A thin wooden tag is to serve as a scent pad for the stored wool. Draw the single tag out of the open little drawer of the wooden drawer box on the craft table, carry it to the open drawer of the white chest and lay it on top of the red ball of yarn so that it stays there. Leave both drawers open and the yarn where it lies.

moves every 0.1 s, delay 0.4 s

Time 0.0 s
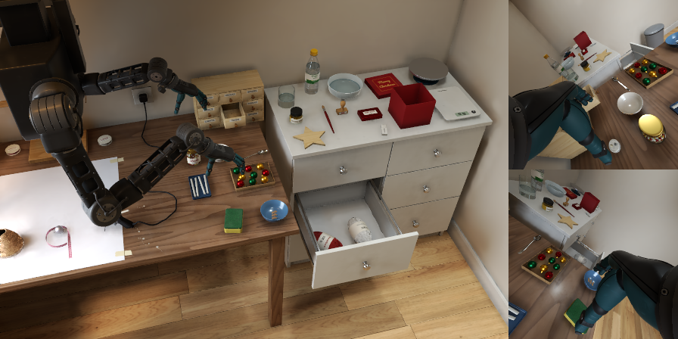C544 R474824582500600499597500523096t515488623i521606624m504606625r487607622e383800519 L435828676499600500403500477096t515512623i521394624m504394625r487393622e322798677

hold
Lm500502500
Li498500500m500519499r500511501
Li496500500m500544485r500542494
Li495500500m502554462r502563467
Lm502539457r503549448
Li498500500m502516471r502521457
Lr501502478
Lm500501494r500499492
Lt500499500i500501500m500500495
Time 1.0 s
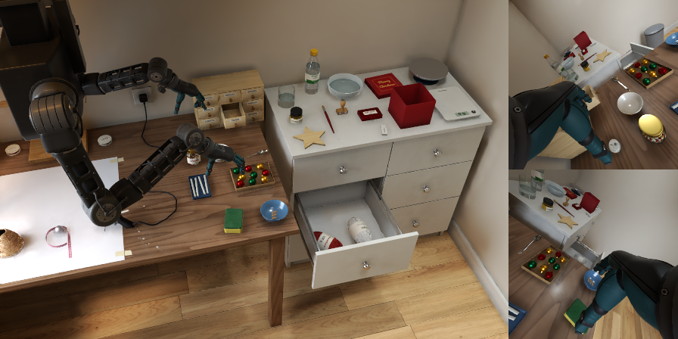C544 R474824582500600499597500523096t515488623i521606624m504606625r487607622e383800519 L434828676499600500403500477080t515512623i517394624m504441607r488440612e322798677

L508499504500500501500t500495501i500504501r500500499
L520498510501500502500t500495501i500505501
L536496517502500503500
L547494523503500504500
L553493526503500505500
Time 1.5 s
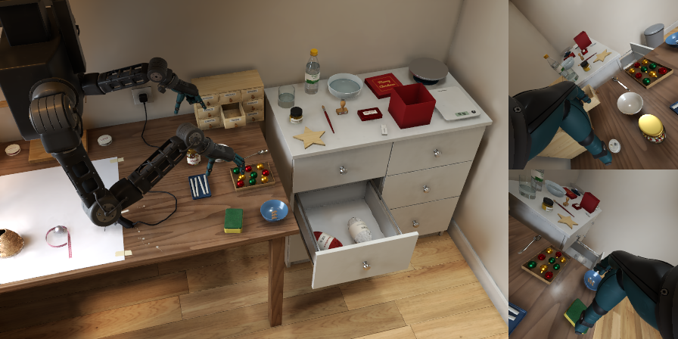C544 R474824582500600499597500523096t515488623i521606624m504606625r487607622e383800519 L435828676499600500403500477071t515512623i515395624m506457576r490460566e322798677

L554494527504500505500
L549503528504500504500
L542516529503499504500
L527524524
L512525515501500501500
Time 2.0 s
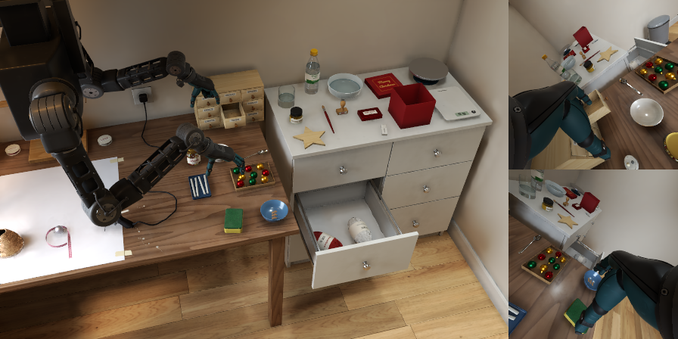C544 R474824582500600499597500523096t515488623i521606624m504606625r487607622e383800519 L452827685493600504403494477064t515507624i515400625m506456574r490460566e344797681

L501519507
L498510502
hold
hold
hold
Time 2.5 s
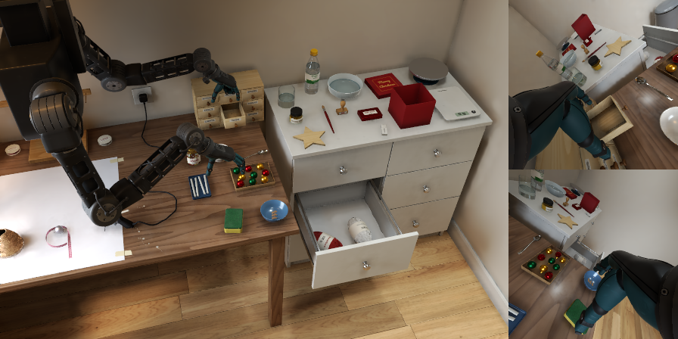C544 R474824582500600499597500523096t515488623i521606624m504606625r487607622e383800519 L469833698487599507404489476064t515507624i515400625m506457574r490460566e362792683

L502510499501500497500
L503521498501501494500
L502534497501501493500
L500538499502501493500
L501537500
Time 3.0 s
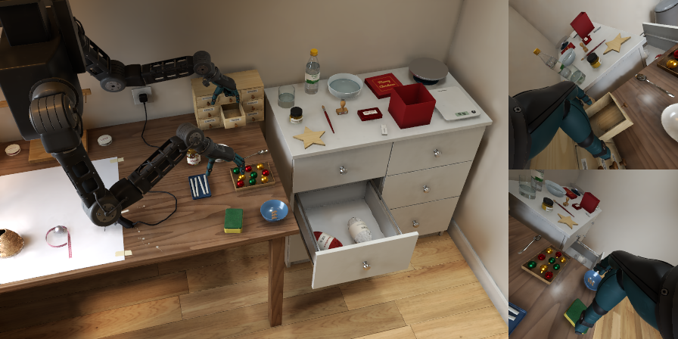C544 R474824582500600499597500523096t515488623i521606624m504606625r487607622e383800519 L469836698487599508403490476064t515507624i515400625m506457574r490460566e362793683

L501530501
L503521501500500499500
L503514501
L502510500
L502507500
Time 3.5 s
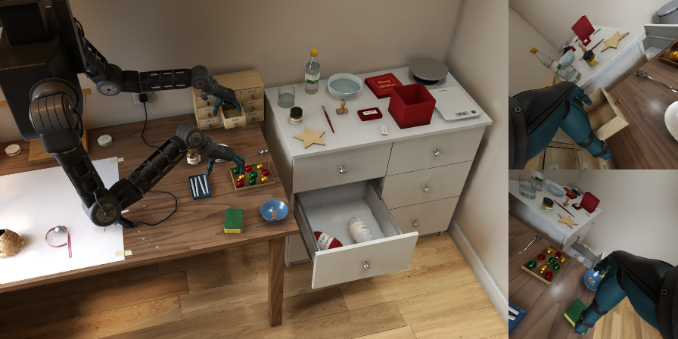C544 R474824582500600499597500523096t515488623i521606624m504606625r487607622e383800519 L470851698497599510403499477064t515507624i515400625m506457574r490460566e358795680

L501505500
L500504501
hold
L499503500
L499503500i500499500
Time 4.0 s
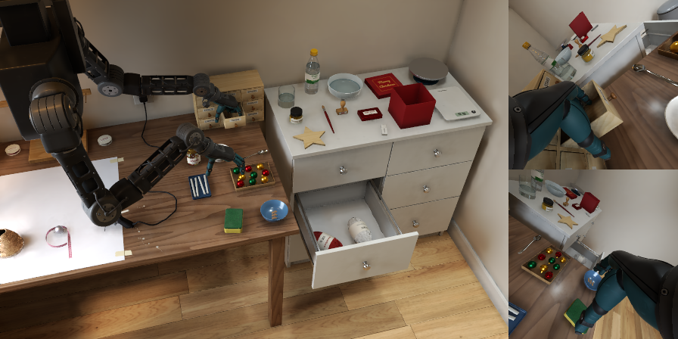C544 R474824582500600499597500523096t515488623i521606624m504606625r487607622e383800519 L471858698498599510403500477064t515507624i515400625m506457574r490460566e360795679

hold
Li500498500
L498502500
L495501499
L493501499
L491501499
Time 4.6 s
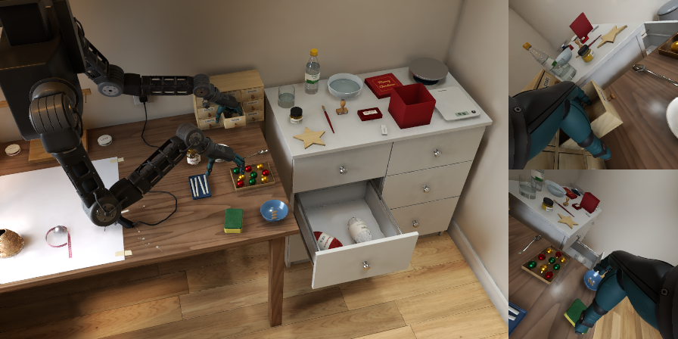C544 R474824582500600499597500523096t515488623i521606624m504606625r487607622e383800519 L472859698499599511403501477063t515507624i515401625m506457574r490460566e360795679

L490500498
L490500498
L493499498i501502501
L497496499i501503501
L502495501i500501500
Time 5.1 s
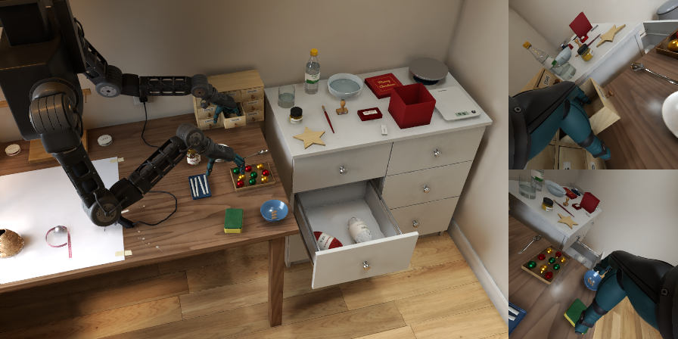C544 R474824582500600499597500523096t515488623i521606624m504606625r487607622e383800519 L469859698498599511403501477065t515507624i515398625m506457574r490460566e358795679

L510496503499500501500
L513497503499500501500
L510497502500500501500
hold
hold
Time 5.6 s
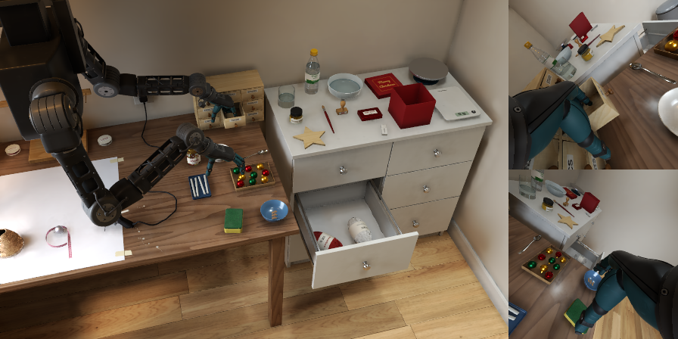C544 R474824582500600499597500523096t515488623i521606624m504606625r487607622e383800519 L467858697497599510403500477062t515507624i515403626m506456574r490460566e356796679

Lt500490500i500506499
Lt500487496
Lt500488493i500506497
Lt500494493i500506489
Lt500497494i500504492
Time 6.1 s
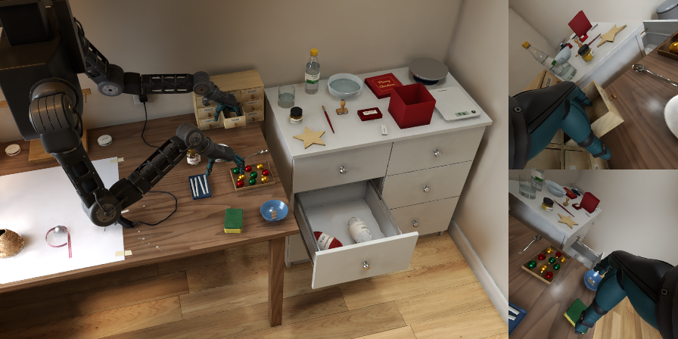C544 R474824582500600499597500523096t515488623i521606624m504606625r487607622e383800519 L471857698496599510403498477061t515506624i515404627m506456574r490460566e360794679

Lt500498498i500502496
Lt500499499i500500498
Lt498500499
L500503500t499500499
L500508500
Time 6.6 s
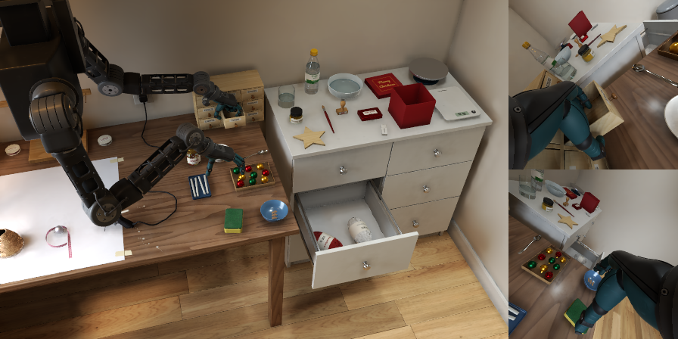C544 R474824582500600499597500523096t515488623i521606624m504606625r487607622e383800519 L471857698496599510403498477040t515491616i515415618m506456574r490460566e360794679

L499510499t501500500
L499508499
L497505499
L496502499500500501500
L493501499499500503500
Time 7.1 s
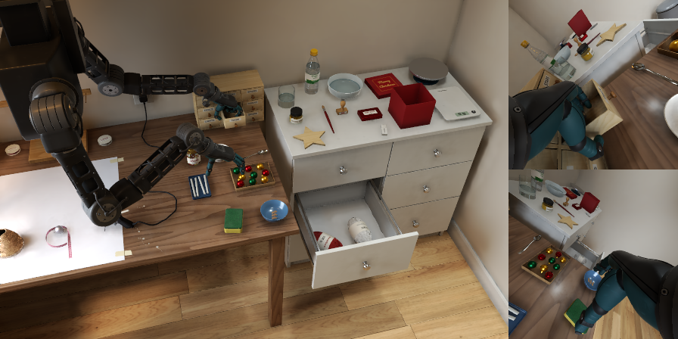C544 R474824582500600499597500523096t515488623i521606624m504606625r487607622e383800519 L471859698496599510403498477039t514490615i515416616m506456574r490460566e360794679

L492501499499499503500
L493501499i500502501
L496502499500500502500
hold
Li500504500
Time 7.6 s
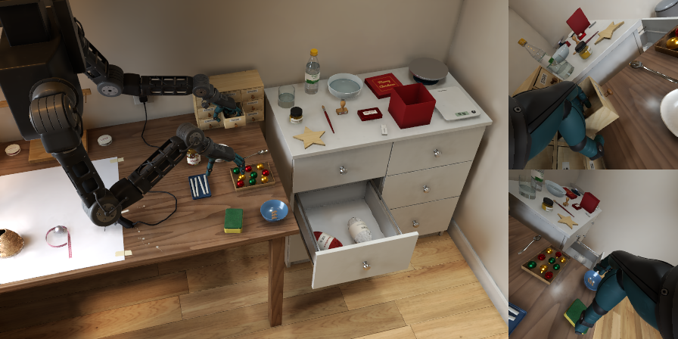C544 R474824582500600499597500523096t515488623i521606624m504606625r487607622e383800519 L469860698494599509403496477040t515490615i515415615m506456574r490460566e360795679

Li500504500
Li500505500
L497502500
L497500500499499503500
L498498500499499504500i501505500
L499496499499499506500i501506500
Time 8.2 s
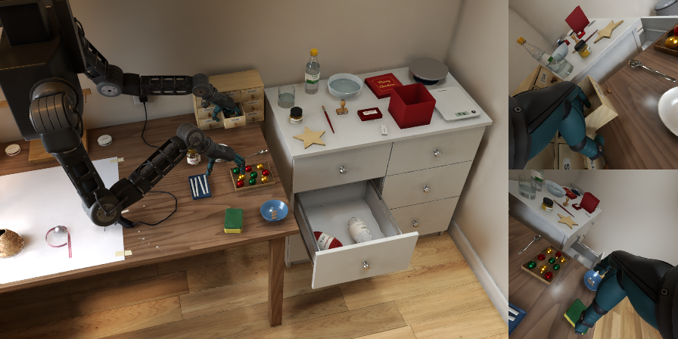C544 R474824582500600499597500523096t515488623i521606624m504606625r487607622e383800519 L468860697493599509403495477040t515490615i515414616m506456574r490460566e359795679

L500494499498500507500i501507500
L501492499498499509500
L503489501498499510500i500499500
L502487500498499510500i500496500
L500486500497499510500
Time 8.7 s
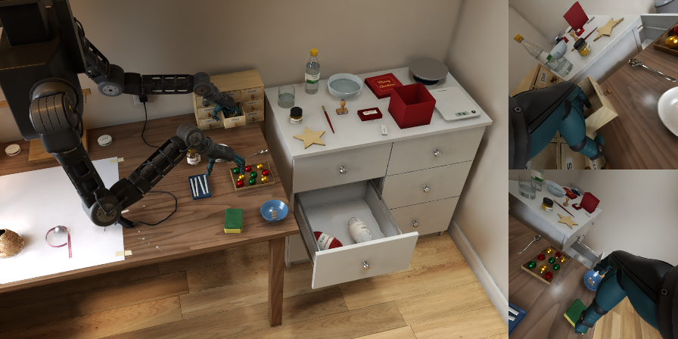C544 R474824582500600499597500523096t515488623i521606624m504606625r487607622e383800519 L468859697489599508403491476039t515490615i515415616m506456574r490460566e361794679

L497486499498499510500
L495486499498499509500
L493486498498499508500
L491488498498499507500
L490490498499499507500
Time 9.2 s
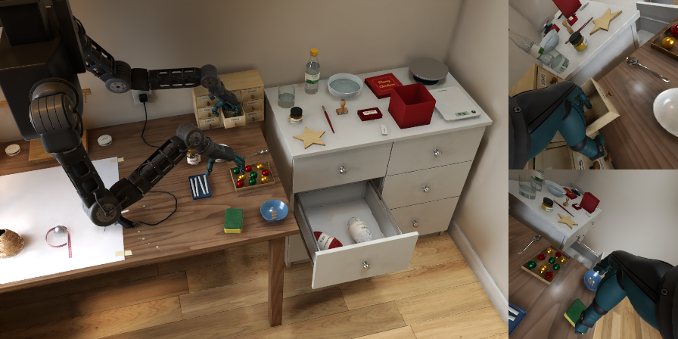C544 R474824582500600499597500523096t515488623i521606624m504606625r487607622e383800519 L467853697473596504406475475039t515490615i515417616m506456574r490460566e369791680

L490493498499499507500
L490494498498500507500
L491497498498500506500
L492498498499500504500
L494496498
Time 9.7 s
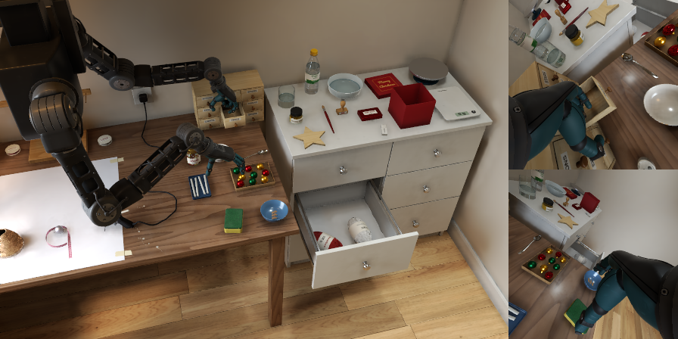C544 R474824582500600499597500523096t515488623i521606624m504606625r487607622e383800519 L463847696460592500411461475039t515490615i515416616m506456574r490460566e371789681

L497493499
L499493500
L501494501501500498500
L504499502502500492500
L507503502503501487500
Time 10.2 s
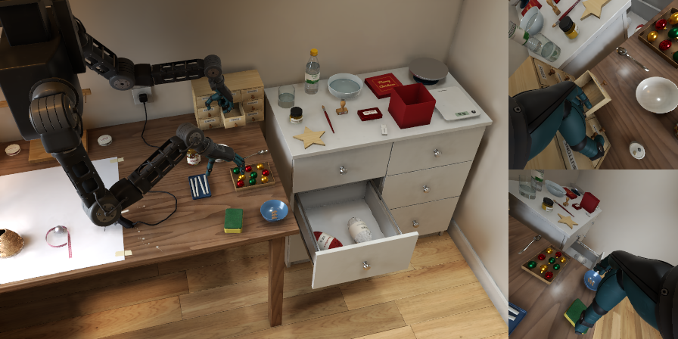C544 R474824582500600499597500523096t515488623i521606624m504606625r487607622e383800519 L459845695453588499415454476039t515490615i515416616m506456574r490460566e371789681

L505504501502501490500
hold
hold
hold
L500500500
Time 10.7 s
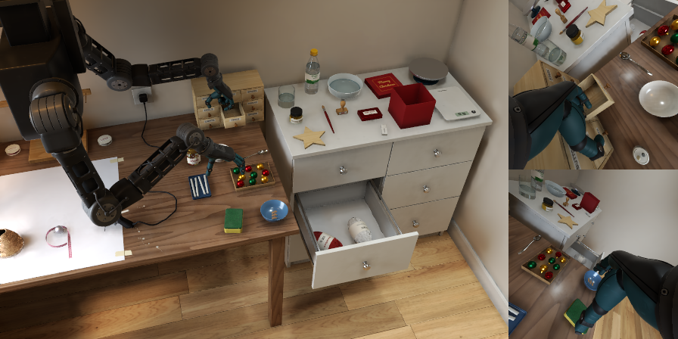C544 R474824582500600499597500523096t515488623i521606624m504606625r487607622e383800519 L460843695461592501411462475039t515490615i515416616m506456574r490460566e368791682

L504503502501501496500
L511507505502501490500
L515514506503501485500
L516520505504501483500
L514524503504502483500
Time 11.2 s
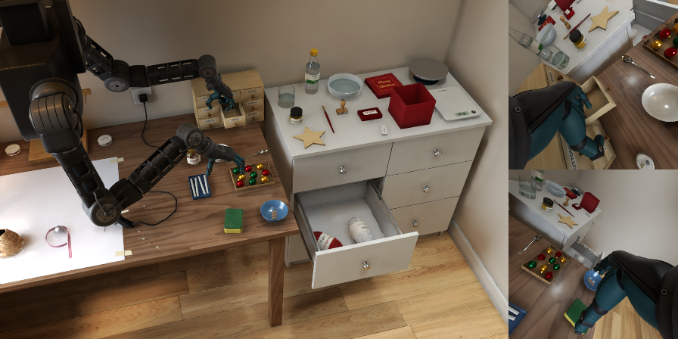C544 R474824582500600499597500523096t515488623i521606624m504606625r487607622e383800519 L461844695464593502409466475039t515490615i515416616m506456574r490460566e366791682

L509527503503502486500
L505525504502501490500
L502520502
L500515500
L499509500
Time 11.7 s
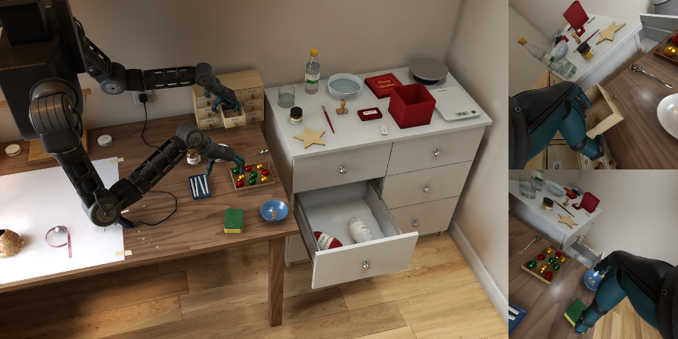C544 R474824581500600499597500523096t515488623i521606624m504606625r487607622e383800519 L469851697487599508403489476039t515490615i515416616m506456574r490460565e362793680

L498505500
L495503499499500501500
L493501499499500502500
L491501498499500503500i500501500
L493501499
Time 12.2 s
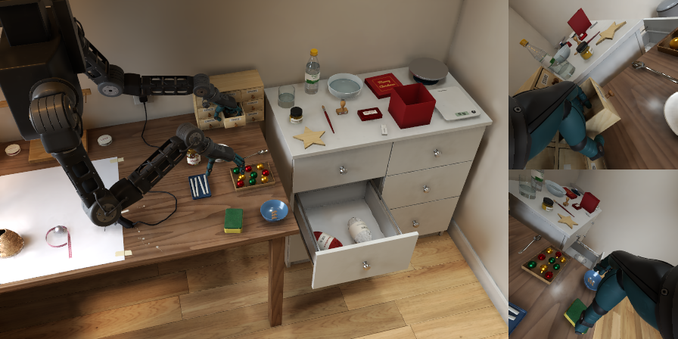C544 R474824582500600499597500523096t515488623i521606624m504606625r487607622e383800519 L470860698496599510403498477039t515490615i515416616m506456574r490460566e360795678

L496502499500500502500
L497502500i500503500
Li500504500
Li500505500
hold
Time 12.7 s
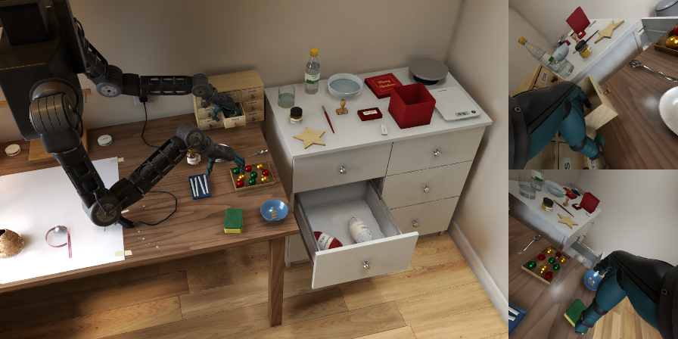C544 R474824582500600499597500523096t515488623i521606624m504606625r487607622e383800519 L468860698494599509403496477040t515490615i515414616m506456574r490460566e359795679

L498501499499499502500i501506500
L497500499499499503500
L498498499499499504500i501507499
L498496500499500505500i501508499
L500494500498500507500i501509499
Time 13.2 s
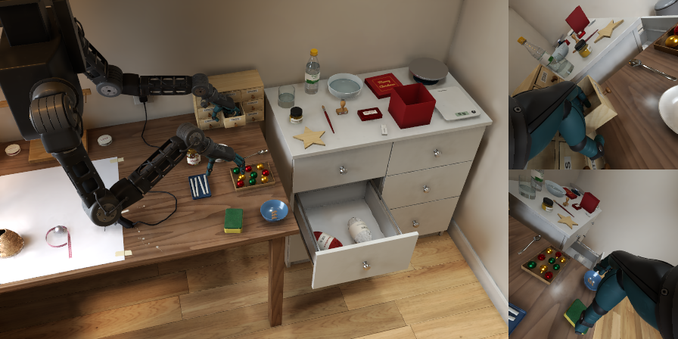C544 R474824582500600499597500523096t515488623i521606624m504606625r487607622e383800519 L468860698493599509403496477040t515490615i514413616m506456574r490460566e359795679

L500493500498499509500i501509499
L500491500498499510500i501510499
L498489500498499511500
L497488499497499511500
L495488499497498510500i501508499
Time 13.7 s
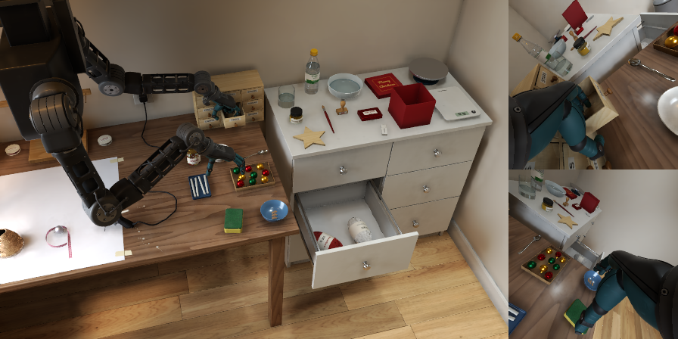C544 R474824582500600499597500523096t515488623i521606624m504606625r487607622e383800519 L468858698487599508403489477040t515490615i515413616m506456574r490460566e362794679

L495492499498499507500
hold
hold
Li500505501
Li500504501
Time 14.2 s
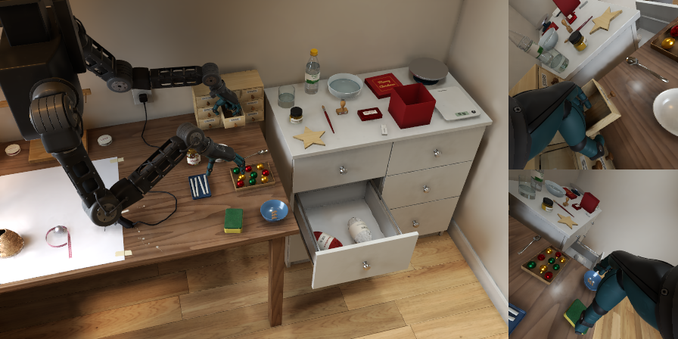C544 R474824582500600499597500523096t515488623i521606624m504606625r487607622e383800519 L467851697470595503407471475038t515490615i515417615m506456574r490460566e370790680

L496501501500499502500
L493498500499499505500i501503501
L491494499499499507500
L489493499498499508500
L487494498498499509500
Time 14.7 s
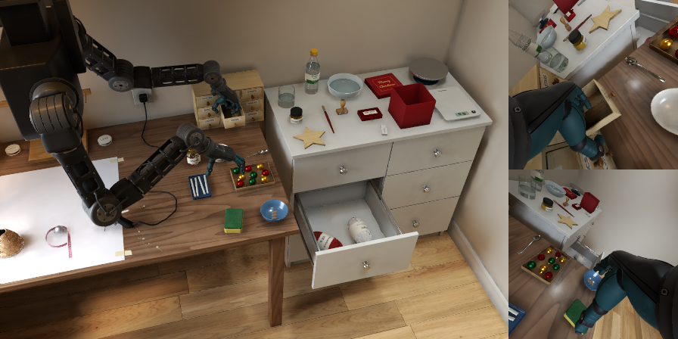C544 R474824582500600499597500523096t515488623i521606624m504606625r487607622e383800519 L467850697469595503408470476038t515490615i515418616m506456574r490460566e370790680

L487496498498499509500i500503500
L487498498498499508500i500501500
L489499497498499506500i500498501
L491500498499499505500i500496501
Li500494501
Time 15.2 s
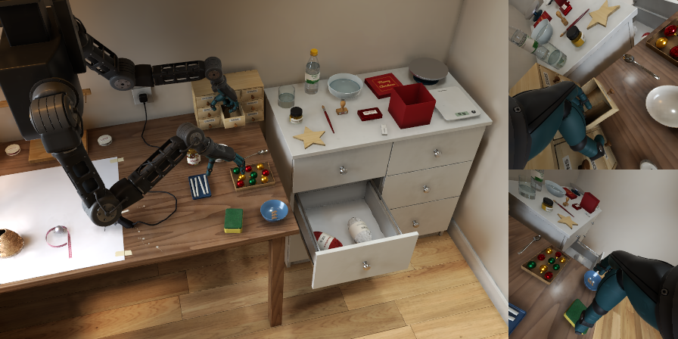C544 R474824582500600499597500523096t515488623i521606624m504606625r487607622e383800519 L464847697461592501411462475038t515490615i515419616m506456574r490460566e372789681

L498501499i499493501
Li499492501
Li499492501
Li499492501
Li499492501
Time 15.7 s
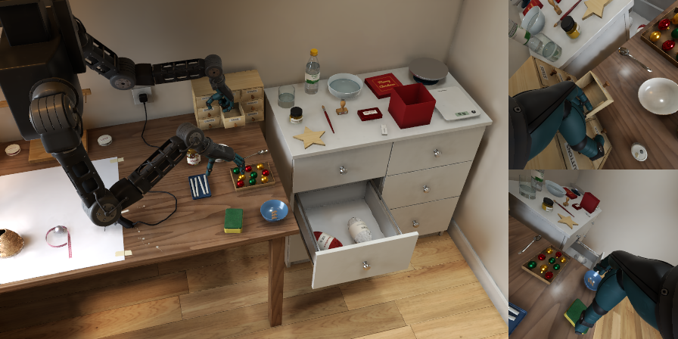C544 R474824582500600499597500523096t515488623i521606624m504606625r487607622e383800519 L460845696453588498415454475036t515490615i516422615m506456574r490460566e373788681

hold
hold
L495503499i500494502
L494503499
L493503499
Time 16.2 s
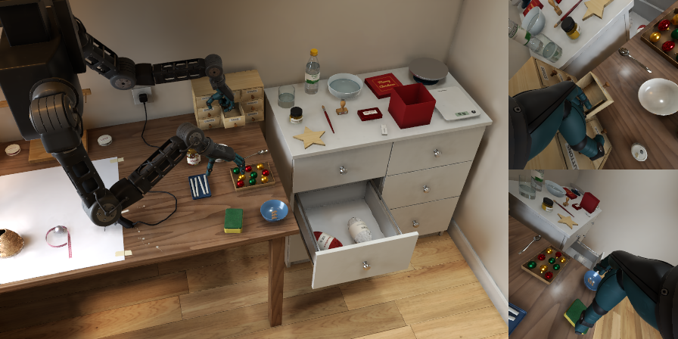C544 R474824582500600499597500523096t515488623i521606624m504606625r487607622e383800519 L460845696453588499415454475039t515490615i515417615m506456574r490460566e373788681

L494502499
L495501499
L497500499
L498499500
L499498500
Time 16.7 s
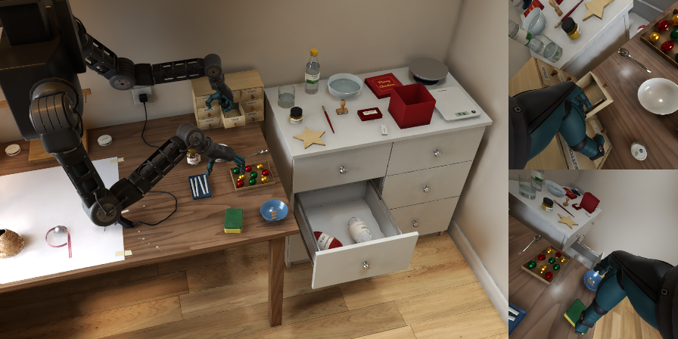C544 R474824582500600499597500523096t515488623i521606624m504606625r487607622e383800519 L459844695453588499415455475039t515490615i515416616m506456574r490460566e371789681

L500496501500500499500i500498500
L502496501501501496500i500500499
L505499502502501492500i500503499
L507502501502501489500i500504499
L506502501502501491500
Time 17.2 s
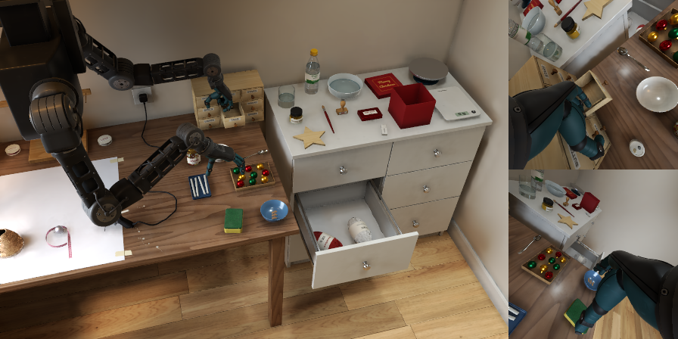C544 R474824582500600499597500523096t515488623i521606624m504606625r487607622e383800519 L458843695453588498415454475041t515490615i515412617m506456574r490460566e371789681

Li500502500
L501500500500500499500
hold
hold
hold
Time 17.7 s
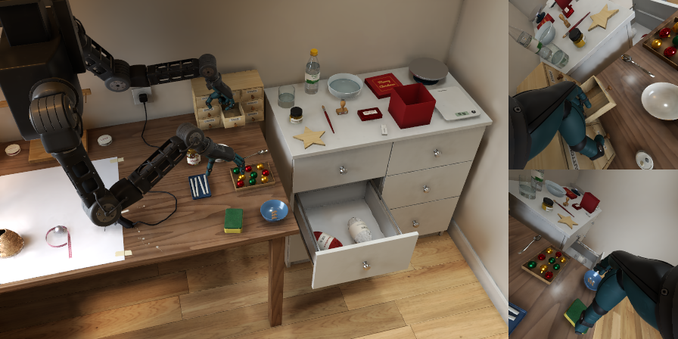C544 R474824582500600499597500523096t515488623i521606624m504606625r487607622e383800519 L461843696465593502409466475039t515490615i515415616m506456574r490460566e366791682

L507506502502501493500
L513512504503502486500
L515518504504502482500
L514522504504502481500
L512525503504502481500
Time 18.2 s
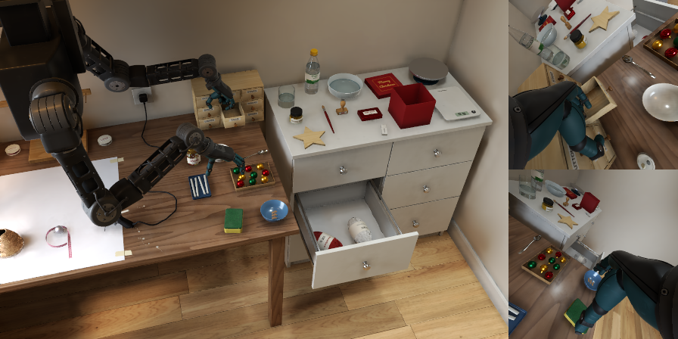C544 R474824582500600499597500523096t515488623i521606624m504606625r487607622e383800519 L461843696465594502409467475039t515490615i515416616m506456574r490460566e366791682

L508528505504502484500
L505524504502501489500
L503519502501500494500
L501512501
L499507500500500501500
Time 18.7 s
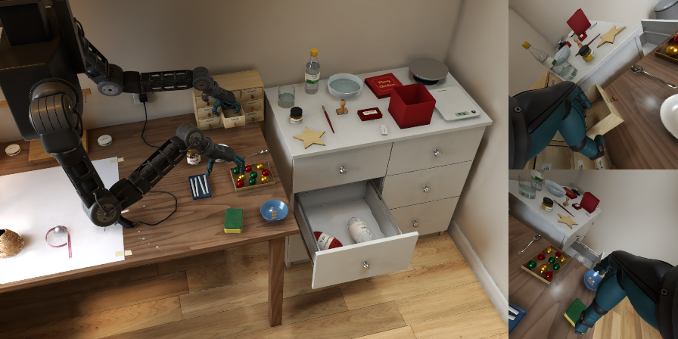C544 R474824581500600499597500523096t515488623i521606624m504606625r487607622e383800519 L469854698495599510403497478039t515490615i515416616m506456574r490460566e360794680

L496503499499500504500
L493500498498499506500
L491500498498499506500
L491500498499499506500
L494501499
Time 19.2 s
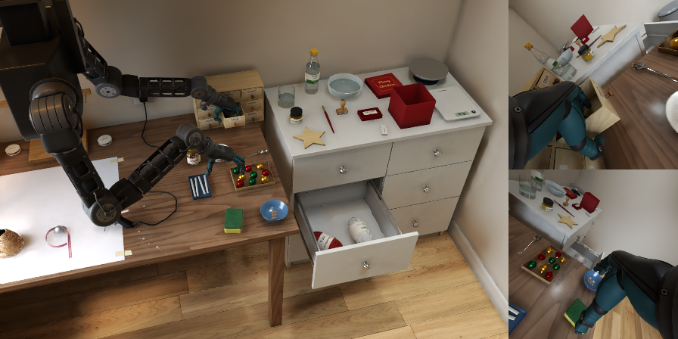C544 R474824582500600499597500523096t515488623i521606624m504606625r487607622e383800519 L470861699501599511402503478039t515490615i515416616m506456574r490460566e358796678

hold
Li501504500
hold
Li501505500
Li501506500
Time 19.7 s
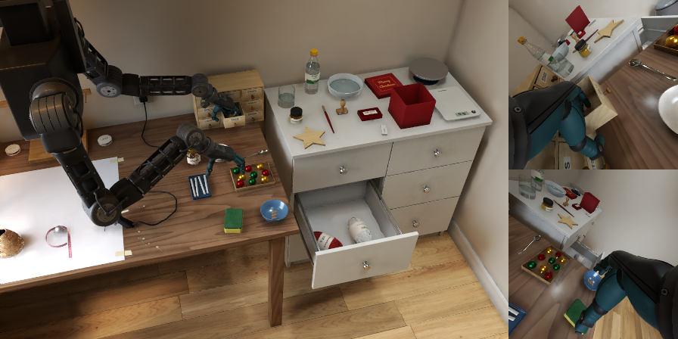C544 R474824582500600499597500523096t515488623i521606624m504606625r487607622e383800519 L467860698493599509403496477040t515490615i515413616m506456574r490460566e358795678

L497501499499500502500
L498499499499500504500
L498497500499500505500i501507500
L499495500499499506500i500508500
L500493500498499508500i500509500
L500491500498499510500i500510499
L500489500498499511500
L498488499498499511500i501509499
L496487499497499510500i501509499
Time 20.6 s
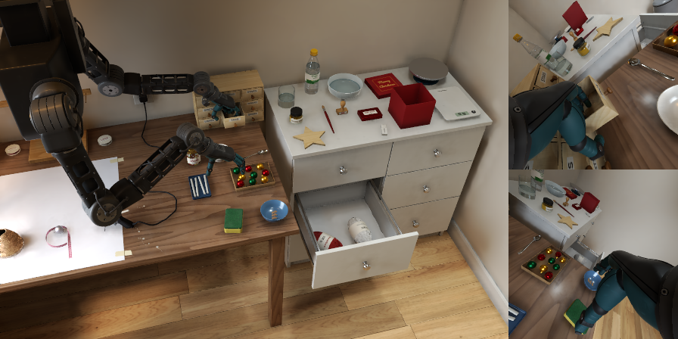C544 R474824582500600499597500523096t515488623i521606624m504606625r487607622e383800519 L467858698488599508403490477041t515490615i515413616m506456574r490460566e361794679

L494488499497499510500
L491489499498499509500
L490491498498499509500
L488493498498499509500
L488495498498499509500i501503501
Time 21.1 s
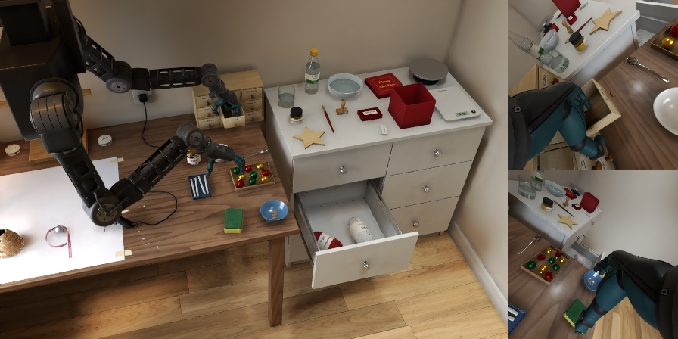C544 R474824582500600499597500523096t515488623i521606624m504606625r487607622e383800519 L467852697472596504407474476039t515490615i515416616m506456574r490460566e369791680

L488496498498499508500i500500501
L489497497499499507500i500496502
L490498498499499505500i499494502
L492499498499500504500i499493501
L493500499i499492501
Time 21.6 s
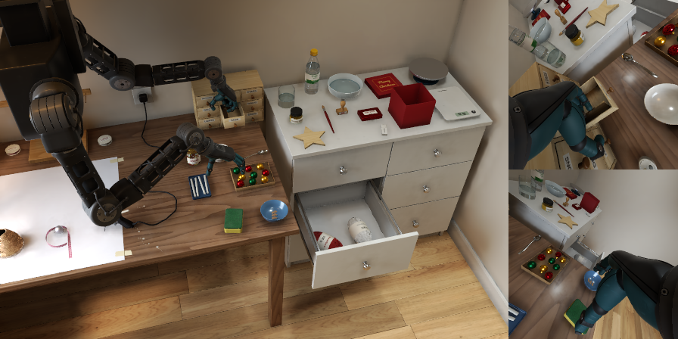C544 R474824582500600499597500523096t515488623i521606624m504606625r487607622e383800519 L463847697459591500411461476035t515490615i516424614m506456574r490460566e372789681

L495501499i500493501
Li500494501
Li500494501
hold
Li499494501
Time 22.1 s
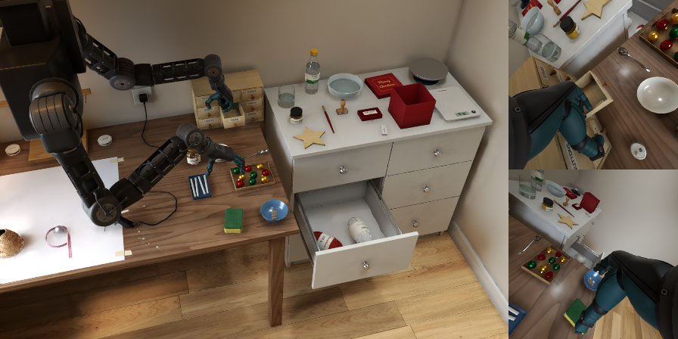C544 R474824582500600499597500523096t515488623i521606624m504606625r487607622e383800519 L459845695453588499415454476037t515490615i515420616m506456574r490460566e372789681

hold
L498502499i499493501
L497502499
L497501499
L497501500
L497500500
L498500500
L498499500
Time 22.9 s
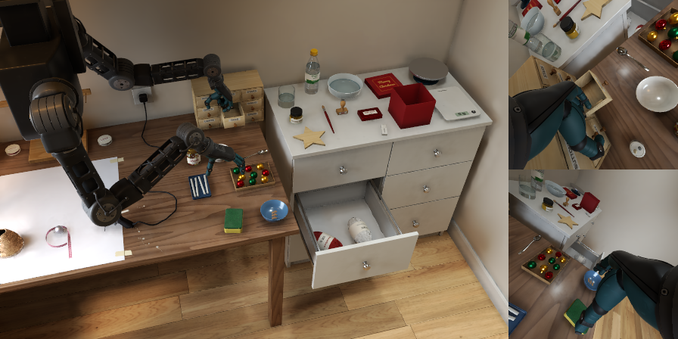C544 R474824582500600499597500523096t515488623i521606624m504606625r487607622e383800519 L458844695453588499415454476039t515490615i515416616m506456574r490460566e371789681

L499497500
L500496500501500499500i500499500
L503496501501500496500
L507499502502501492500i501503500
L509502502502501488500i501504500
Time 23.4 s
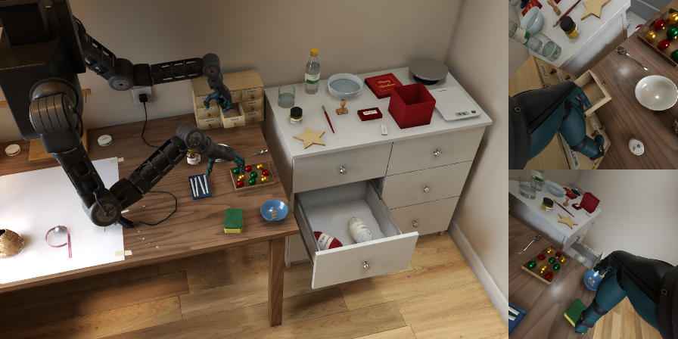C544 R474824582500600499597500523096t515488623i521606624m504606625r487607622e383800519 L457844695452588498415453476041t515490615i515413616m506456574r490460566e370789681

L506502501502501491500
hold
hold
L501500500
hold
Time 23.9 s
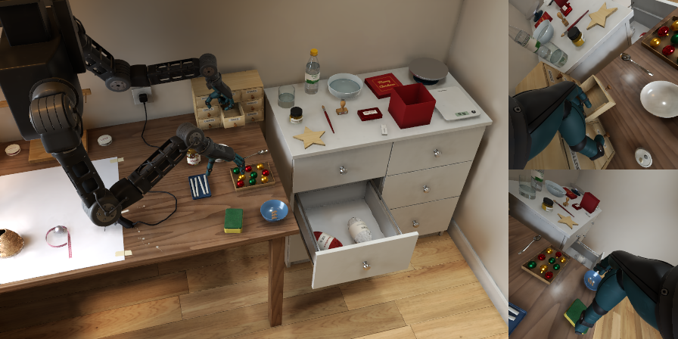C544 R474824582500600499597500523096t515488623i521606624m504606625r487607622e383800519 L460843696463593501410465476040t515490615i515415616m506456574r490460566e367791681

L502506501501500496500t500497497i500502499
L505516503502501488500t500494499i500507499m500500499r500500499
L506523504503502483500t500499497i500504494m500500501r500500501
L504524503504502482500t500497494i500503493m500500501r500500501
L503519503504501483500i501501494r500500501
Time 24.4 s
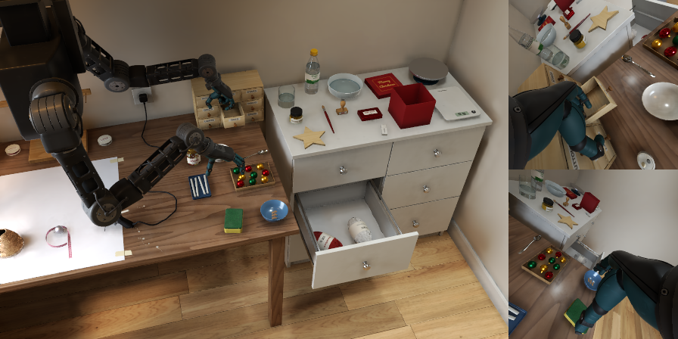C544 R474824582500600499597500523096t515488623i521606624m504606625r487607622e383800519 L461844696466594503409468475038t515489614i515416616m506456574r490460566e366792681

L503515502503501485500t501497496i501503497
L502510501502501490500t501496498i500504499r500500499
L501506500501501495500t501496499i500505500
Lt501495500
Lt500496499i500504498m500500499
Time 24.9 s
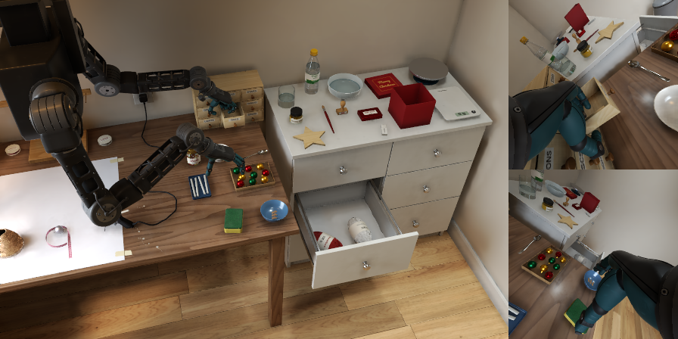C544 R474824582500600499597500523096t515488623i521606624m504606625r487607622e383800519 L464854698493599509403495477029t516484607i516423608m506456575r490460567e355796680

Lt500491498i501509497m500500497r500500497
Lt501488496i502512495m500500497
Lt502485495i503514494m500500497r500500497
Lt502486496i502512496m500500497r500500497
Lt501489497i501509498m500500497r500500497
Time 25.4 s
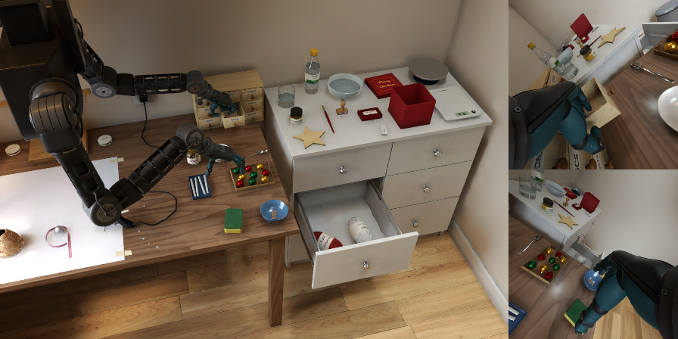C544 R474824582500600499597500523096t515488623i521606624m504606625r487607622e383800519 L465855698498599510402500478018t516476606i517431606m506456573r490460565e353796679

Lt501492498i500507500m500500497r500500497
Lm500500497r500499497
Lt500508504i498491506m500500506r500500506
Lt500509504i498489505r500501506
Lt500510504i498489504r500500506
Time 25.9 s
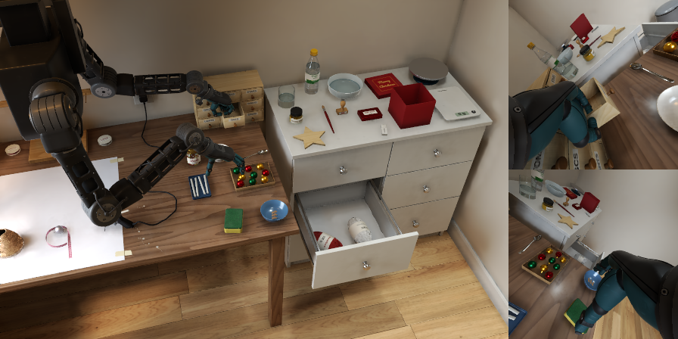C544 R474824582500600499597500523096t515488623i521606624m504606625r487607622e383800519 L465855698498599510402500478000t518463603i519444603m506456568r490460560e353796679

Lt500503501i500498500
Lt500499499i501502499m500500503
Lt500494499i501506499
Lm500500502
Li500505500
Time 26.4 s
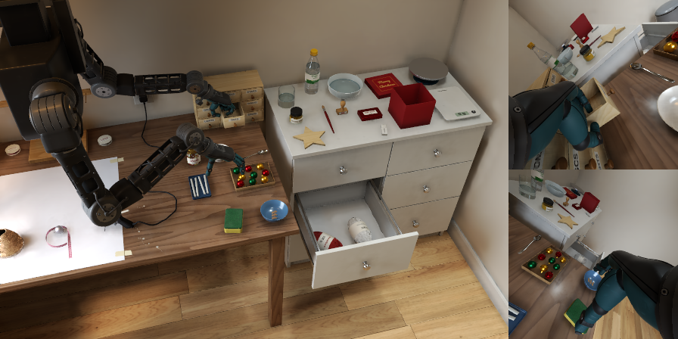C544 R474824582500600499597500523096t515488623i521606624m504606625r487607622e383800519 L465855698498599510402500478012t518472607i517434609m506457572r490460565e353796679

Li500505500
Lt500499500i501505500
Lt500498500i501505500
Lt500497500i501505500
Lt500497500i500505500
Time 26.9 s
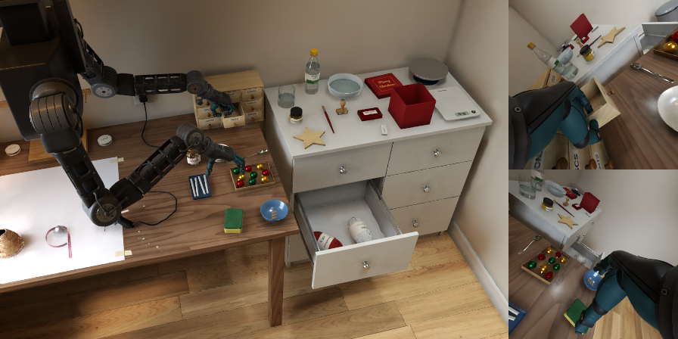C544 R474824582500600499597500523096t515488623i521606624m504606625r487607622e383800519 L465855698498599510402500478003t518466607i518440608m506457574r490460566e353796679

Lt500501499i500501499
Lt500499498i500503498m500500499r500500499
L499501500t500498498m500500497r500500497
L499499500t500497499m500500497
L499496500i501504498m500500497r500500497
L499492500m500500497r500500497
L499490500m500500497r500500497
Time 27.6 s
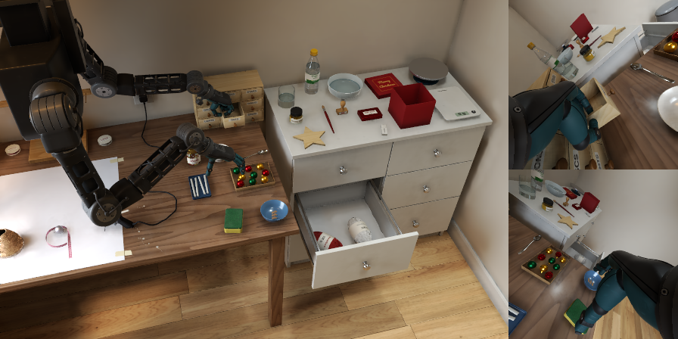C544 R474824582500600499597500523096t515488623i521606624m504606625r487607622e383800519 L465855698498599510402500478000t518464606i519446608m506457573r490459565e353796679

L499489500m500500497r500499498
L499488500t500499499m500499498r500499498
L499487501
L499487501t500499499
L499486500
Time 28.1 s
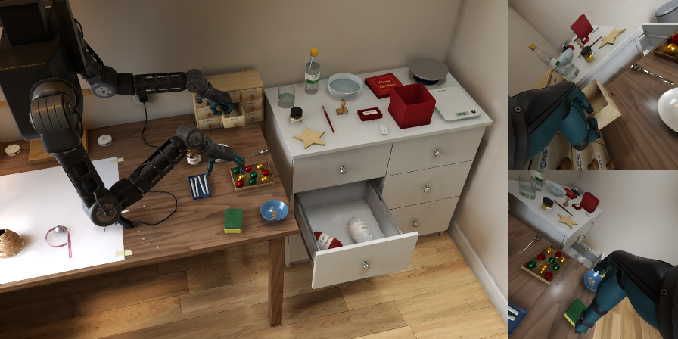C544 R474824582500600499597500523096t515488623i521606624m504606625r487607622e383800519 L465853698498599510402500478000t518463606i519446609m506457569r490459561e353796680

L500483499t500498499
L501481497
L502479496
L506479493499501501500
L512479489497503503500t501498499i500502499
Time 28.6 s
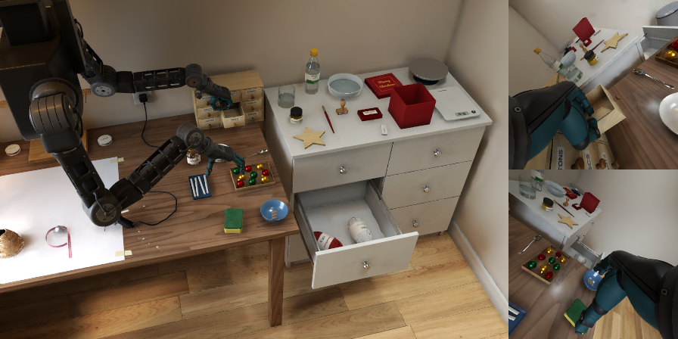C544 R474824582500600499597500523096t515488623i521606624m504606625r487607622e383800519 L465847698498599510402500478000t517463605i519447608m506456566r490458559e352796681

L518476484496505505500
L522472481495506505500
L523470480494506506500t500498500
L522471481494506506500
L518477484495505505500
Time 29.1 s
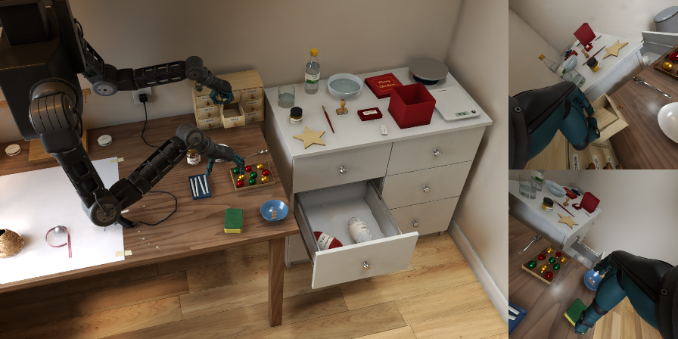C544 R474824582500600499597500523096t515488623i521606624m504606625r487607622e383800519 L467837695496600508402498479000t517463605i519448608m506456566r490458559e355795681

L512485489497504503500
L506493495
hold
hold
hold
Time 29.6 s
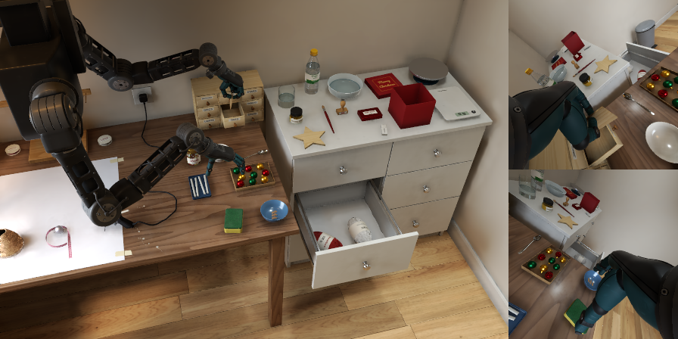C544 R474824582500600499597500523096t515488623i521606624m504606625r487607622e383800519 L477823686487599500401487490000t517462605i519448608m507456566r490458559e371789681

B501500498
B504500493
B510500485
L501499499 B516500477
Lt501497499 B521500468
B526501460
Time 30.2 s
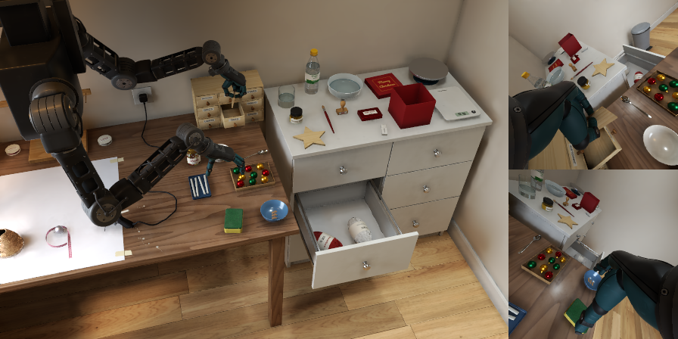C544 R474824581500600499597500523096t515488623i521606624m504606625r487607622e383800519 L479821684486599499401486492000t517462605i519448608m507456566r490458559e374788681

B532502453
B538503446
B543505439
B548508433
B553511428
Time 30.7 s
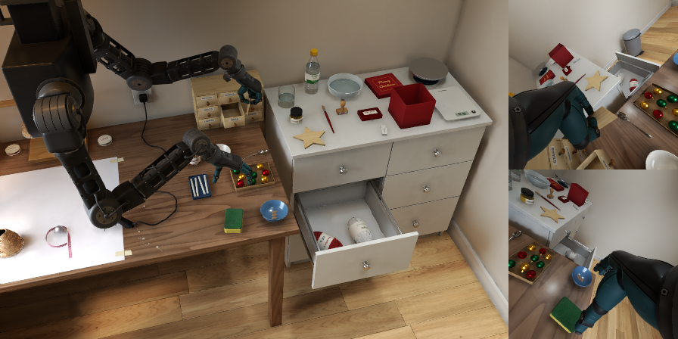C544 R483824568500600499599500511096t515488623i521606624m504606625r487607622e385800517 L500822669486599501401486504000t518462605i519448608m507456566r490458559e396788678

B557515424
B560519419
B562523416
B563527413
B562532411
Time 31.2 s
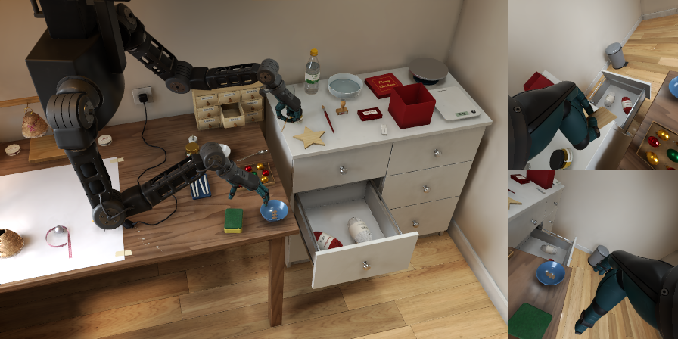C544 R496824546500600499599500490096t515488623i521606624m504606625r487607622e389800517 L535821642487599504404486524000t518462605i519448608m507456566r490458559e429788673

B561537410
B559541410
B556543410
B552546412
B547547414
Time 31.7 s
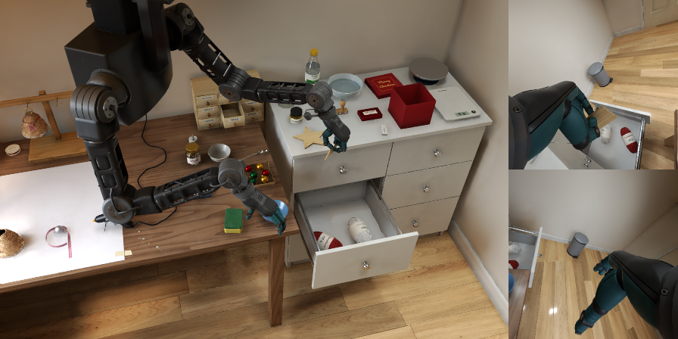C544 R509824520500600499592500461096t515488623i521606624m504606625r487607622e397800522 L574821599488599508416486552000t518462605i519448608m507456566r490458559e482788660

B542548417
B536547420
B531546425
B526543430
B522540436
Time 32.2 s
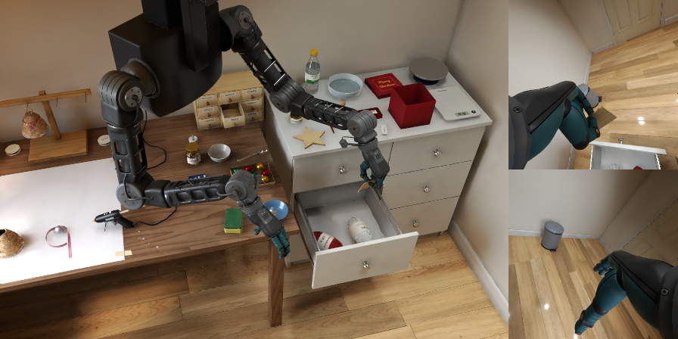C544 R512824501500600500576500434096t515488623i521606624m504606625r487607622e407800536 L598821557491599511435486575000t518462605i519448608m507456566r490458559e530788641

B517536442
B513531449
B510526456
B508522463
B505518471
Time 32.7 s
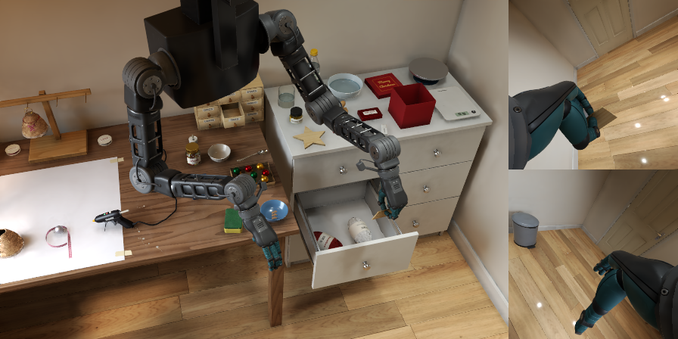C544 R507824492500600500557500418096t515488623i521606624m504606625r487607622e415800553 L605821525494599513456486589000t518462605i519448608m507456566r490458559e560788623

B503512480
B502507488
hold
hold
hold
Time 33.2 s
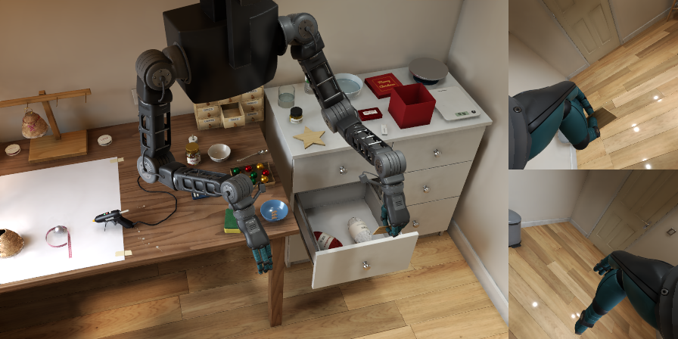C544 R502824491499600500545500411096t515488623i521606624m504606625r487607622e419800564 L603821510496599513468486594000t518462605i519448608m507456566r490458559e574788612

hold
hold
hold
hold
R500504500e500504500 L500504500e500504500
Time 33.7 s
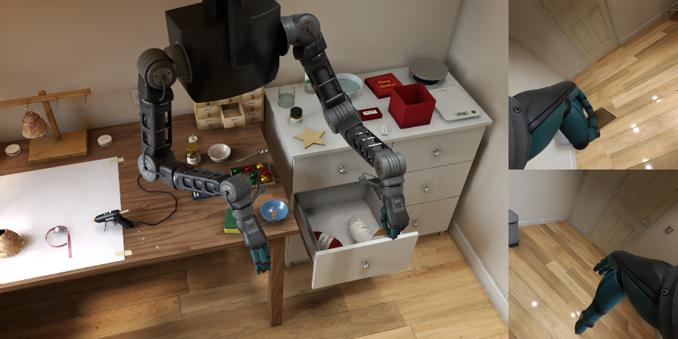C544 R501824491499600500544500410096t515488623i521606624m504606625r487607622e420800565 L602821509496599513470486594000t518462605i519448608m507456566r490458559e575788611

R500511500e500511500 L500511500e500511500
R500520500e500519500 L500520500e500519500
R500526500e500523501 L500526500e499523500
R500528500e499524501 L500528500e499524501
R500526500e499523501 L500526500e499523501
R499523500e499522500 L500523500e500522501
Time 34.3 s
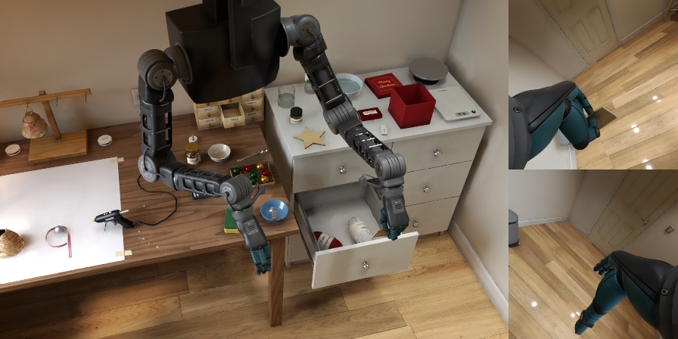C544 R501826491499600500544500410096t515488623i521606624m504606625r487607622e420801565 L602823509496599513470486594000t518462605i519448608m507456566r490458559e575790611

R500520500e500522500 L500520500e500522500
R500515500e501522499 L500515500e501521499
Re501514498 Le501513499
hold
hold
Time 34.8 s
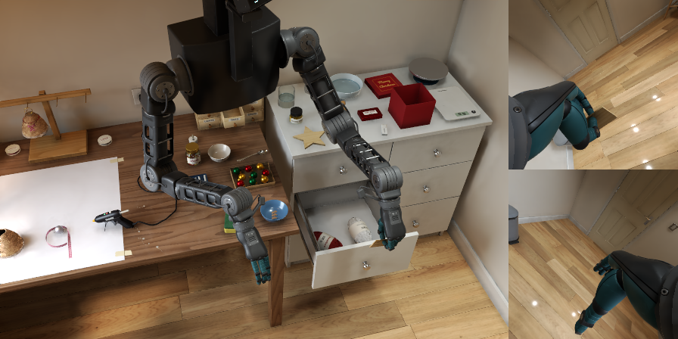C544 R501839491499600500544500410096t515488623i521606624m504606625r487607622e419813566 L602836509496599513470486594000t518462605i519448608m507456566r490458559e575801611

hold
hold
L499502502
L497508512502497501500
L494515524504495501500
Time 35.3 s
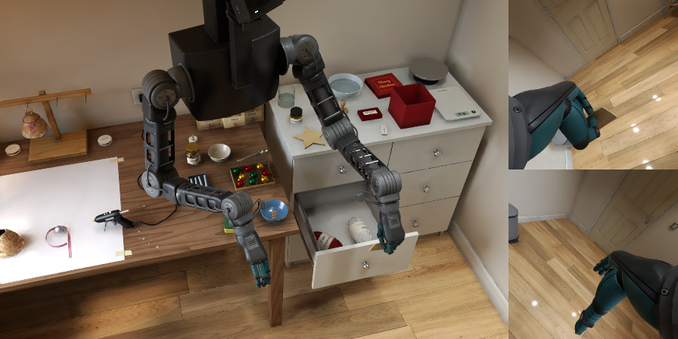C544 R501843491499600499544500410096t515488623i521606624m504606625r487607622e420818565 L602840509496599513470486594000t518462605i519448608m507456566r490458559e575807610

L491524538506492502500
L489529546507490502500
L488532551508489503500
L488531551509489503500
L488531551509489503500
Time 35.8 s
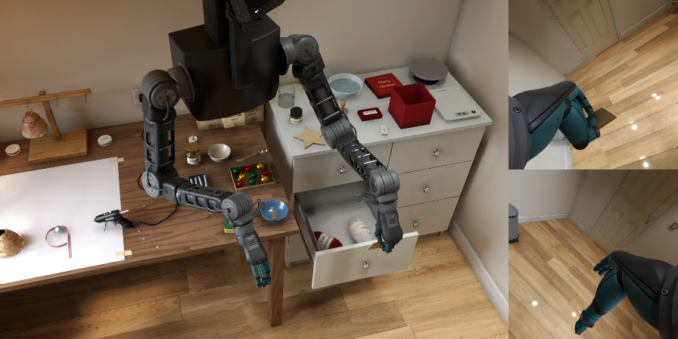C544 R501843491499600500544500410096t515488623i521606624m504606625r487607622e420818565 L601843513495599515467484593000t518462605i519448608m507456566r490458559e574809614

L488532550509489502500
L488532551508489502500
L488532551508489502500
L488531551508489503500
L488531550509489503500
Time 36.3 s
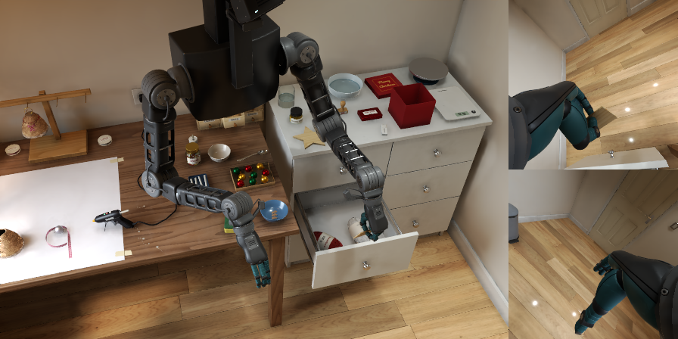C544 R501843491499600500544500410096t515488623i521606624m504606625r487607622e420818565 L595857538486595527452470582000t518462605i519448608m507456566r490458559e568816632

L489532551509489503500
L488532551509489502500
L488532551508489502500
L488533549508490502500
L489538546507491502500
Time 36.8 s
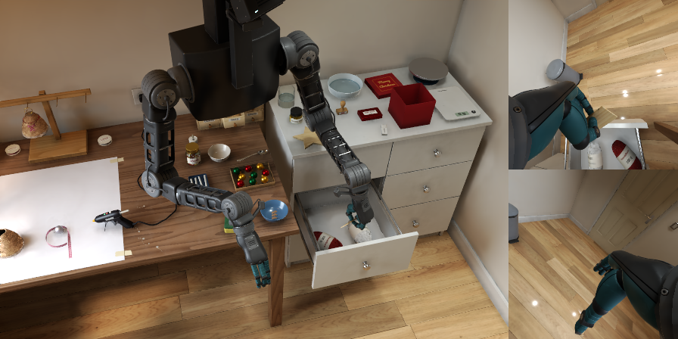C544 R501843491499600500544500410096t515488623i521606624m504606625r487607622e420818565 L588873564476590536439457567000t518462605i519448608m507456566r490458559e560818651

L491543541505493502500
L492549535503496501500
L493553528
L494556523
L495558518
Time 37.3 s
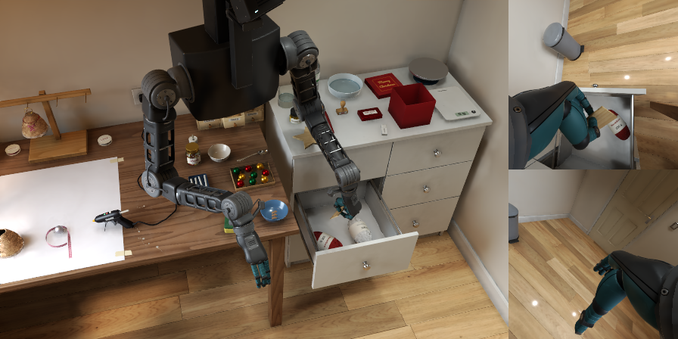C544 R501843491499600500544500410096t515488623i521606624m504606625r487607622e420818565 L581890589466584543430447548000t518462605i519448608m507456566r490458559e551817665

L497559512
L498558506
L499546501e510505473
L499531500e514502481
L501515501e511500491
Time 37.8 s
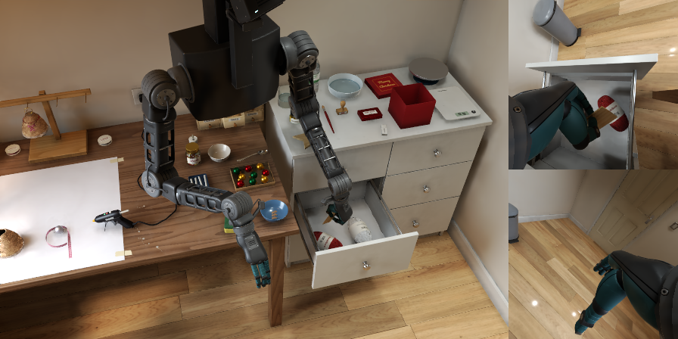C544 R501843491499600500544500410096t515488623i521606624m504606625r487607622e420818565 L578917604463582544429445544000t518462605i519448608m507456566r490458559e548817666

hold
L500501500
hold
hold
L499508503
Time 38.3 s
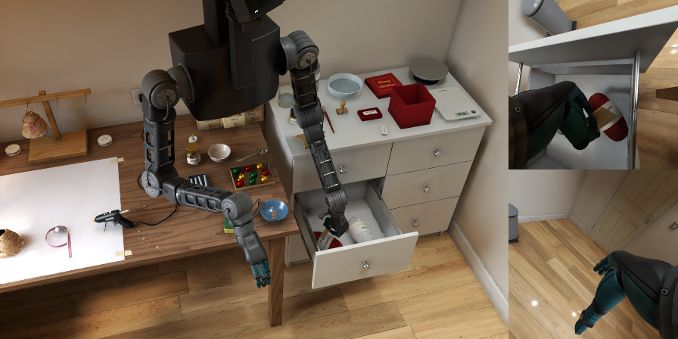C544 R501843491499600500544500410096t515488623i521606624m504606625r487607622e420818565 L577937606463582544429445544000t518462605i519448608m507456566r490458559e552819655

L498516505
L497521506
L497520504
L497519505500501500500
L498517504
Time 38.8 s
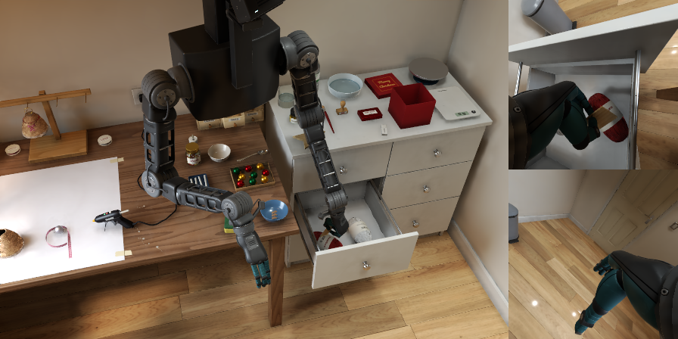C544 R501843491499600500544500410096t515488623i521606624m504606625r487607622e420818565 L577938606464582543429445544000t518462605i519448608m507456566r490458559e552819654

L499513502
L500508500
L500504500
hold
hold
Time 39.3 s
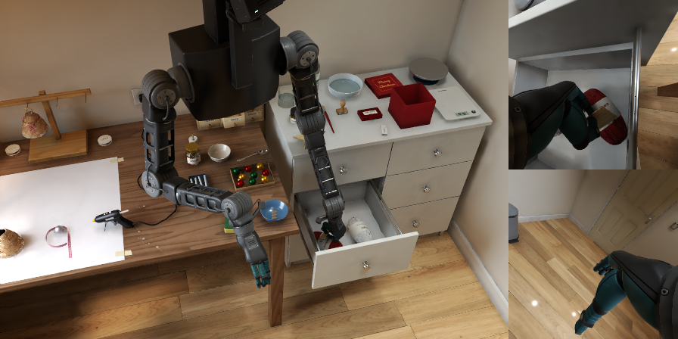C544 R501843491499600500544500410096t515488623i521606624m504606625r487607622e420818565 L576948609464582544429445544000t518462605i519448608m507456566r490458559e553820645

hold
hold
Lt500499499i500502499
L500500500499500499500t500500499i500501500
L500501500t500502500i500498500
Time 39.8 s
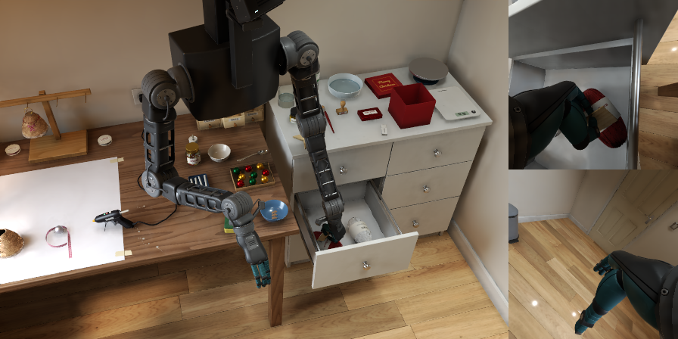C544 R501843491499600500544500410096t515488623i521606624m504606625r487607622e420818565 L576950609464582544429445544000t518462605i519447608m507456567r490458559e553820642

L500503500499500499500t500501500i500499500
L500503499498500498500t500503501i499497500
L500503499498501498500t500501500i500499500
L499504501498501498500t500508500i499488500m500500502r500501502
L500504501t500504501i499492500r500501505
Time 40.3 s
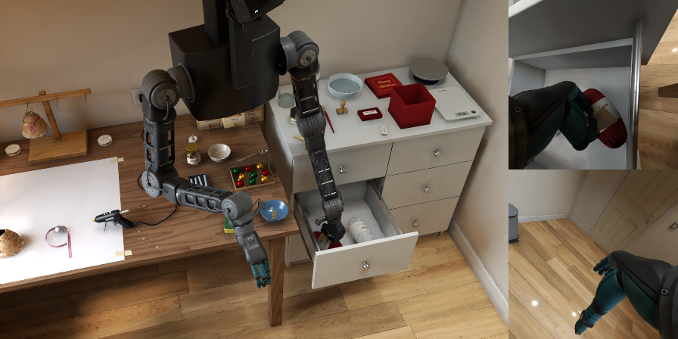C544 R501843491499600500544500410096t515488623i521606624m504606625r487607622e420818565 L576950609464583543429446545000t517463605i519447608m507456567r490458559e553820642

L502503498499500499500t500509502i499489499m500500505r500501505
L505502497t500505501i499493500m500501505r500500504
L506501496t500506501i499491500m500501505
L507500495t500503499i499493500r500500502
L508497495
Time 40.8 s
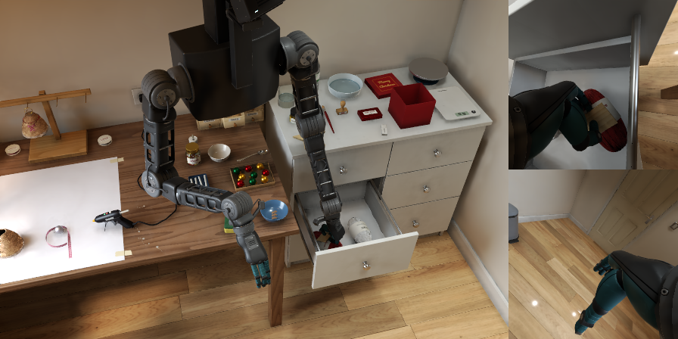C544 R501843491499600500544500410096t515488623i521606624m504606625r487607622e420818565 L576952609467585541428449547008t517469606i518438608m506456568r490459561e553820641

L507493496t499502500i499495501
L505483498i499499500
L502473500t499503500
L501460501i500501500
L500451501t500503500i500499500
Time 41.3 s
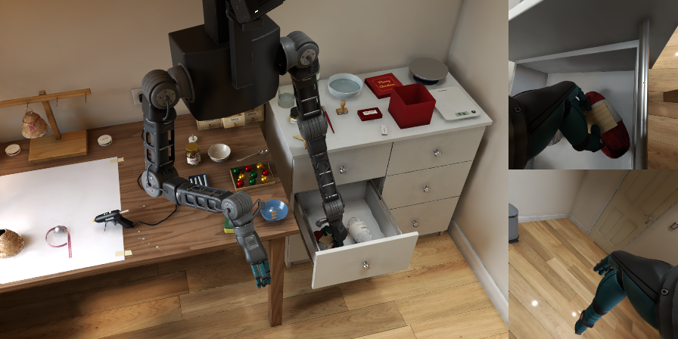C544 R501843491499600500544500410096t515488623i521606624m504606625r487607622e420818565 L579952607467585541427450547019t518476606i517427607m506457574r490460566e555820638

L500446500i500499500
L500448501
L500459500
L500472500
L500485500
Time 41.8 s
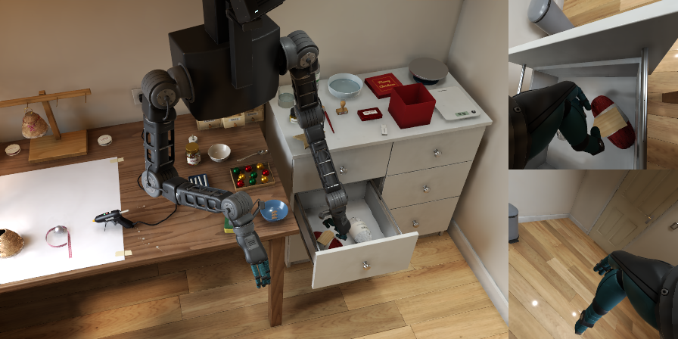C544 R501843491499600500544500410096t515488623i521606624m504606625r487607622e420818565 L580937606468585541427450547023t516480606i516426607m506457574r490460566e552819657

hold
hold
hold
hold
hold
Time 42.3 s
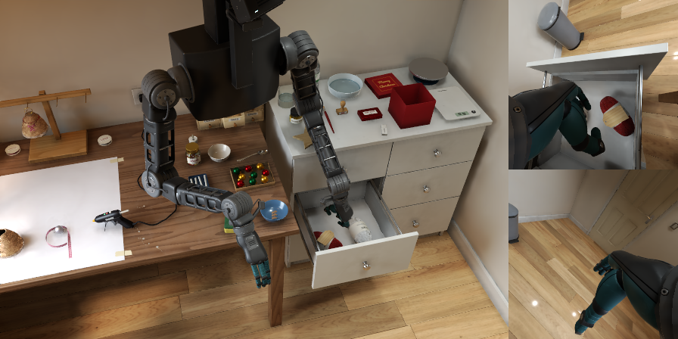C544 R501843491499600500544500410096t515488623i521606624m504606625r487607622e420818565 L580918606468585541427450547025t517481607i516425607m506457574r490460566e551815670

hold
hold
hold
hold
hold
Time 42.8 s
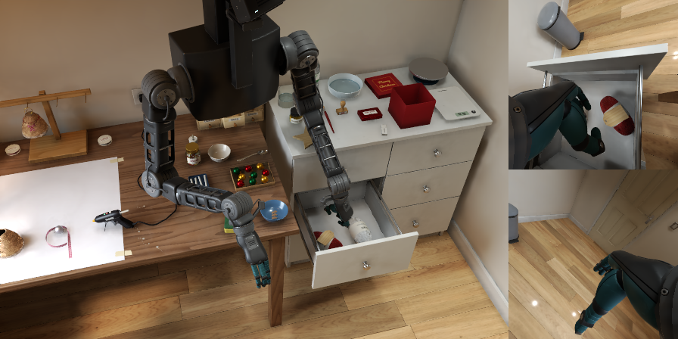C544 R501843491499600500544500410096t515488623i521606624m504606625r487607622e420818565 L580918606467585541428450547025t517481607i516425607m506457574r490460566e552815670

hold
hold
hold
hold
hold
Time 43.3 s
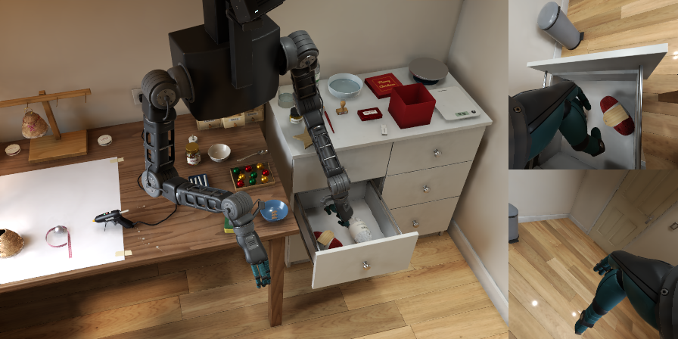C544 R501843491499600500544500410096t515488623i521606624m504606625r487607622e420818565 L580918606467585541428450547025t517481607i516425607m506457574r490460566e552815670

done
